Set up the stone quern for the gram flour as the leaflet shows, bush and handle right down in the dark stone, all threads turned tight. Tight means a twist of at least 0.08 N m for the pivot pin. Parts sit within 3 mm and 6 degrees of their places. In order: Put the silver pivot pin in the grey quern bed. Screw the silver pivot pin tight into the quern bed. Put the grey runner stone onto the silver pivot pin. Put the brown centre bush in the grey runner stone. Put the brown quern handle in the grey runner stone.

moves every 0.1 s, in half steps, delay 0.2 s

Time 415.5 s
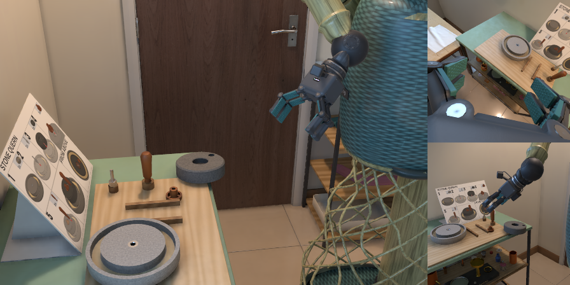C528 R546631518440567457444504583112e536518626

hold
B497500505
B489500518
B478499535
R508498497 B469499551
B463498560
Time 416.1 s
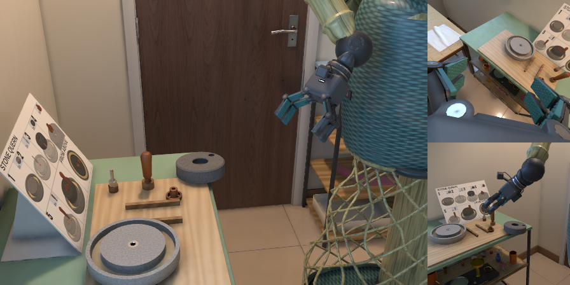C528 R555631514443567453439504579112e540518621

R504498498 B460498566
B460498564
B464498558
R500500502 B470498548
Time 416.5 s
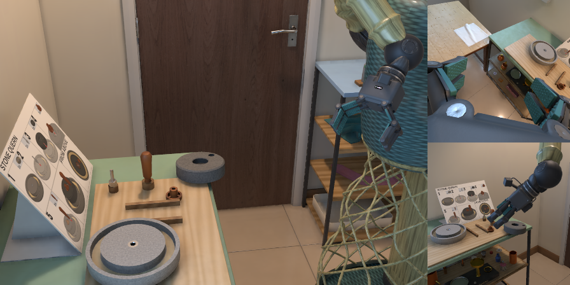C528 R590631501452567443426504567112e554518604

B479499532
R494502501 B490500513
R492502503
hold
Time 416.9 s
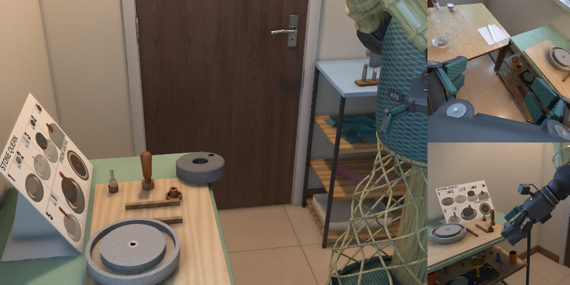C528 R610631497458567439419503559112e563518596

hold
hold
hold
hold
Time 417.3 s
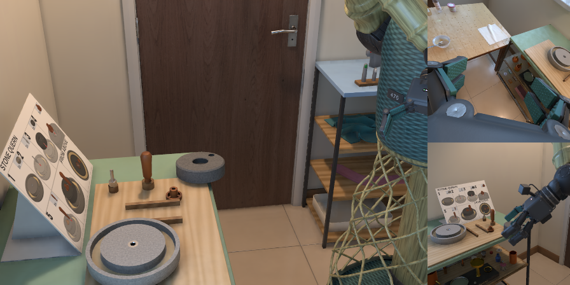C528 R609631498458567439419504559112e563518596

R457508515513486509496
R417516529526472517492
R398518539528468519500
R400520539528468517496
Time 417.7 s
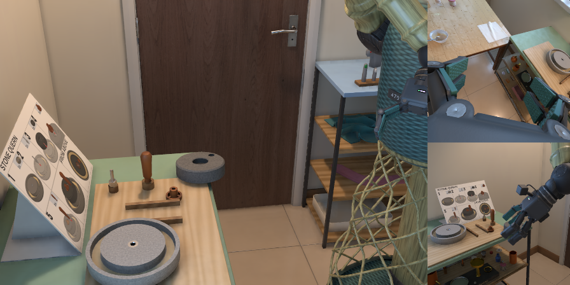C528 R600633500460570441414493550104e559517603

R403520537530466517500
R403518535530466517495
R401518535528466517500
R401518537528464515496
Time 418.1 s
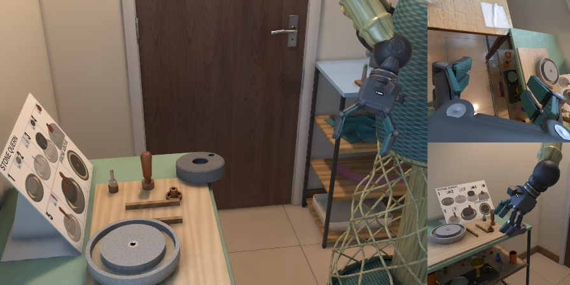C528 R578637508464577447407473523096e552516619

R401518535528462515500e499490550
R403518535526462515496e501492542
R403518535526462513500e496496537
R401518537526462513495e488504536
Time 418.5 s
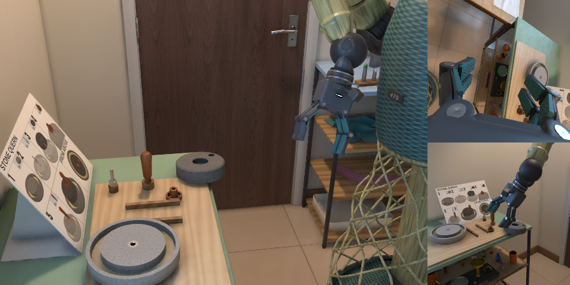C528 R556642516469583454409460489088e550515631

R401520535526462513500e476516537
R401520535523460512496e462530540
R401520535523458510500e451542548
R401518535523458510496e445554550
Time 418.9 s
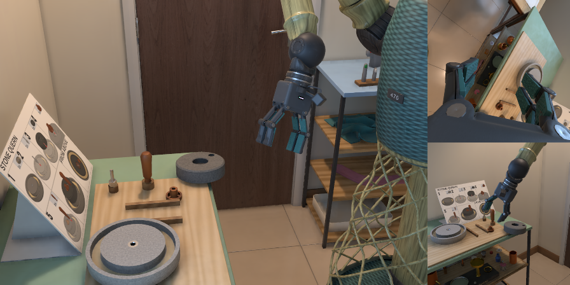C528 R535646524474588461421458456080e545519640

R401520537523458510500e443562550
R403520535521458510496
R403520535521458508500
R403518535521456506495
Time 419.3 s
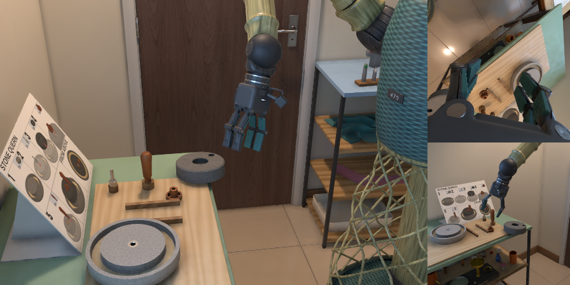C528 R513650532480593469442463427072e532532651

R401518535519456506500
R401520535519456506496
R403520533519456504500
R403518533517454504496
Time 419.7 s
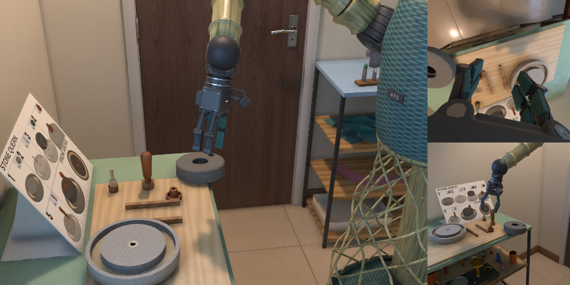C528 R491654540485596477471473408064e523547659

R401518535516454502500
R403518535516454500496
R401520533516456500500
R403520533514456500495
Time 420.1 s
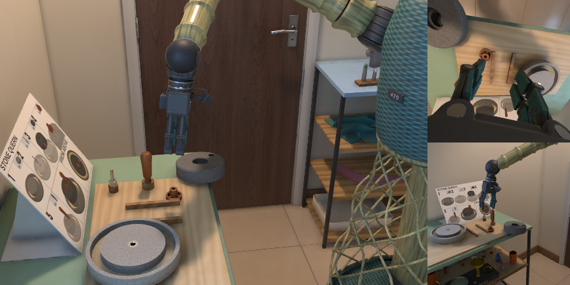C528 R469658548491598485505485401056e516560661

R403518533514454500500
R403518535514454499497e483544470
R405522532512456497500e482546462
R409528530510460497500
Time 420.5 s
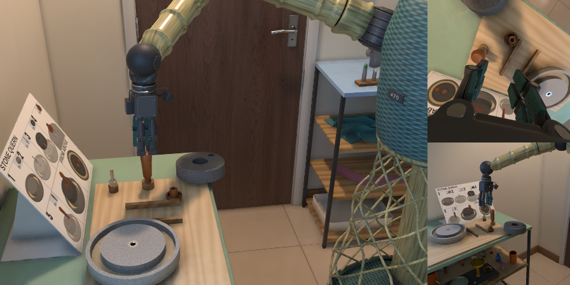C528 R448663555497600493538495408048e511571657

R422540524508468499500
R438550519506478501500
R455554513504486502500
R471550507502494502497
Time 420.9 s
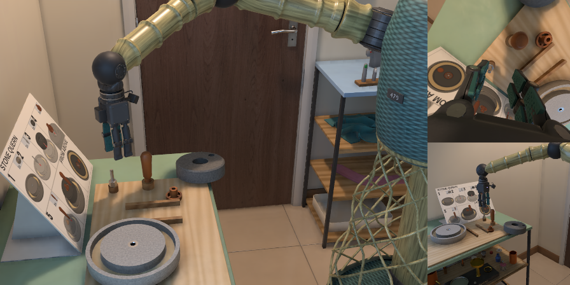C528 R431671561501600499559499419048e508583649

R486532503
hold
hold
hold
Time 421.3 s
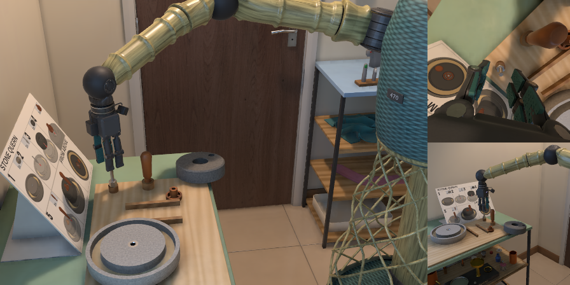C528 R426679563501600500561500421045e506588647

hold
hold
hold
hold
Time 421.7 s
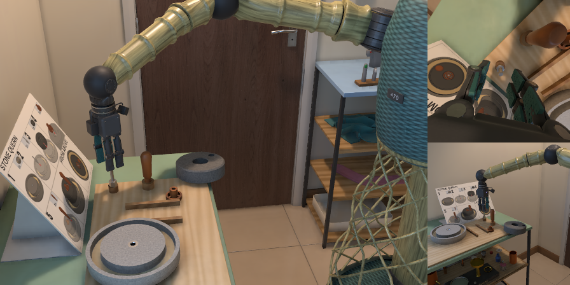C528 R427679563500600500561500421045e507588647

hold
hold
hold
R502498498
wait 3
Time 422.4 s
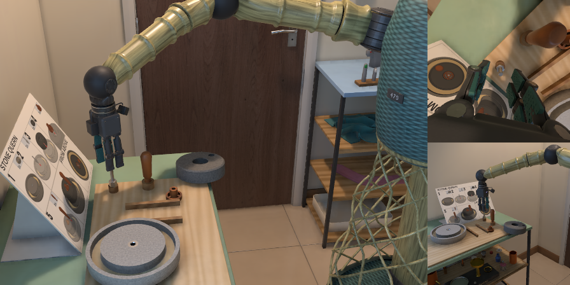C528 R427678562500600500561500421045e507588647

R504524498500498500492
R506550495500498500491
R504558496
R500548496
R502544498
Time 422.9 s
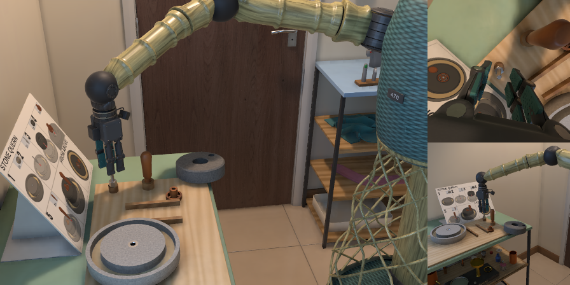C528 R427685562500600500562500421036e506592646

R504538500
R502524500
hold
hold
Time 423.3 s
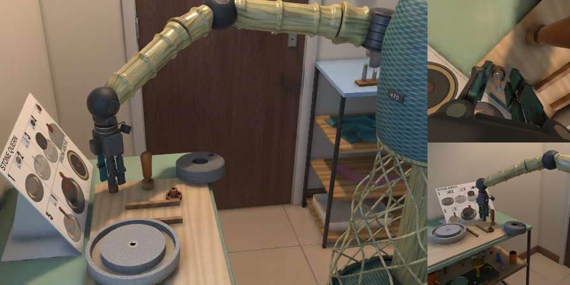C528 R427695562500600500562500421036e505597644

R502496498500500500476
R502498500
R502500500
hold
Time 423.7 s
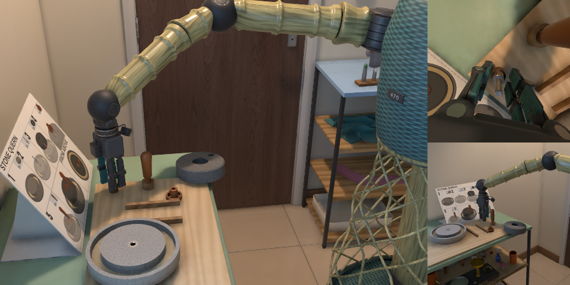C528 R427695562500600500562500421028e505597644

hold
hold
R502470498500498500493
R503440492500498500504e504464498
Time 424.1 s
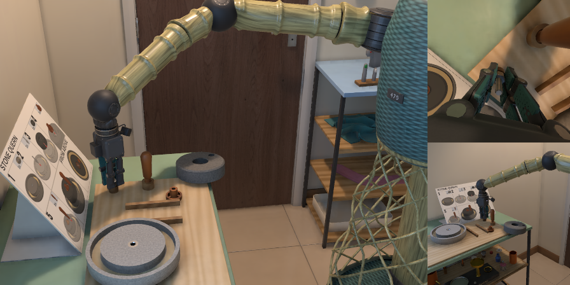C528 R427695562500600500562500421017e505597645

R510432467
R522446439
R527468417
R530486406
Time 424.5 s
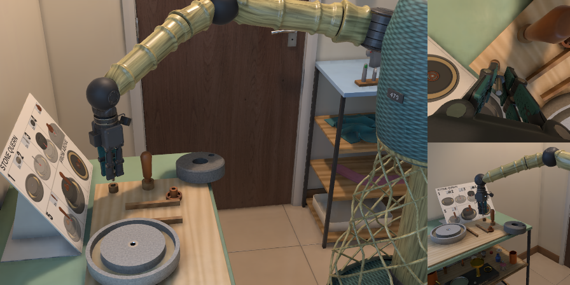C528 R430682555500600500562500422016e506590641

R534492404
R532490404
R534490404
R534492402500498502500e517502418
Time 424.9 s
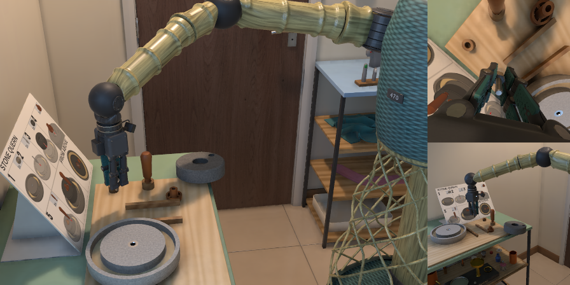C528 R436680534501600500562500422016e508591626

R532492402
R532490402
R532492404
R532492404500498500500
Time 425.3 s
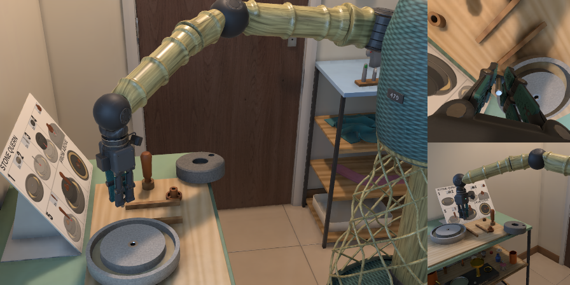C528 R443678513500600500563500422016e513593608

R532492404
R532496408
R525514433
R514528462
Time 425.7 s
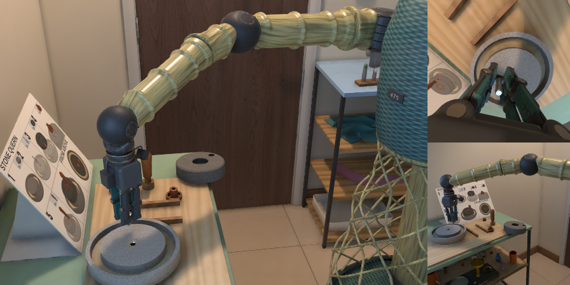C528 R450677492501600501564500423016e520599588

R504524485
hold
R500498500
hold
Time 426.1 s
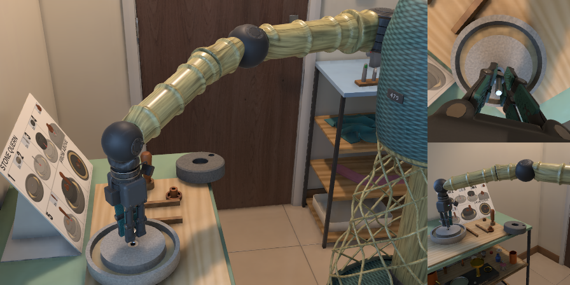C528 R452681487500600500564500423016e523604582

R500502500
R500508500
R502512500
R502514498
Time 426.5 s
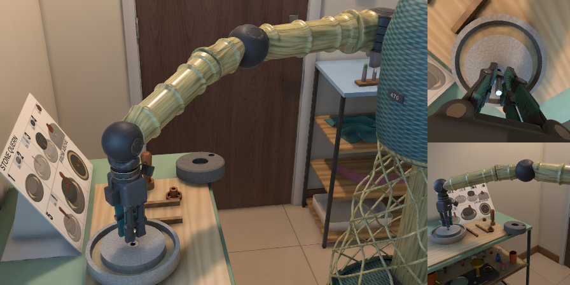C528 R452682487500600500564500423016e523604582

R500516500
R500516500
R500516500
hold
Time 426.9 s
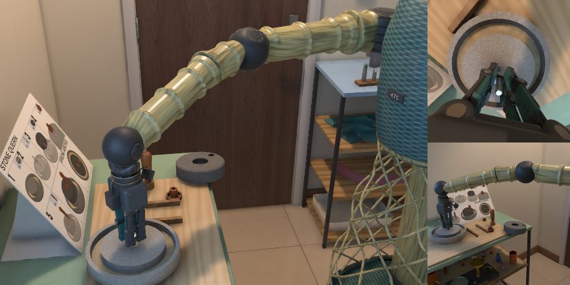C528 R452685487500600500564500423016e523606582

hold
R502502498500542500500e506488495
R502502500500586500500
R502502500500602500500
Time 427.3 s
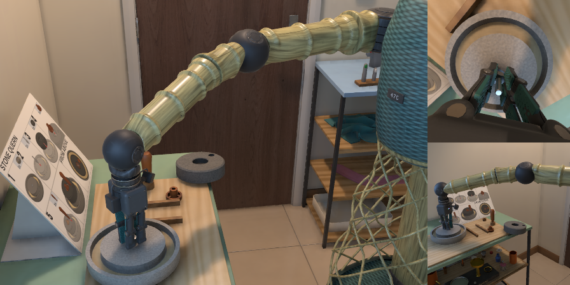C528 R452686487500600500554500416016e523606581

R502502500500602500500
R502502500500602500500e505490493
R502502500500602500500
R502502500500602502500
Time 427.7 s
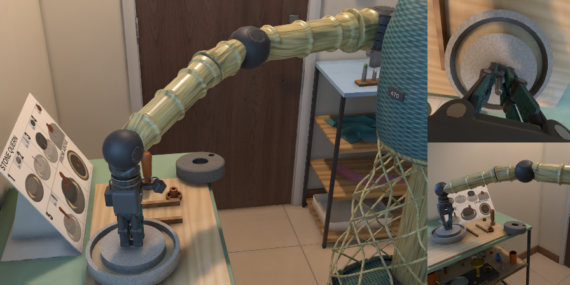C528 R452686487500600500480500402016e524604580

R502502500500602500500
R502502500500602500500
R502502500500602500500
R502502500500602500500e505492489
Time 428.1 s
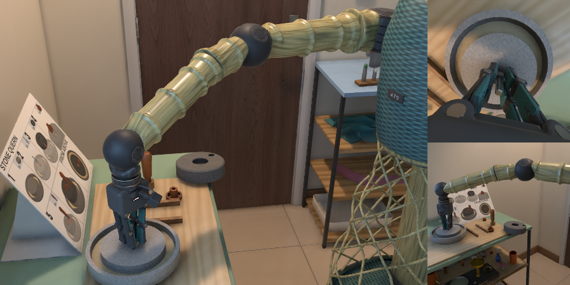C528 R452686487500600500417500444016e525602580

R502502500500602500500
R502502500502602500500
R502502500502602500500
R502502500500604500500
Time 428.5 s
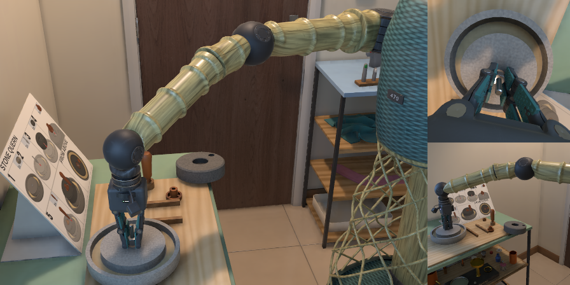C528 R452686487500600500401500517016e526601578

R502502500500606500500e505492491
R502502500500606500500
R502502500500606500500
R502502500502606500500
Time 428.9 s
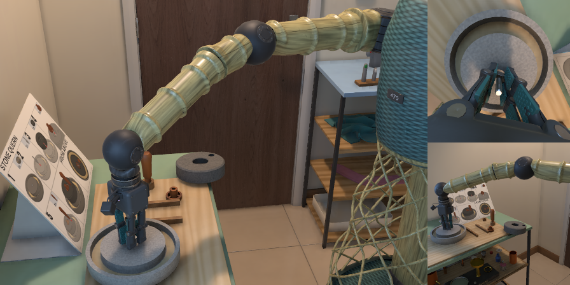C528 R452686487500600500443500582016e527599577

R502502500502606500500
R502502500500606500500e507490491
R502502500500606500500
R500502500502606500500
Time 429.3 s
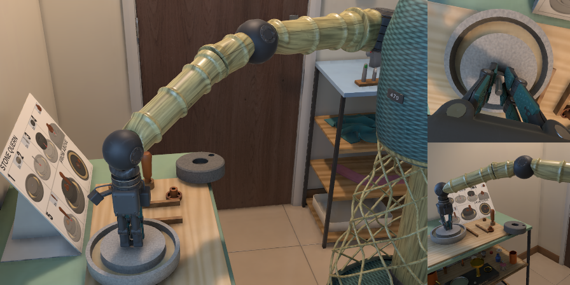C528 R452686487500600500520500598016e528598575

R500502500502606500500
R500502500502608502500e511494489
R500502500500608502500
R500502500500606500500
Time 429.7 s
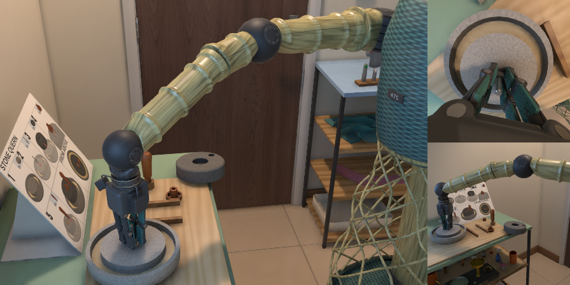C528 R452686487500600500584500554016e530597573

R500502500500606500500e511494487
R500502500502604500521
R500502500502570500500
R500502500500528500500
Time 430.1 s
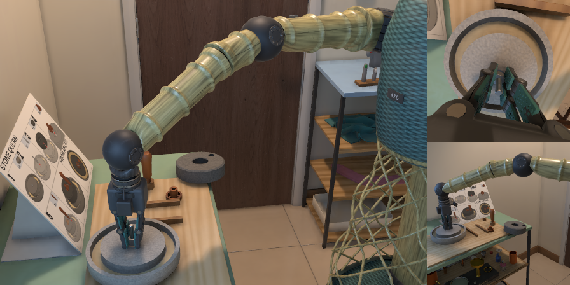C528 R452686487500600500597500477017e532595571

hold
R500496502500496500500
R502498500500462500500e488506515
R502500498500418500500e474520535
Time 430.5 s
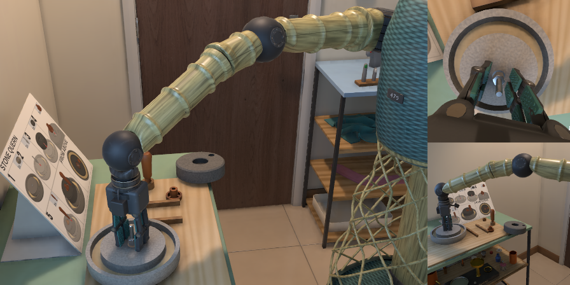C528 R452687487500600500594499466037e532595571

R500502500500396500500e466534544
R498500500500394500500e468544542
R500498500500396500500
R500498500498396500500
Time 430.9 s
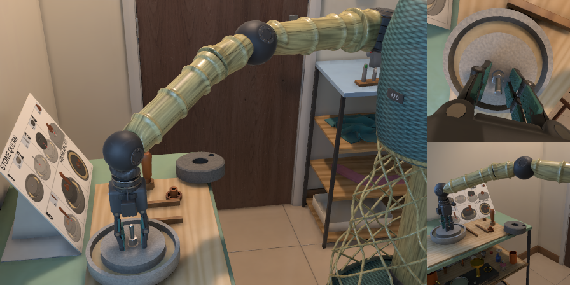C528 R452687487500600500594500534037e526602578

R502500498498396500500
R502500500500396500500
R500500500500396500500
R500500500500396498500
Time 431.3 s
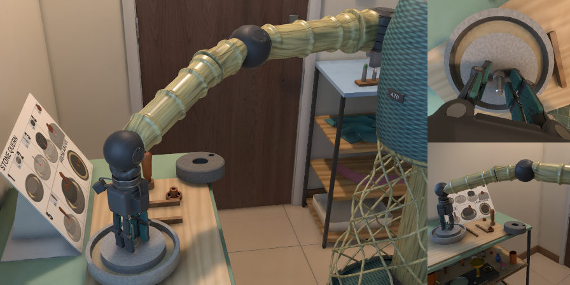C528 R452687487500600500542500591037e524604581

R502500500500394498500
R502500498500394500500
R500500500500396500500
R500500500500396500500
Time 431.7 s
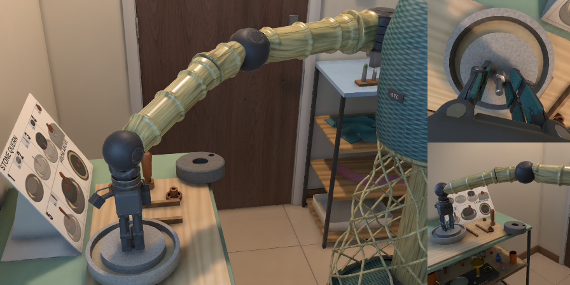C528 R452687487500600500465500594037e523606581

R500498500500396500500
R502500500500396500500
R502500500500398500500
R500500500500400498500
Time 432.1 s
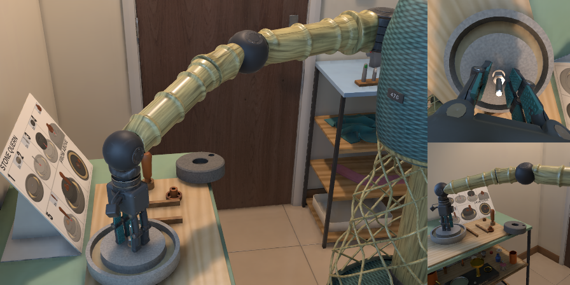C528 R452687487500600500409500541037e523608582

R500500500500400498500
R500500500500400500500
R500498500498400500500
R500498500500400500500
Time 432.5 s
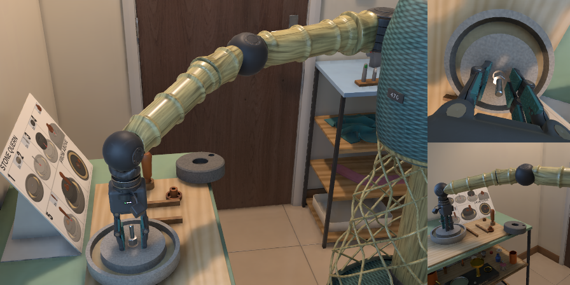C528 R452687487500600500406500467037e522609583

R500500500500400500500
R502500498500400500500
R500500500500400500500e500500498
R502500500500400498500
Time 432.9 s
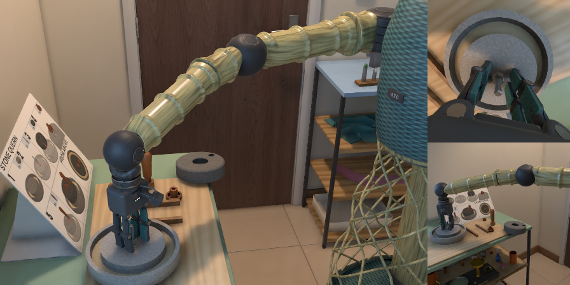C528 R452687487500600500454500411037e522611584

R502500500500406500474
R500500500500442500500
R498498500500480500500
R502500500
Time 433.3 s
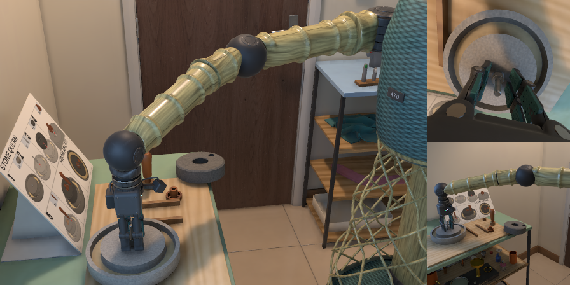C528 R452687487500600500515500401026e522611584

R502500498500500500500
hold
R502500498500500500493
R502500498500500500504
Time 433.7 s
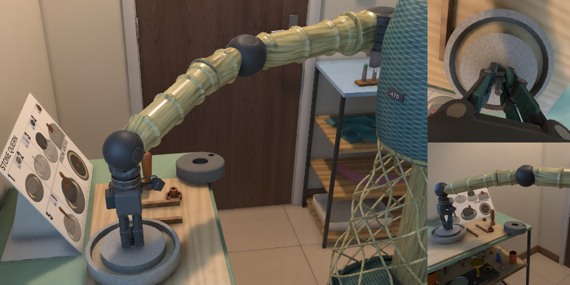C528 R452687487500600500517500401017e522611583

hold
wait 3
R502500498500544500500
R502500498500586500500
R502500498500600500500
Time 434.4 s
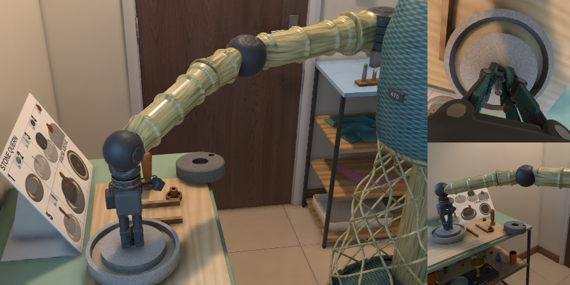C528 R452687487500600500505500400016e522611583

R502500498500602500500
R502500498500602500500
R502500498500602500500
R502500498500602502500
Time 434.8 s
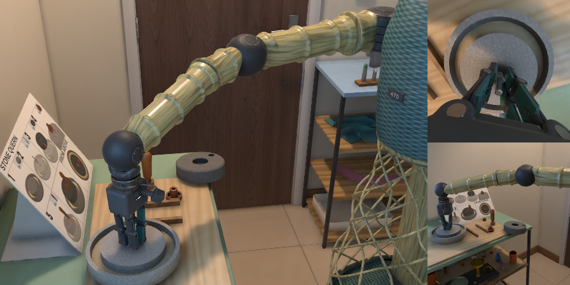C528 R452687487500600500435500424016e522610583

R502500498500602502500e505480491
R502500498500602500500
R502500498500604500500
R502500498500604500500
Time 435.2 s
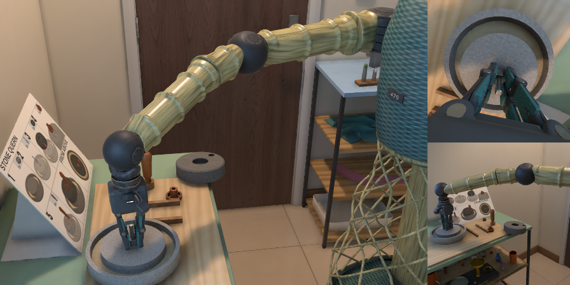C528 R452687487500600500401500489016e523608582

R502500498500604500500
R502500498500606502500
R502500498500606502500
R502500500500604500500
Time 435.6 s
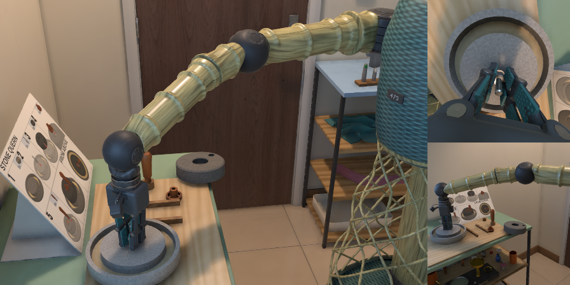C528 R452687487500600500423500563016e523606582

R502500500500604500500
R502500500500604500500e503488492
R502500500500606500500
R502500498500606500500
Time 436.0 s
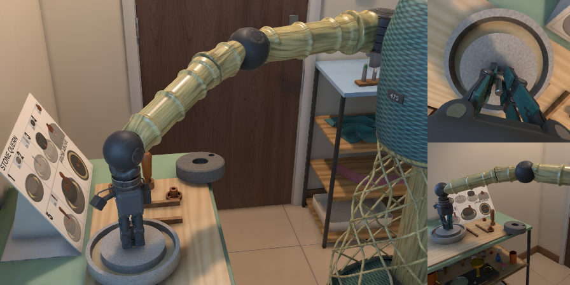C528 R452687487500600500491500600016e524605581

R502500500500604500500
R502500500500604500500
R502500500502606500500
R502500500502606500500
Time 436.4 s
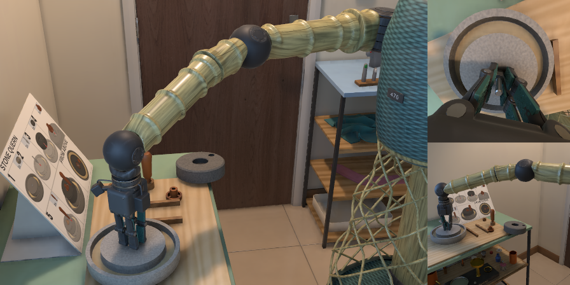C528 R452687487500600500564500577016e524603580

R502500500500604500500
R502500500500604500500
R502500500500604500500e507490489
R502500500500592500521
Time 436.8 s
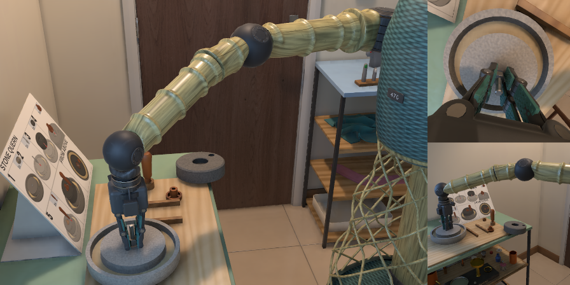C528 R452687487500600500600500508016e525602579

R502500500502552500500
R500500500502516500500
hold
R500498500500486500500
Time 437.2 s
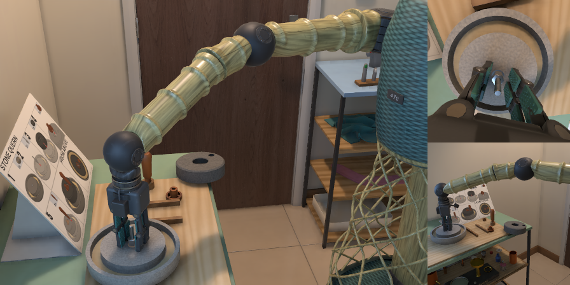C528 R452687487500600500594500465038e526601577

R502498500500448500500e488516517
R500500500498412500500
R496502502498398500500
R500500500500394500500
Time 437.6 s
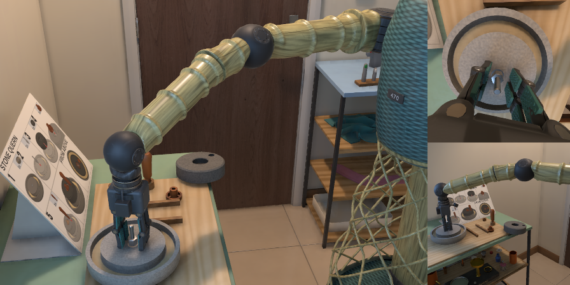C528 R452687487500600500600500501038e525603580

R502498498500394500500
R502498500500396500500
R500500502500396500500
R500500500500396500500
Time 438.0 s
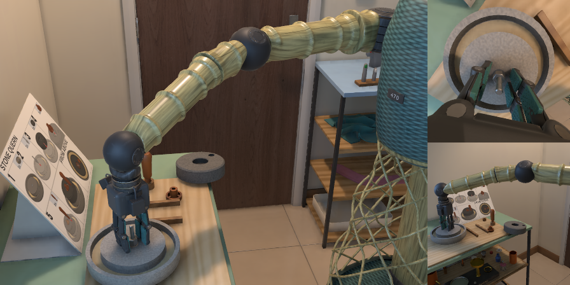C528 R452687487500600500570500572038e524605581

R502500498500396500500
R502500498500394500500
R500500500500394498500
R500500500500396498500
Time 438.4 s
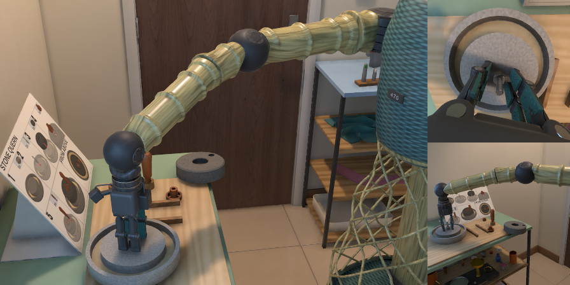C528 R452687487500600500497500600038e523607582

R500500500500396500500e500498504
R502500500500398500500
R500498500500400500500
R500500500500400500500
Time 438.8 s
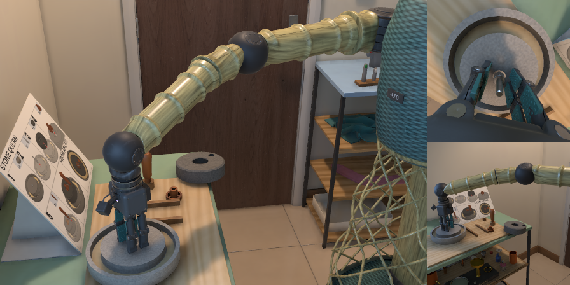C528 R452687487500600500428500569038e523608582

R500500500500400500500
R502500500500400498500
R500498500500400498500
R500498500500400500500
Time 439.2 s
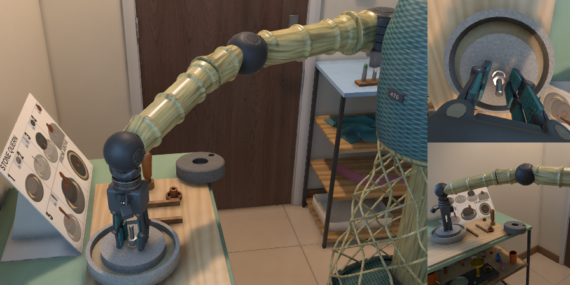C528 R452687487500600500400500500038e522609583

R500500500500400500500
R500500500500400498500
R500500500500400500500
R500500500498400500500
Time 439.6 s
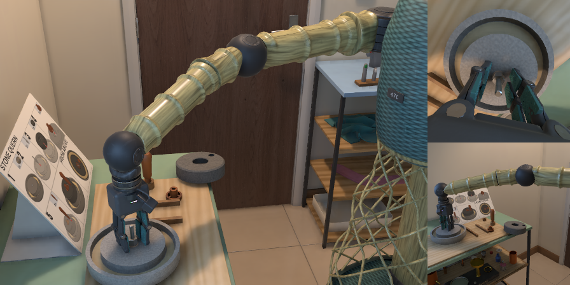C528 R452687487500600500427501431038e522611583

R500500500500400500500
R500500500500400500500
R502500498500412500474
R502498500500450500500
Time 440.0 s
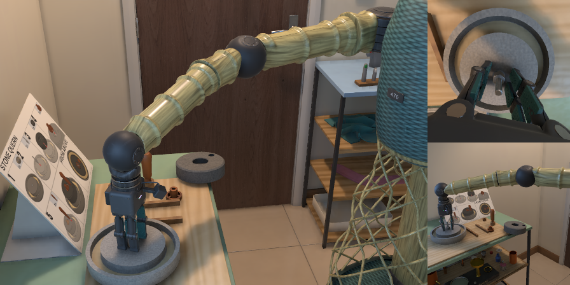C528 R452687487500600500495500400038e522612584

hold
R500498500500498500500
hold
hold
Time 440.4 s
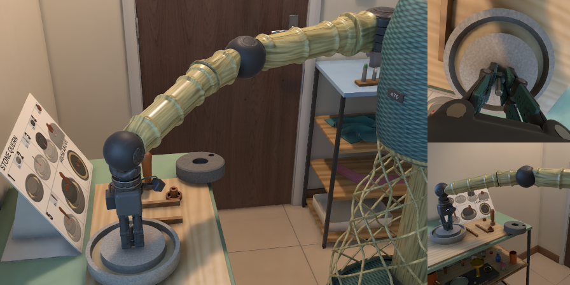C528 R452687487500600500517500401017e522612584

R502498498500502500493
hold
R502498498500500500504
hold
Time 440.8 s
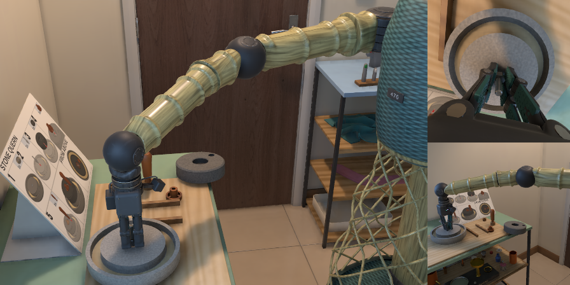C528 R452687487500600500517500401017e522612584

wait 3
R502498498500542500500
R502498498500584500500
R502498498500600500500
R502498498500602500500
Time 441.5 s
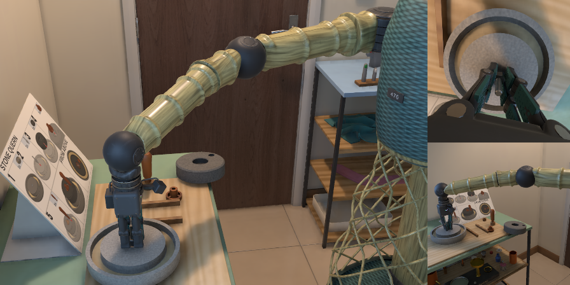C528 R452687487500600500487500401017e522612584

R502498498500602500500
R502498498500602500500
R502498498500602500500
R502498500500602500500
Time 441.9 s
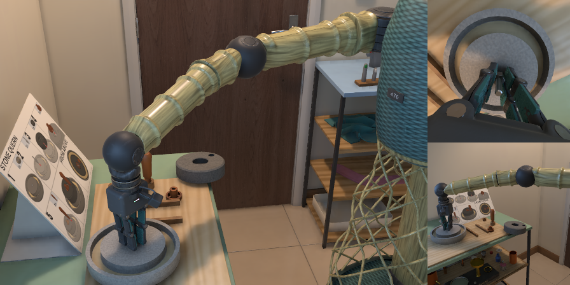C528 R452687487500600500422500437017e522611583

R502498500500602500500
R502498500500602500500
R502498498500602502500
R502500498500604502500
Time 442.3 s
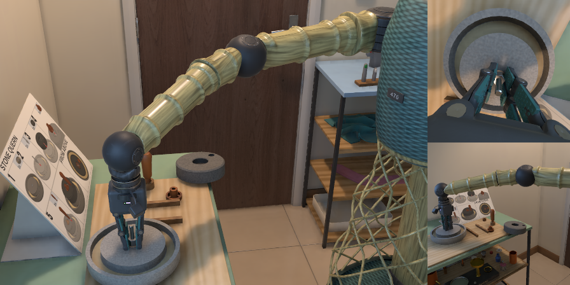C528 R452687487500600500400500508017e522611583

R502500498500604500500
R502500500500606500500
R502500500500606500500
R502500500500606500500
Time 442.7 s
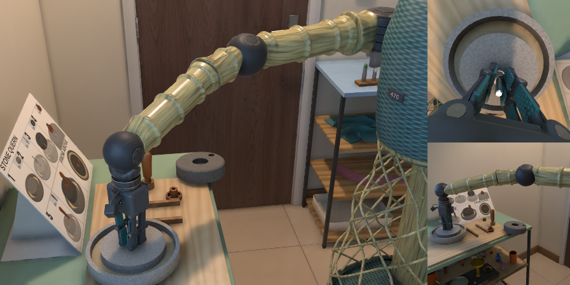C528 R452687487500600500435500576017e522610583

R502500500500604500500
R502500500500604500500
R502500500500606500500
R502500500500606500500
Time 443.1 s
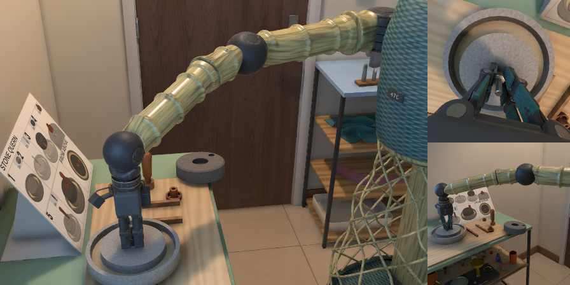C528 R452687487500600500508500600017e522609583

R502500500502604500500e518466478
R502500500502604500500
R502500498502608502500
R502498500502606502500
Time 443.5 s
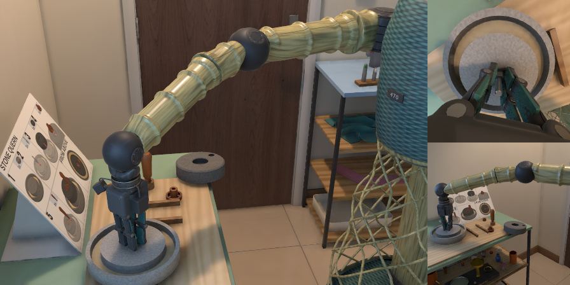C528 R452687487500600500577500564017e524604580

R500498500500604500500
R502498500500604500500
R502498500500596500521
R502498500500558500500
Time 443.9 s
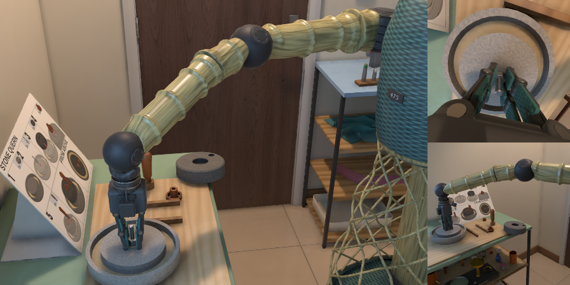C528 R452687487500600500600500490017e525602579

hold
R500500500
R500500500500490500500
R500500500500452500500
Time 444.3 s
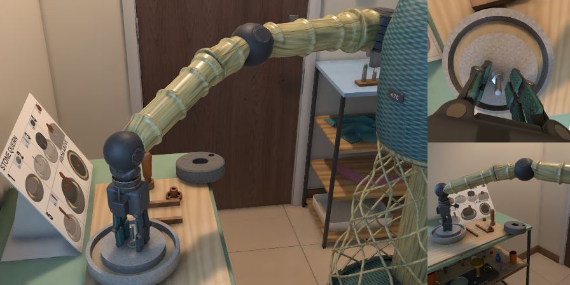C528 R452687487500600500594500465038e525602579

R500500500500414500500
R500500500500400500500
R500500500500398500500
R500498500500396500500
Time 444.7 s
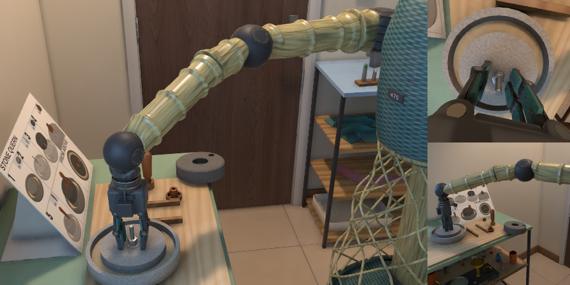C528 R452687487500600500598500518038e525603580

R500498500500396500500
R500500500500398500500
R500500500500398500500
R500500500500396500500
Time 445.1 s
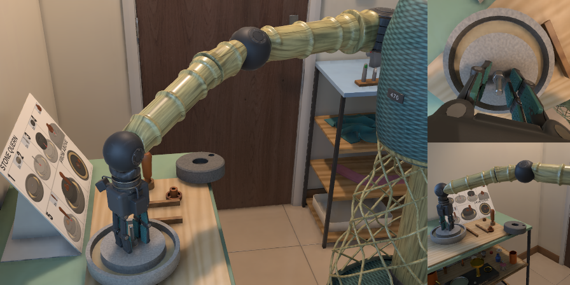C528 R452687487500600500557500582038e524605581

R502500500500396498500
R502500500500398498500
R500498500500398500500
R500498500498396500500
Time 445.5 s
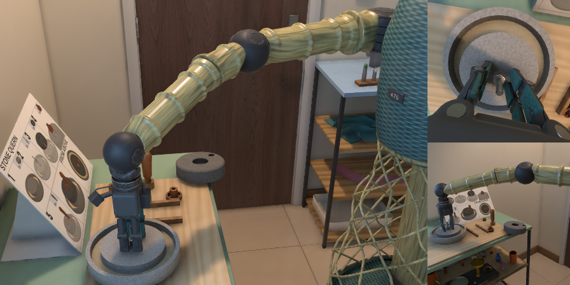C528 R452687487500600500483500599038e523607581

R502500500498396500500
R500500500500398500500
R500500500500404500474e499502494
R502500498500440500500
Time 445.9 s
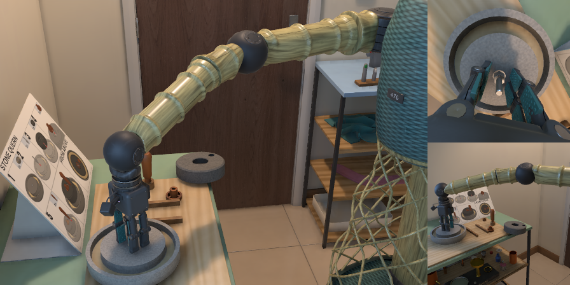C528 R452687487500600500419500558038e522608583

hold
R502500500500498500500
R502500500500508500500
R502500500500542500492
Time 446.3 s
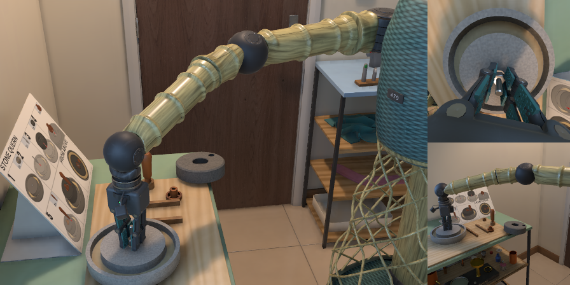C528 R452687487500600500406500535017e523608582

R502500500500580500500
R502500500500600500500
R502500500500602500500
R502500500500602500500
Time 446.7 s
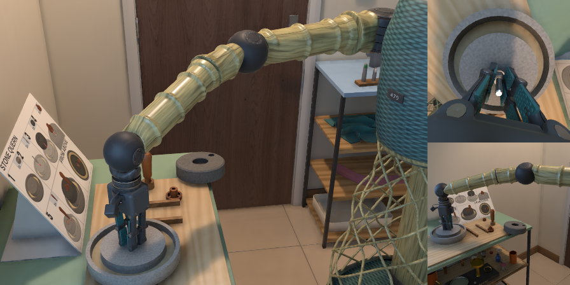C528 R452687487500600500435500576017e523607582

R502500500500602500500
R502500500500602500500
R502500500500602500500
R502500500500602500500
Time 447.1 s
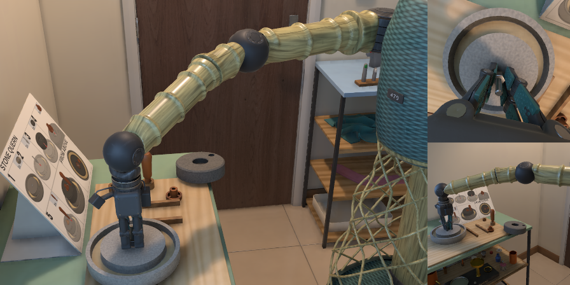C528 R452687487500600500506500600017e523606582

R502500500500600500500
R502500500500600500500e505488491
R502500500500598500500
R502500500502584500500
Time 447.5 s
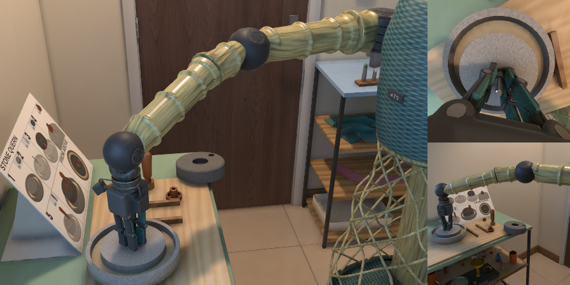C528 R452687487500600500573500568017e524605581

R502500500502570500500
R502500500500562500500
R502500500500556500504
R502500500500534500500
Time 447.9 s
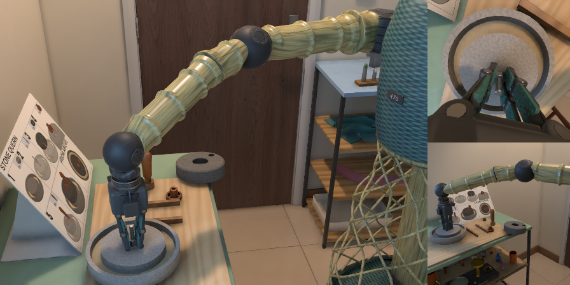C528 R452687487500600500598500518017e525603580

R502500500500512500500
hold
hold
hold
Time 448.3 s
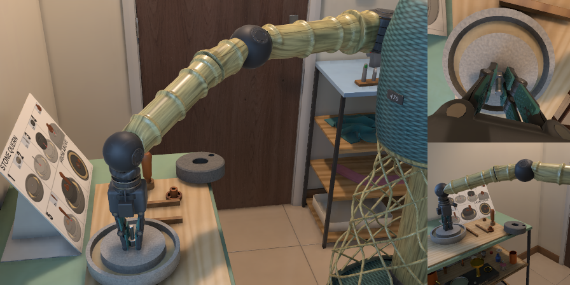C528 R452687487500600500600500503017e525603580

hold
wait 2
R502500500500514500500
R502500500500528500500
R502500500502522500500
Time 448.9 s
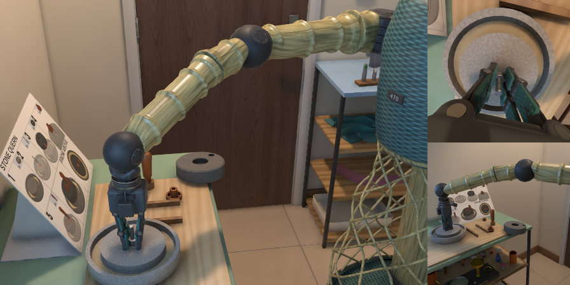C528 R452687487500600500600500501017e525603580

hold
hold
R502500500500500500517
hold
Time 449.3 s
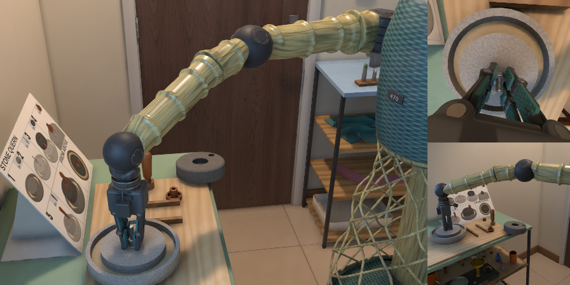C528 R452687487500600500599500489017e525603579

hold
hold
R498494500500498500504
R500466500
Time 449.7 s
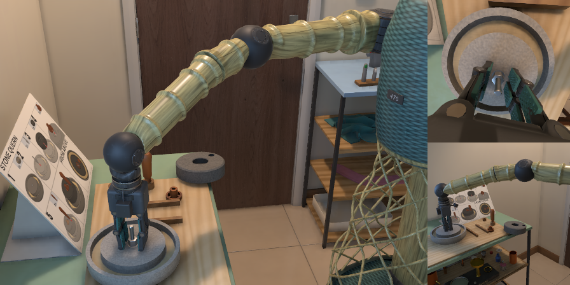C528 R452688487500600500599500488034e525603579

R502434502500498502506
R507412511503494506500
R513410523507484509503
R523436542514470517500
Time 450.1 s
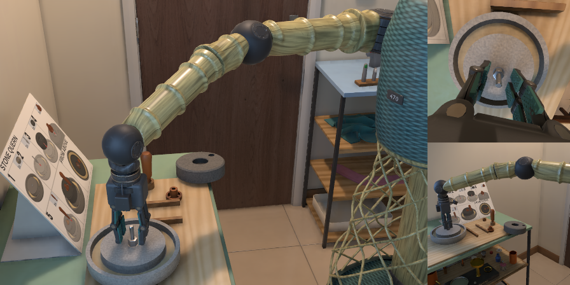C528 R453678487499600500600501490044e525594582

R534468557522458522500
R541488564527454523500
R541496564529454523503
R539500566533456523500
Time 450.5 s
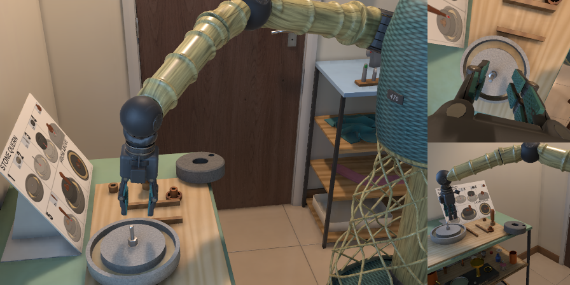C528 R458667497483598510598515516047e525572592

R539500566536456520500
R541500564538456518500
R541500562540458518504
R541502564544460515500e542444477
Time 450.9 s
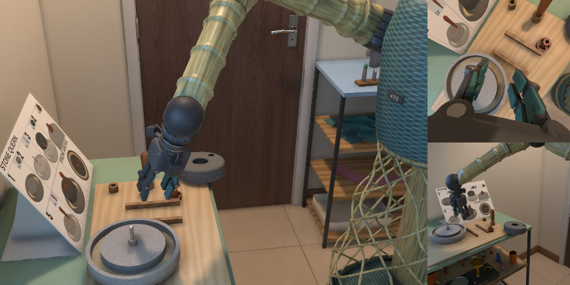C528 R467667511461589524583522552050e531556595

R541502564544460513500
R541504564543460511500
R541506566545462511503
R541506566547462511500
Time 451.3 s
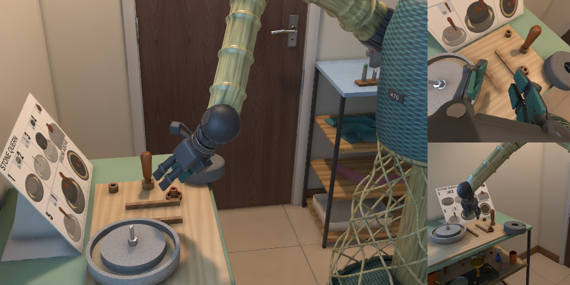C528 R476667525442574534560510580054e539544592

R543506564547462509500
R545508564545462509500
R543510564545462509500
R541512566547462509500
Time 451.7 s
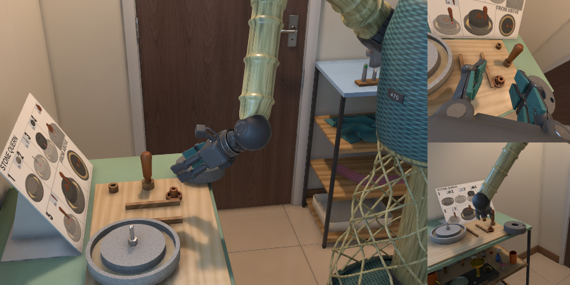C528 R485669540426557537534484593057e549538585

R543514566547464507503e512504483
R545516566547464507503e497512492
R542518568547462509500e485520496
R543520566545462511500e472530499
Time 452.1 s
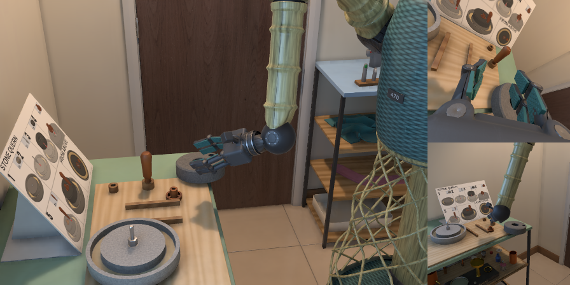C528 R494672554413540530509454588060e553537581

R545520564545464511500e470538497
R543520564548466513500e467548493
R545522564548466515500e477556474
R543522566548468517500e476568468
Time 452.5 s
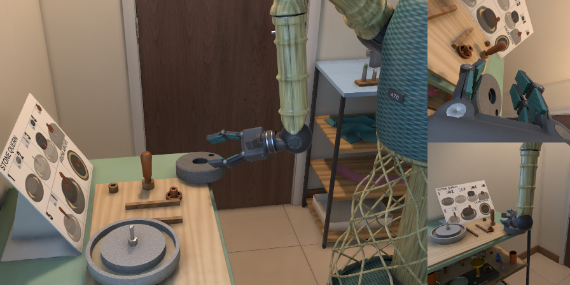C528 R504676569404525515491426567060e547544580

R543524564549470521500e488582447
R539538562545474521500e504606421
R534552553541478522500e489626433
R522562538532484517500e465632474
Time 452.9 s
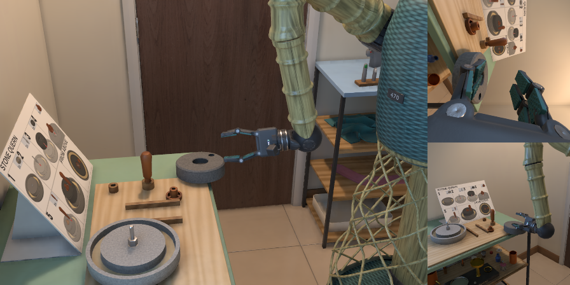C528 R513681583401510497490406534060e545561569

R509570527521490512500e464618488
R498568516511496507500e479596488
R496556502
R498532498
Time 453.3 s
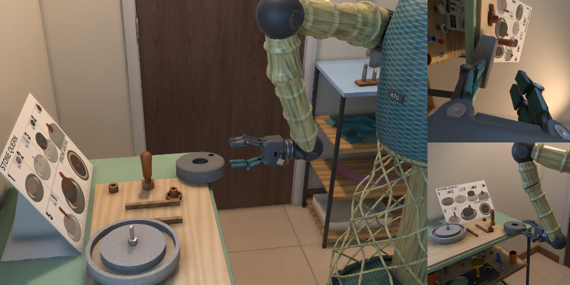C528 R517695591401501487497401513060e539586564

hold
R498500502500500500500
hold
R498500498500500500495
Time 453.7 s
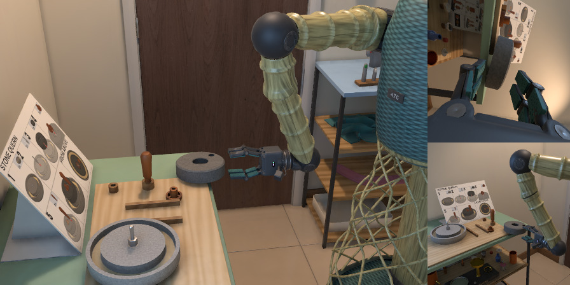C528 R516701591401500487498401512060e538591564

R481502496
R463502494
R457502493
R459500494
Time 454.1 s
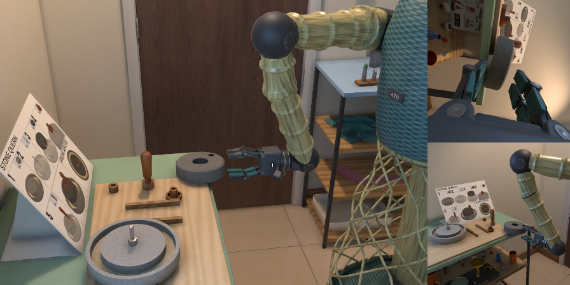C528 R513701590401500487499401512055e538589565

R463500494e502488502
R467500495
R479498496
hold
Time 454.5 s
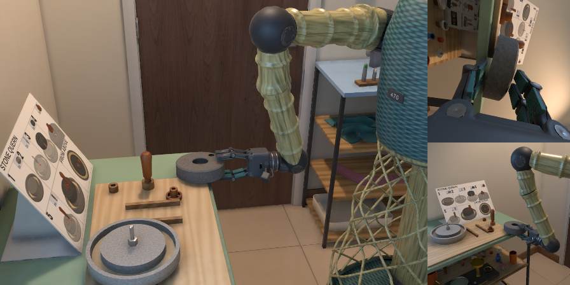C528 R504701589401500487499401512055e538587566

hold
R502500500500500500473
hold
R500500500
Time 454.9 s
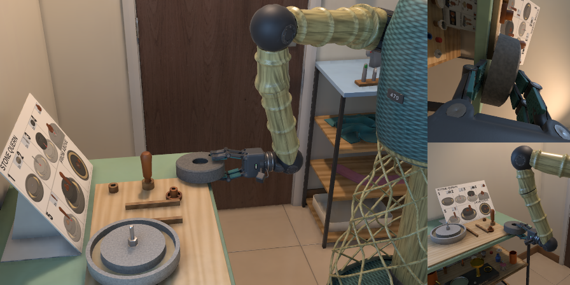C528 R503701589401500487498401512055e538587566

hold
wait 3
R500488500
R500478500
R500470500
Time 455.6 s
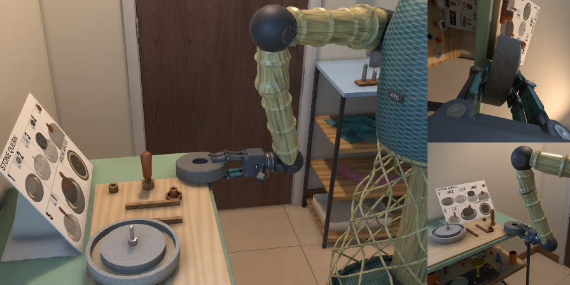C528 R503701589401500487498401513040e538586566

R500470500
R500476500
R500482500
hold
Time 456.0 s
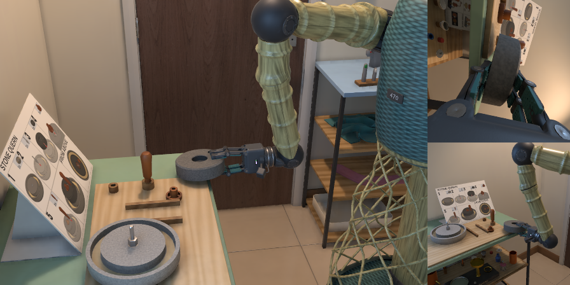C528 R503697589401503487495401512040e539580567

hold
R495464494
R489434487499500508500
R484414484e502422540
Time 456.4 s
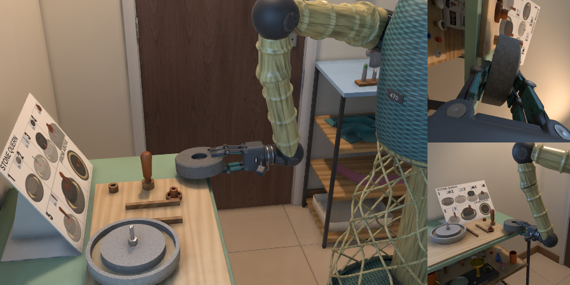C528 R503696589401503487495401512040e539577568

R484412480497500512500e501420542
R474416469499498510500
R470426449501496508500
R470442429501492508500e520444518
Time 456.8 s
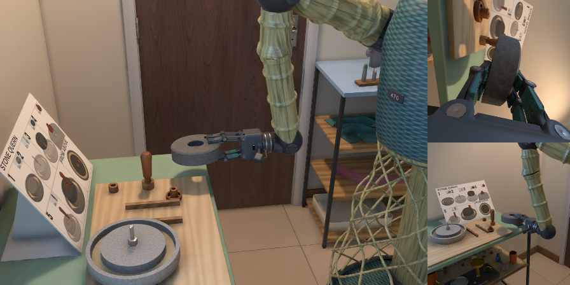C528 R499679585401502487496401512040e543557575

R469458417501490508500e503464526
R465476413503488508500e500482514
R464486407503488506500e486494522
R467490403503488506500e487502513
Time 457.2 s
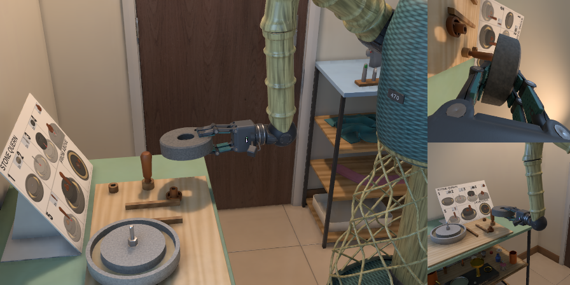C528 R491669569402503481495401509040e546547580

R467488403503488508500e503504488
R467488403503488506500e515506472
R467488403503488506500e510506479
R469488403501488506500e481514510
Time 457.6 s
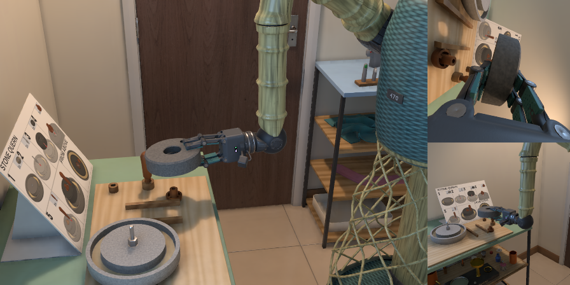C528 R483669548404505472493400505040e546546580

R468488405501488506500
R464490407501488506500
R467490403503488506500
R471486401503488506500
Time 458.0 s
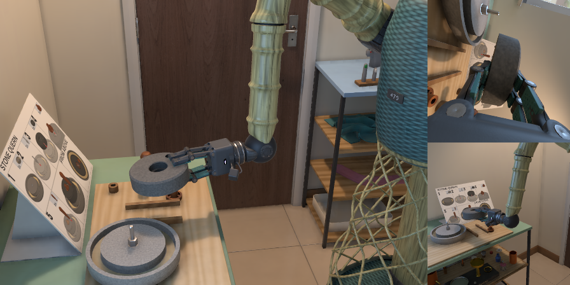C528 R475668527407508464492400501040e544549580

R469486403501488506500
R468488407500488504500e485528496
R470492411500488504500e471534509
R477502432499492506500
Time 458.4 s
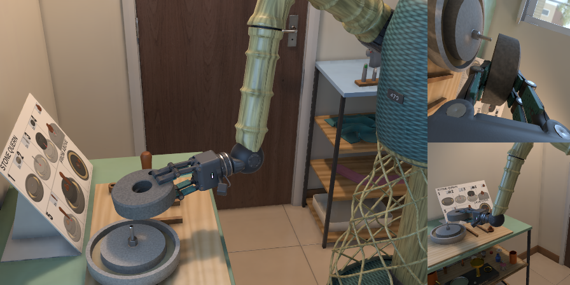C528 R468667506411510456491401496040e544553577

R488514459499496506500
R500512482
hold
R502488502
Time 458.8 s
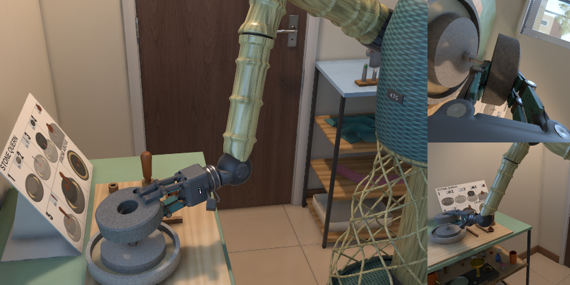C528 R463671493414513451489401493040e540559576

R502490500495498509500
hold
R502492500495500507500
hold
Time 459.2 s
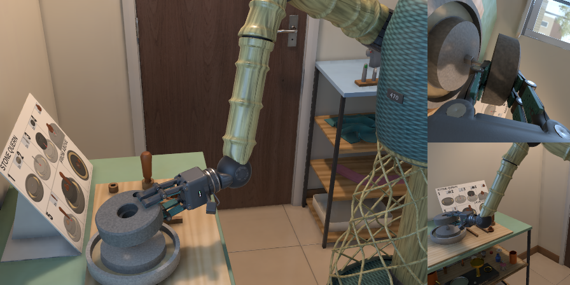C528 R463671493414511450491401493040e540560576

R502492502
R502512502
R502532500
R504542500
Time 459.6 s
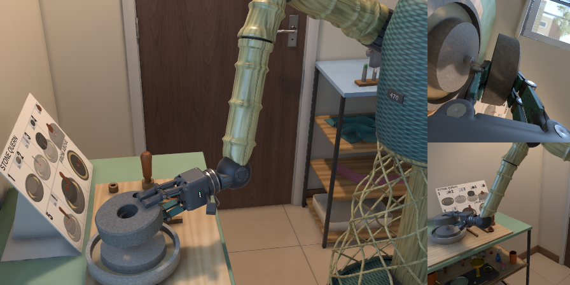C528 R463671493414511451491401494040e539562576

R504538500
R502524502
R502514502500500500510
R502504502500500500503
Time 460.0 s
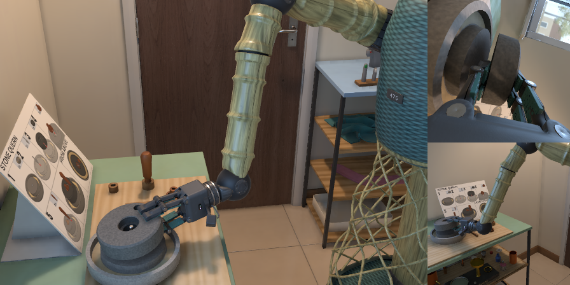C528 R463682492414511450490401494040e537570574

R502498502498500500500
R500492500505500489500e508476503
R498486498514500476509
R498482498517500472500
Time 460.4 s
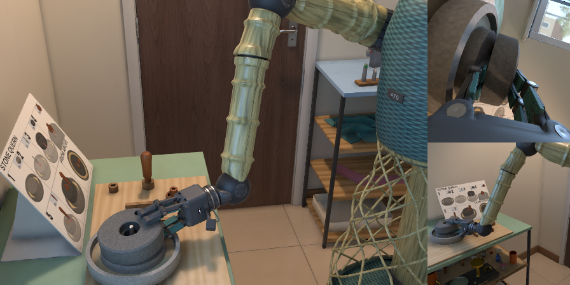C528 R463683493414514451488401493045e537568575

R500488500519500468515
R502490500518500466500
R506492501518500466507
R508492503520500466500
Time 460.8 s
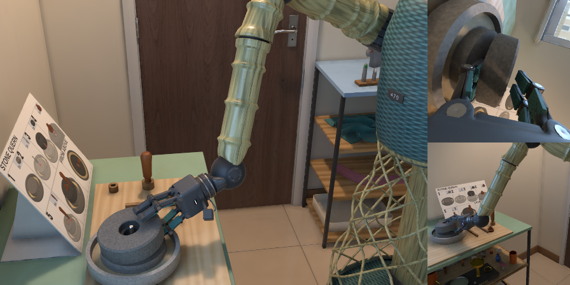C528 R461681492420538454467407481064e540558578

R513496505519500468505
R515498506514500476500
R515504508508500485500
R513506509
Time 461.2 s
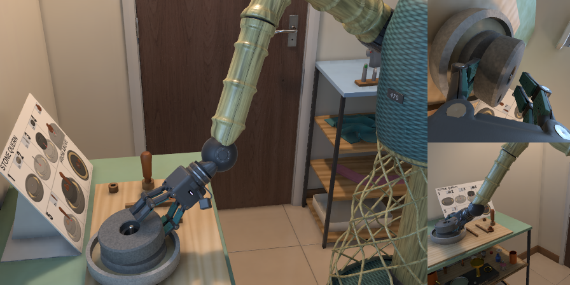C528 R463681492431560460448420470077e548550574

R513510507
R515512508
R517510510
R515496508
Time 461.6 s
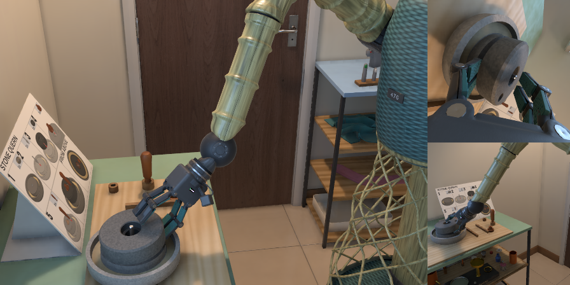C528 R465682494433563461445423468075e549550574

R513478507
R509484505
hold
hold
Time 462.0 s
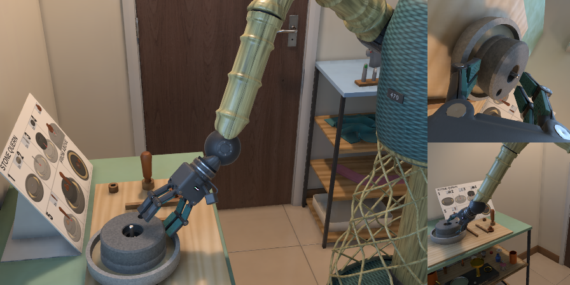C528 R468680495433564462445423468076e550547575

hold
R510498481e507504489
R516496464e508508485
R514498460e505510487
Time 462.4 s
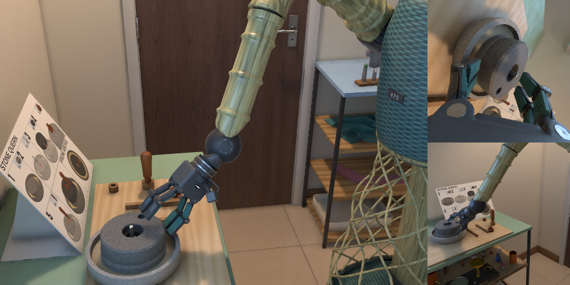C528 R468680495433564462444423468076e550547574

R505500469e499510492
R498500482e492508501
R493500493e487508509
R490498497e489506507
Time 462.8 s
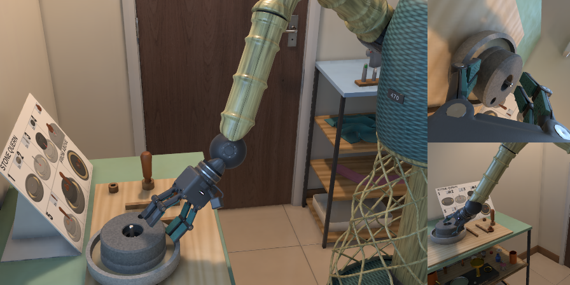C528 R470680488433564462445423468076e551549572

R490498497e494504503
Re496504500
hold
R494500499
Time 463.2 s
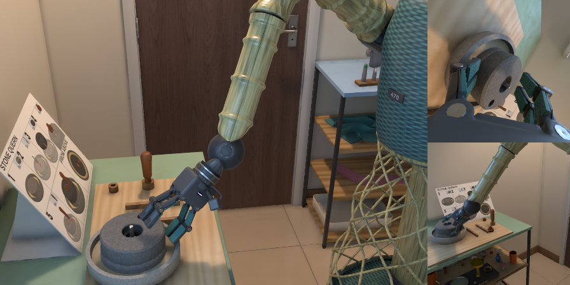C528 R469680487434565462444424468078e550550572

hold
hold
R500500500
R507496505
R518472514498502500500
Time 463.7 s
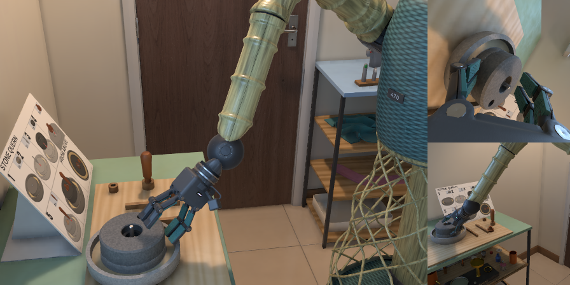C528 R469680487434565462444424468077e550550572

R525448525494504497495
R523452550484516486500
R512476577473528475493
R503498588466534467500
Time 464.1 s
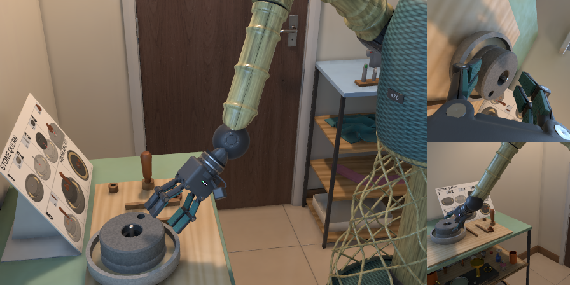C528 R473672493434565462439425476071e550541580

R498508593464538466495
R500510591464540466500
R502510590466540465495
R500512591468540467500
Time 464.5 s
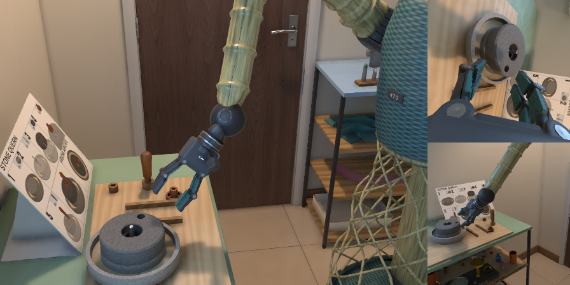C528 R473672512440571462421440513062e534540608

R500512591468542467495
R500512591470542465500
R499510589472542465495
R499510589472544467500e482522609
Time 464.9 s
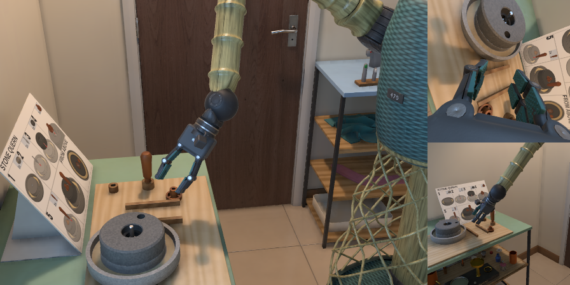C528 R473674532447576462419469550052e524545636

R501516584474542469500e485528606
R501528562482530478500e482538578
R500540536491518487500e481542544
R500530514497510492500e488526515
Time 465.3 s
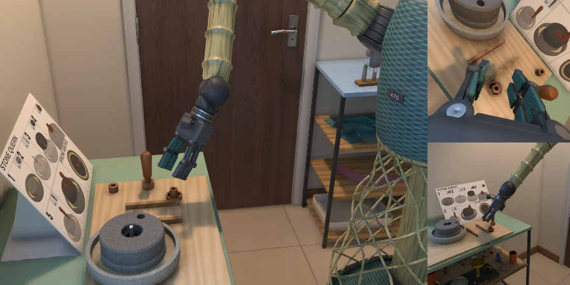C528 R473678550453580462434497575047e520551658

Re496508504
R502498500500500500500
hold
hold
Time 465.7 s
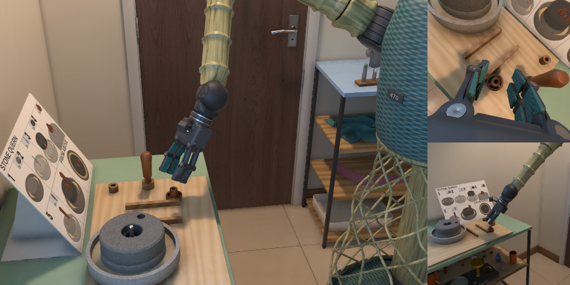C528 R473682552454581463437500578047e518555661

hold
hold
R495522494500500500493
R487544491
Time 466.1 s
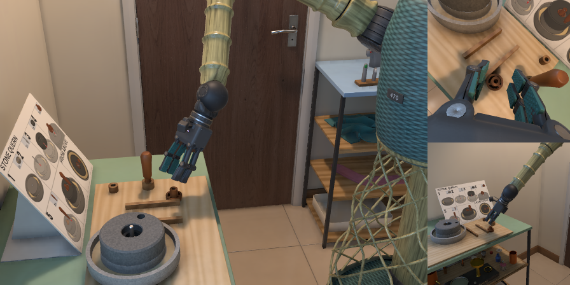C528 R473682552454581463437500578047e518555661

R485552490
R489542493
R498522496
hold
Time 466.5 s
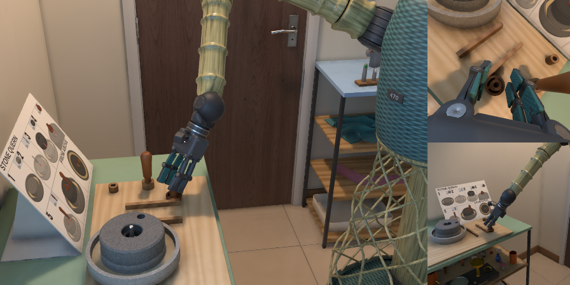C528 R470692550455581463437500578040e514563658

hold
R500500500500500502474
hold
hold
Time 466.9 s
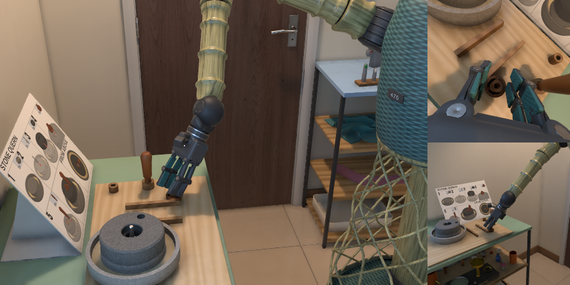C528 R470692550454581463437500578039e514564658

hold
hold
hold
R500466498500500500490
R499434494e525440493
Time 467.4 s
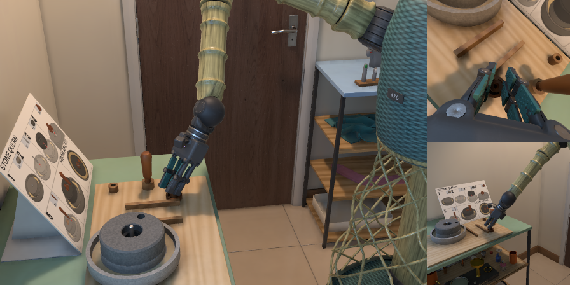C528 R470693550454580463437500578022e514565658

R495418476e533424472
R489420455
R478438430502498500500
R470458413
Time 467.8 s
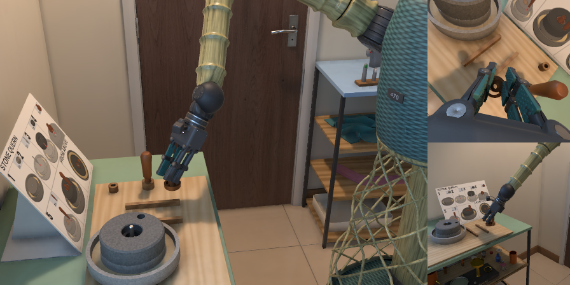C528 R469677545454580462437500578022e520551653

R469470403500498500500
R471474399498498500500
R471476399
R469478399500498502500
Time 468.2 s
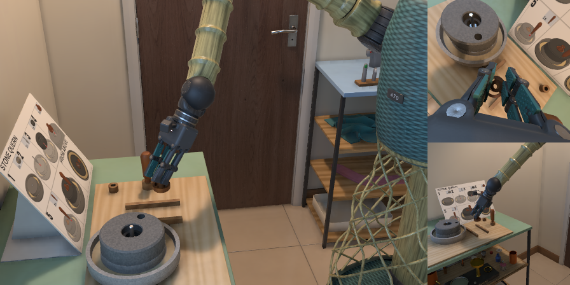C528 R463669524455581462436500577022e523547634

R469478399
R469478399498498500500
R469478401498496500500
R470482405
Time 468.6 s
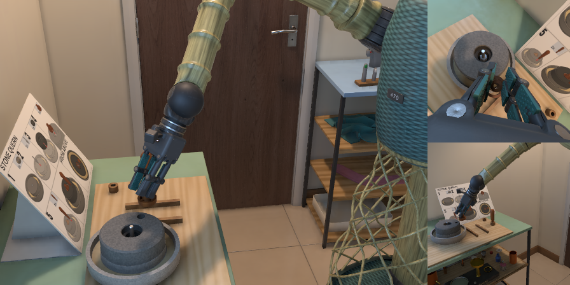C528 R456665502456581462435500576022e522555619

R476500428
R485520453
R492518479
hold
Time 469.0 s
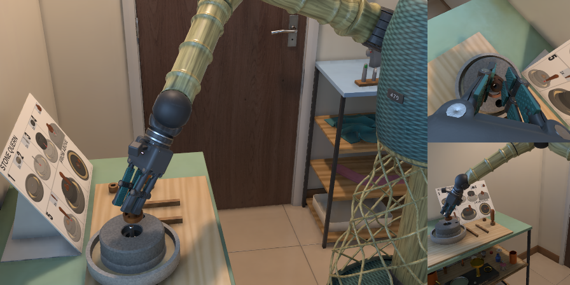C528 R451664486456581461434500575022e520565608

hold
hold
hold
hold
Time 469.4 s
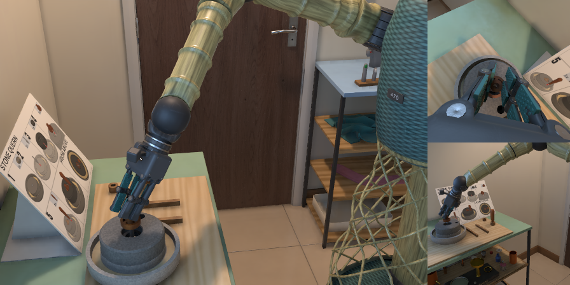C528 R451665485456581461434500575022e520566607

R500500502
R500500502
hold
hold
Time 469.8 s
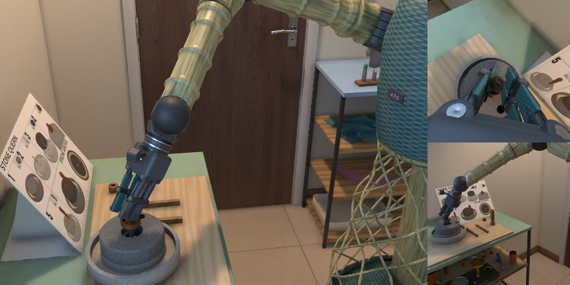C528 R451665486456581461434500575022e520566607

R500508502
R500514502
R500518500
R502518500
R502520500
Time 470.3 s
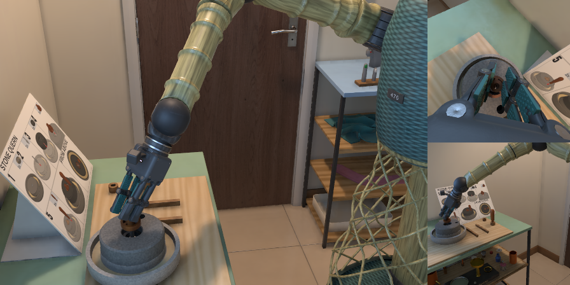C528 R450668486456581461434500575022e520567607

R500520500
R500518500
R500520500
R500518500
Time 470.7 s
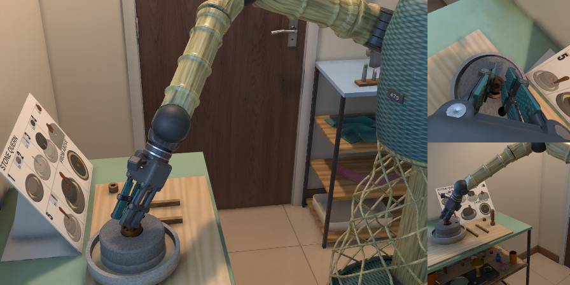C528 R451672486456581461434500575022e520569606

R500516500
hold
hold
R500504502500500500510
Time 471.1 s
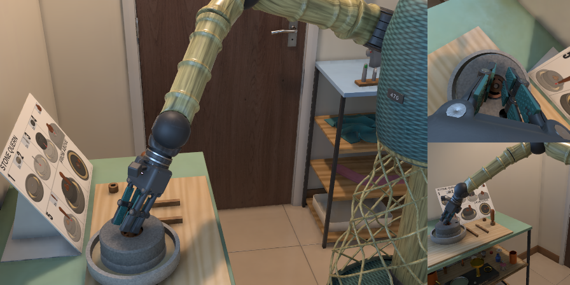C528 R451675486456581461434500575022e519570605

R500502502500500500518
R500500500
hold
hold
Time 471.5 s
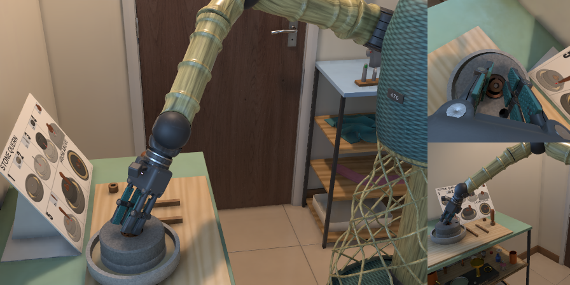C528 R451675486456581461434500575039e519570605

R502496500
R509472509
R515448525e511448525
R518446554500504500503e513434543
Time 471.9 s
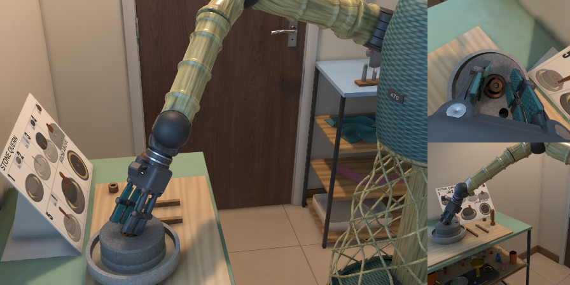C528 R451673487456581461434500575040e520568606

R517464581500508500505e510436557
R510484595502510498500e509444561
R505494602502510498500
R507500604502510500500
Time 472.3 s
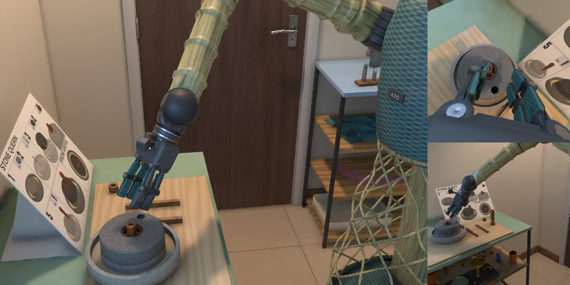C528 R454664502454580463437500578045e523554617

R509498604502512500505
R509498604500512498500
R507500604500512498503
R505500606502512500500
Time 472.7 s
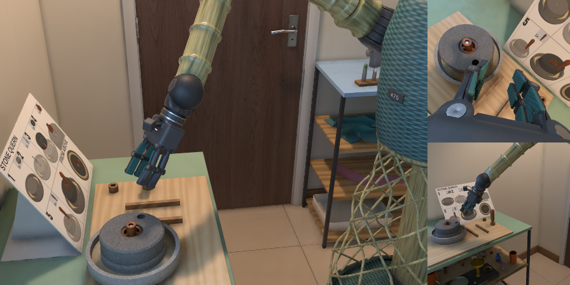C528 R456664525451580466444500583050e525545631

R507500606502512500500
R509498604502512500500
R507498604502512500505
R507500602500510498500
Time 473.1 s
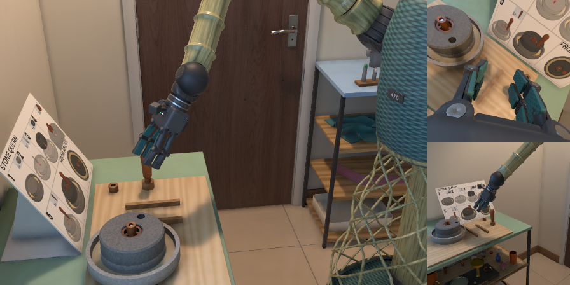C528 R457664548448580471451500587052e527539647

R507506598500510498500
R505522570502508500500
R504536538502506500500
R501528512
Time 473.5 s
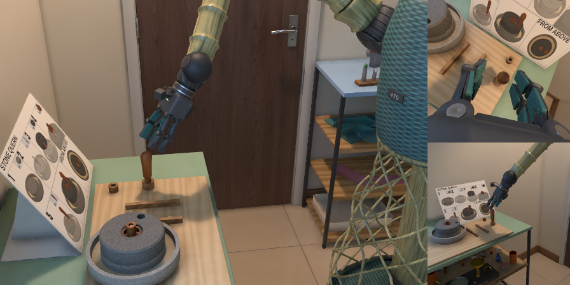C528 R459665567447581474457501590058e528539663

R500510502
hold
hold
hold
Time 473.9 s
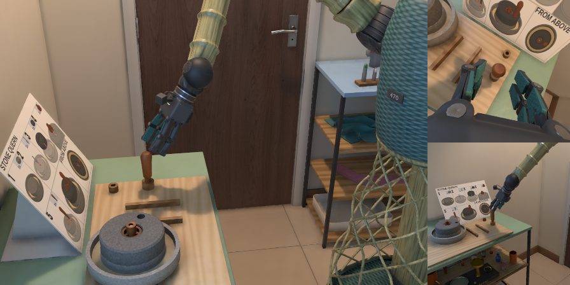C528 R459669569446581475459500591058e526541664

hold
hold
hold
hold
R500500498
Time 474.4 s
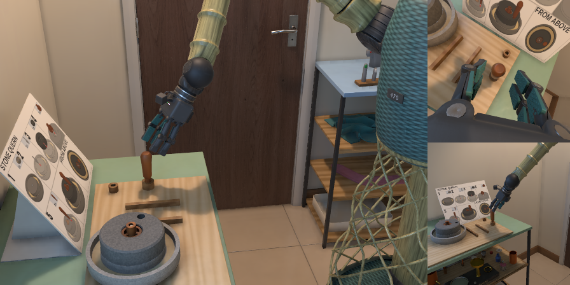C528 R459669569446581476459500591058e526541664

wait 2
R489522493500500500496
R476546486500500500494
R472556485e473540473
R475548489e477536476
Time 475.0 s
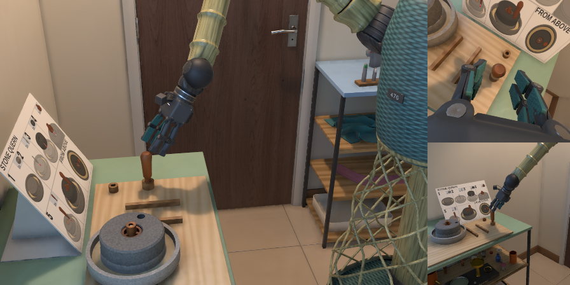C528 R457672568446581476459500591052e524545662

R481540492e480534484
R485534492e481532488
R491522495e489520493
hold
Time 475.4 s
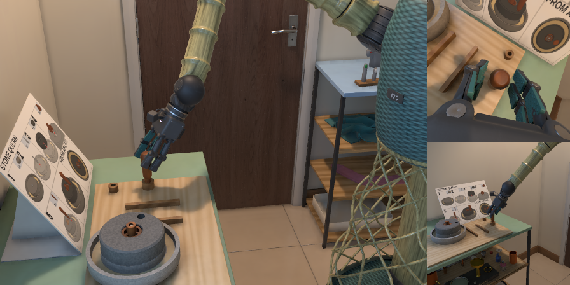C528 R452683566447581476459500591052e519553657

hold
R502496500500500502470
hold
hold
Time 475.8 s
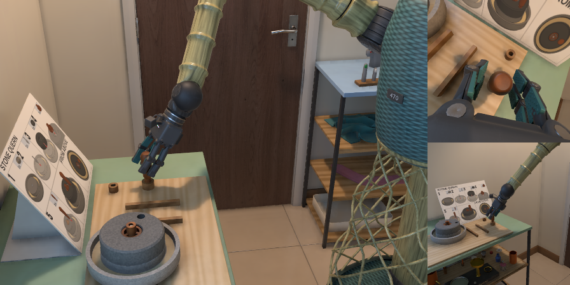C528 R451684565446581476459500591052e519553657

hold
hold
hold
hold
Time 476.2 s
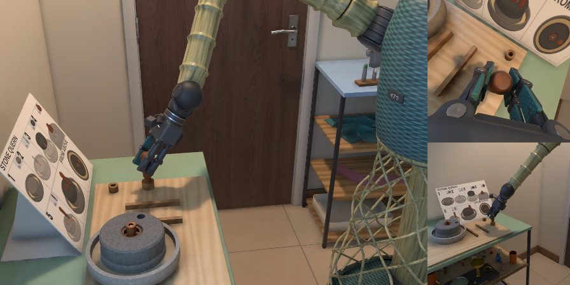C528 R451684565446581476459500591030e519554657

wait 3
R502468500
R502438496
R503424475500498498500
R504432447500494498500
R503452419502490500500
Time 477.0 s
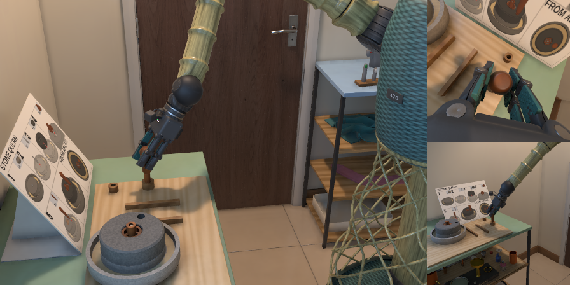C528 R451676565446581475458500591030e523546656

R506470405500488500500
R507478399500488500500
R507474399500488500500
R507474399500488500500
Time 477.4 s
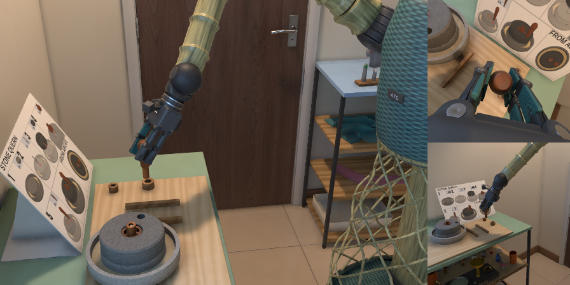C528 R452667547449581472452500588030e525542643

R507476399498488502500e502508439
R505478399498488502500
R505476399498488500500
R507476399498488500500
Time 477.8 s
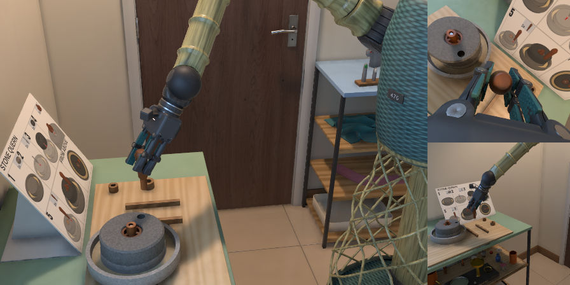C528 R454661525451581467444500583030e525544629

R506480403498488502500
R506500427498490502500
R505518453
R502518482
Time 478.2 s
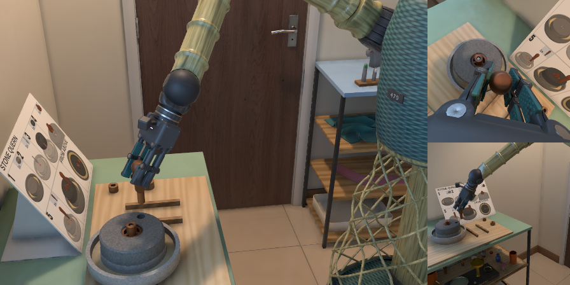C528 R455657504454581463437500578030e524551619

R500506496500498500500
hold
hold
R502506500
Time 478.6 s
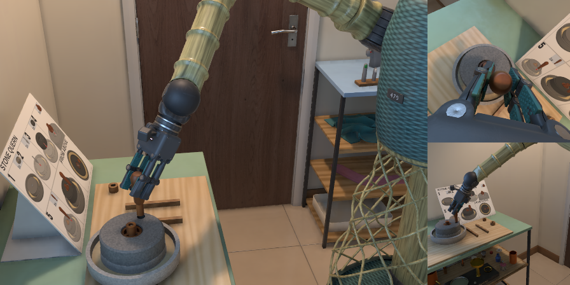C528 R455660500455581462436500577030e523553617

R502512500
R500516500
R500516500
R500518500
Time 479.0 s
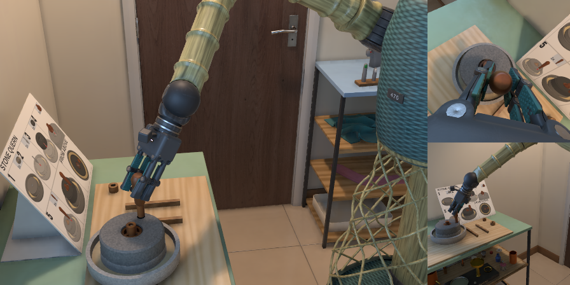C528 R455662500455581462435500576030e523554616

R502520500
R502520500
R500520500
R500516500e503502488
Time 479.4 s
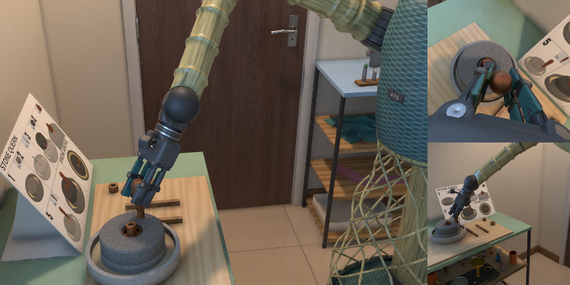C528 R455666500455581462436500576030e522556614

R500512500e503500490
Re500502496
hold
hold
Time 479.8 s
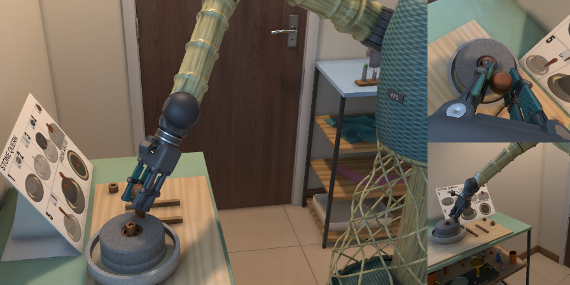C528 R455669500454580462436500576030e523556613

R500504500500502500510
R502502500500500500521
hold
hold
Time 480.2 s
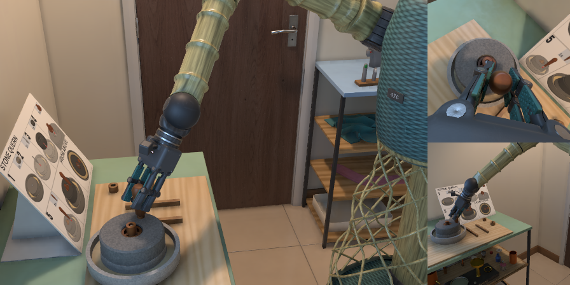C528 R455669500454580462436500577043e523556613

hold
R502494502
R513478511
R524456522
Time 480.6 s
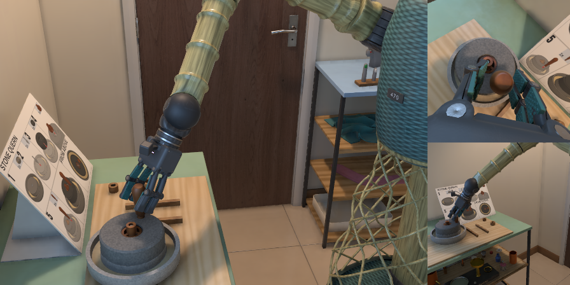C528 R455669500455580462436500576052e523556613

R531442527
R535440528
R535442526
R533444527
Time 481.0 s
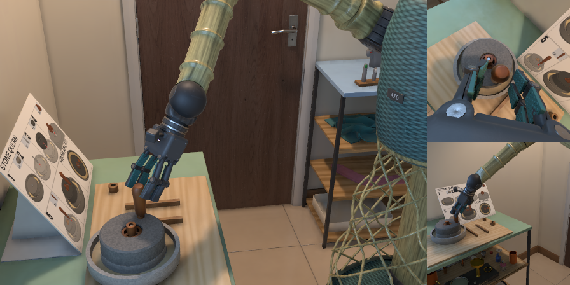C528 R461660504454580462436500576052e527546620

R531446525
R526454521
R515474512
R506492501
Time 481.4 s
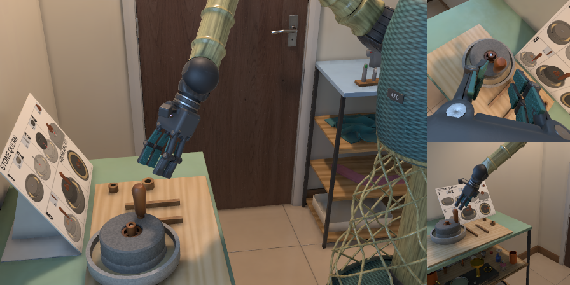C528 R468648510454580462436500576052e531536628

R502500498
hold
hold
hold
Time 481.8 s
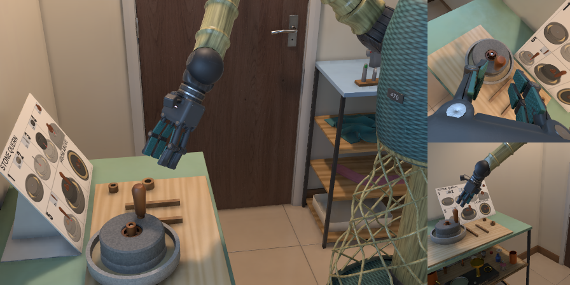C528 R469646511455580462436500576052e531536629

hold
hold
hold
hold
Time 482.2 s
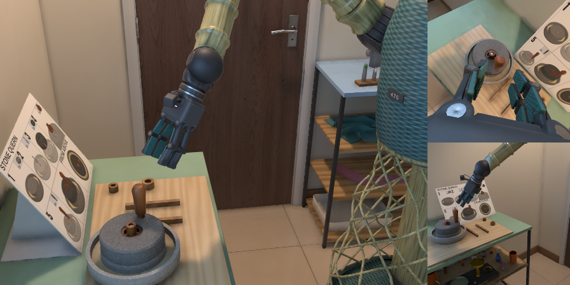C528 R469646511455580462436500576052e531536629

hold
hold
hold
hold
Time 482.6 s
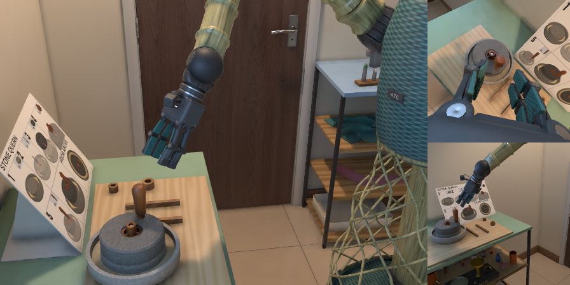C528 R469646511455580462436500576052e531536629

hold
hold
hold
hold
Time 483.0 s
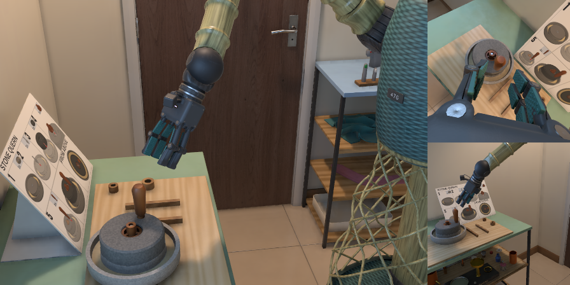C528 R469646511455580462436500576052e531536629

done
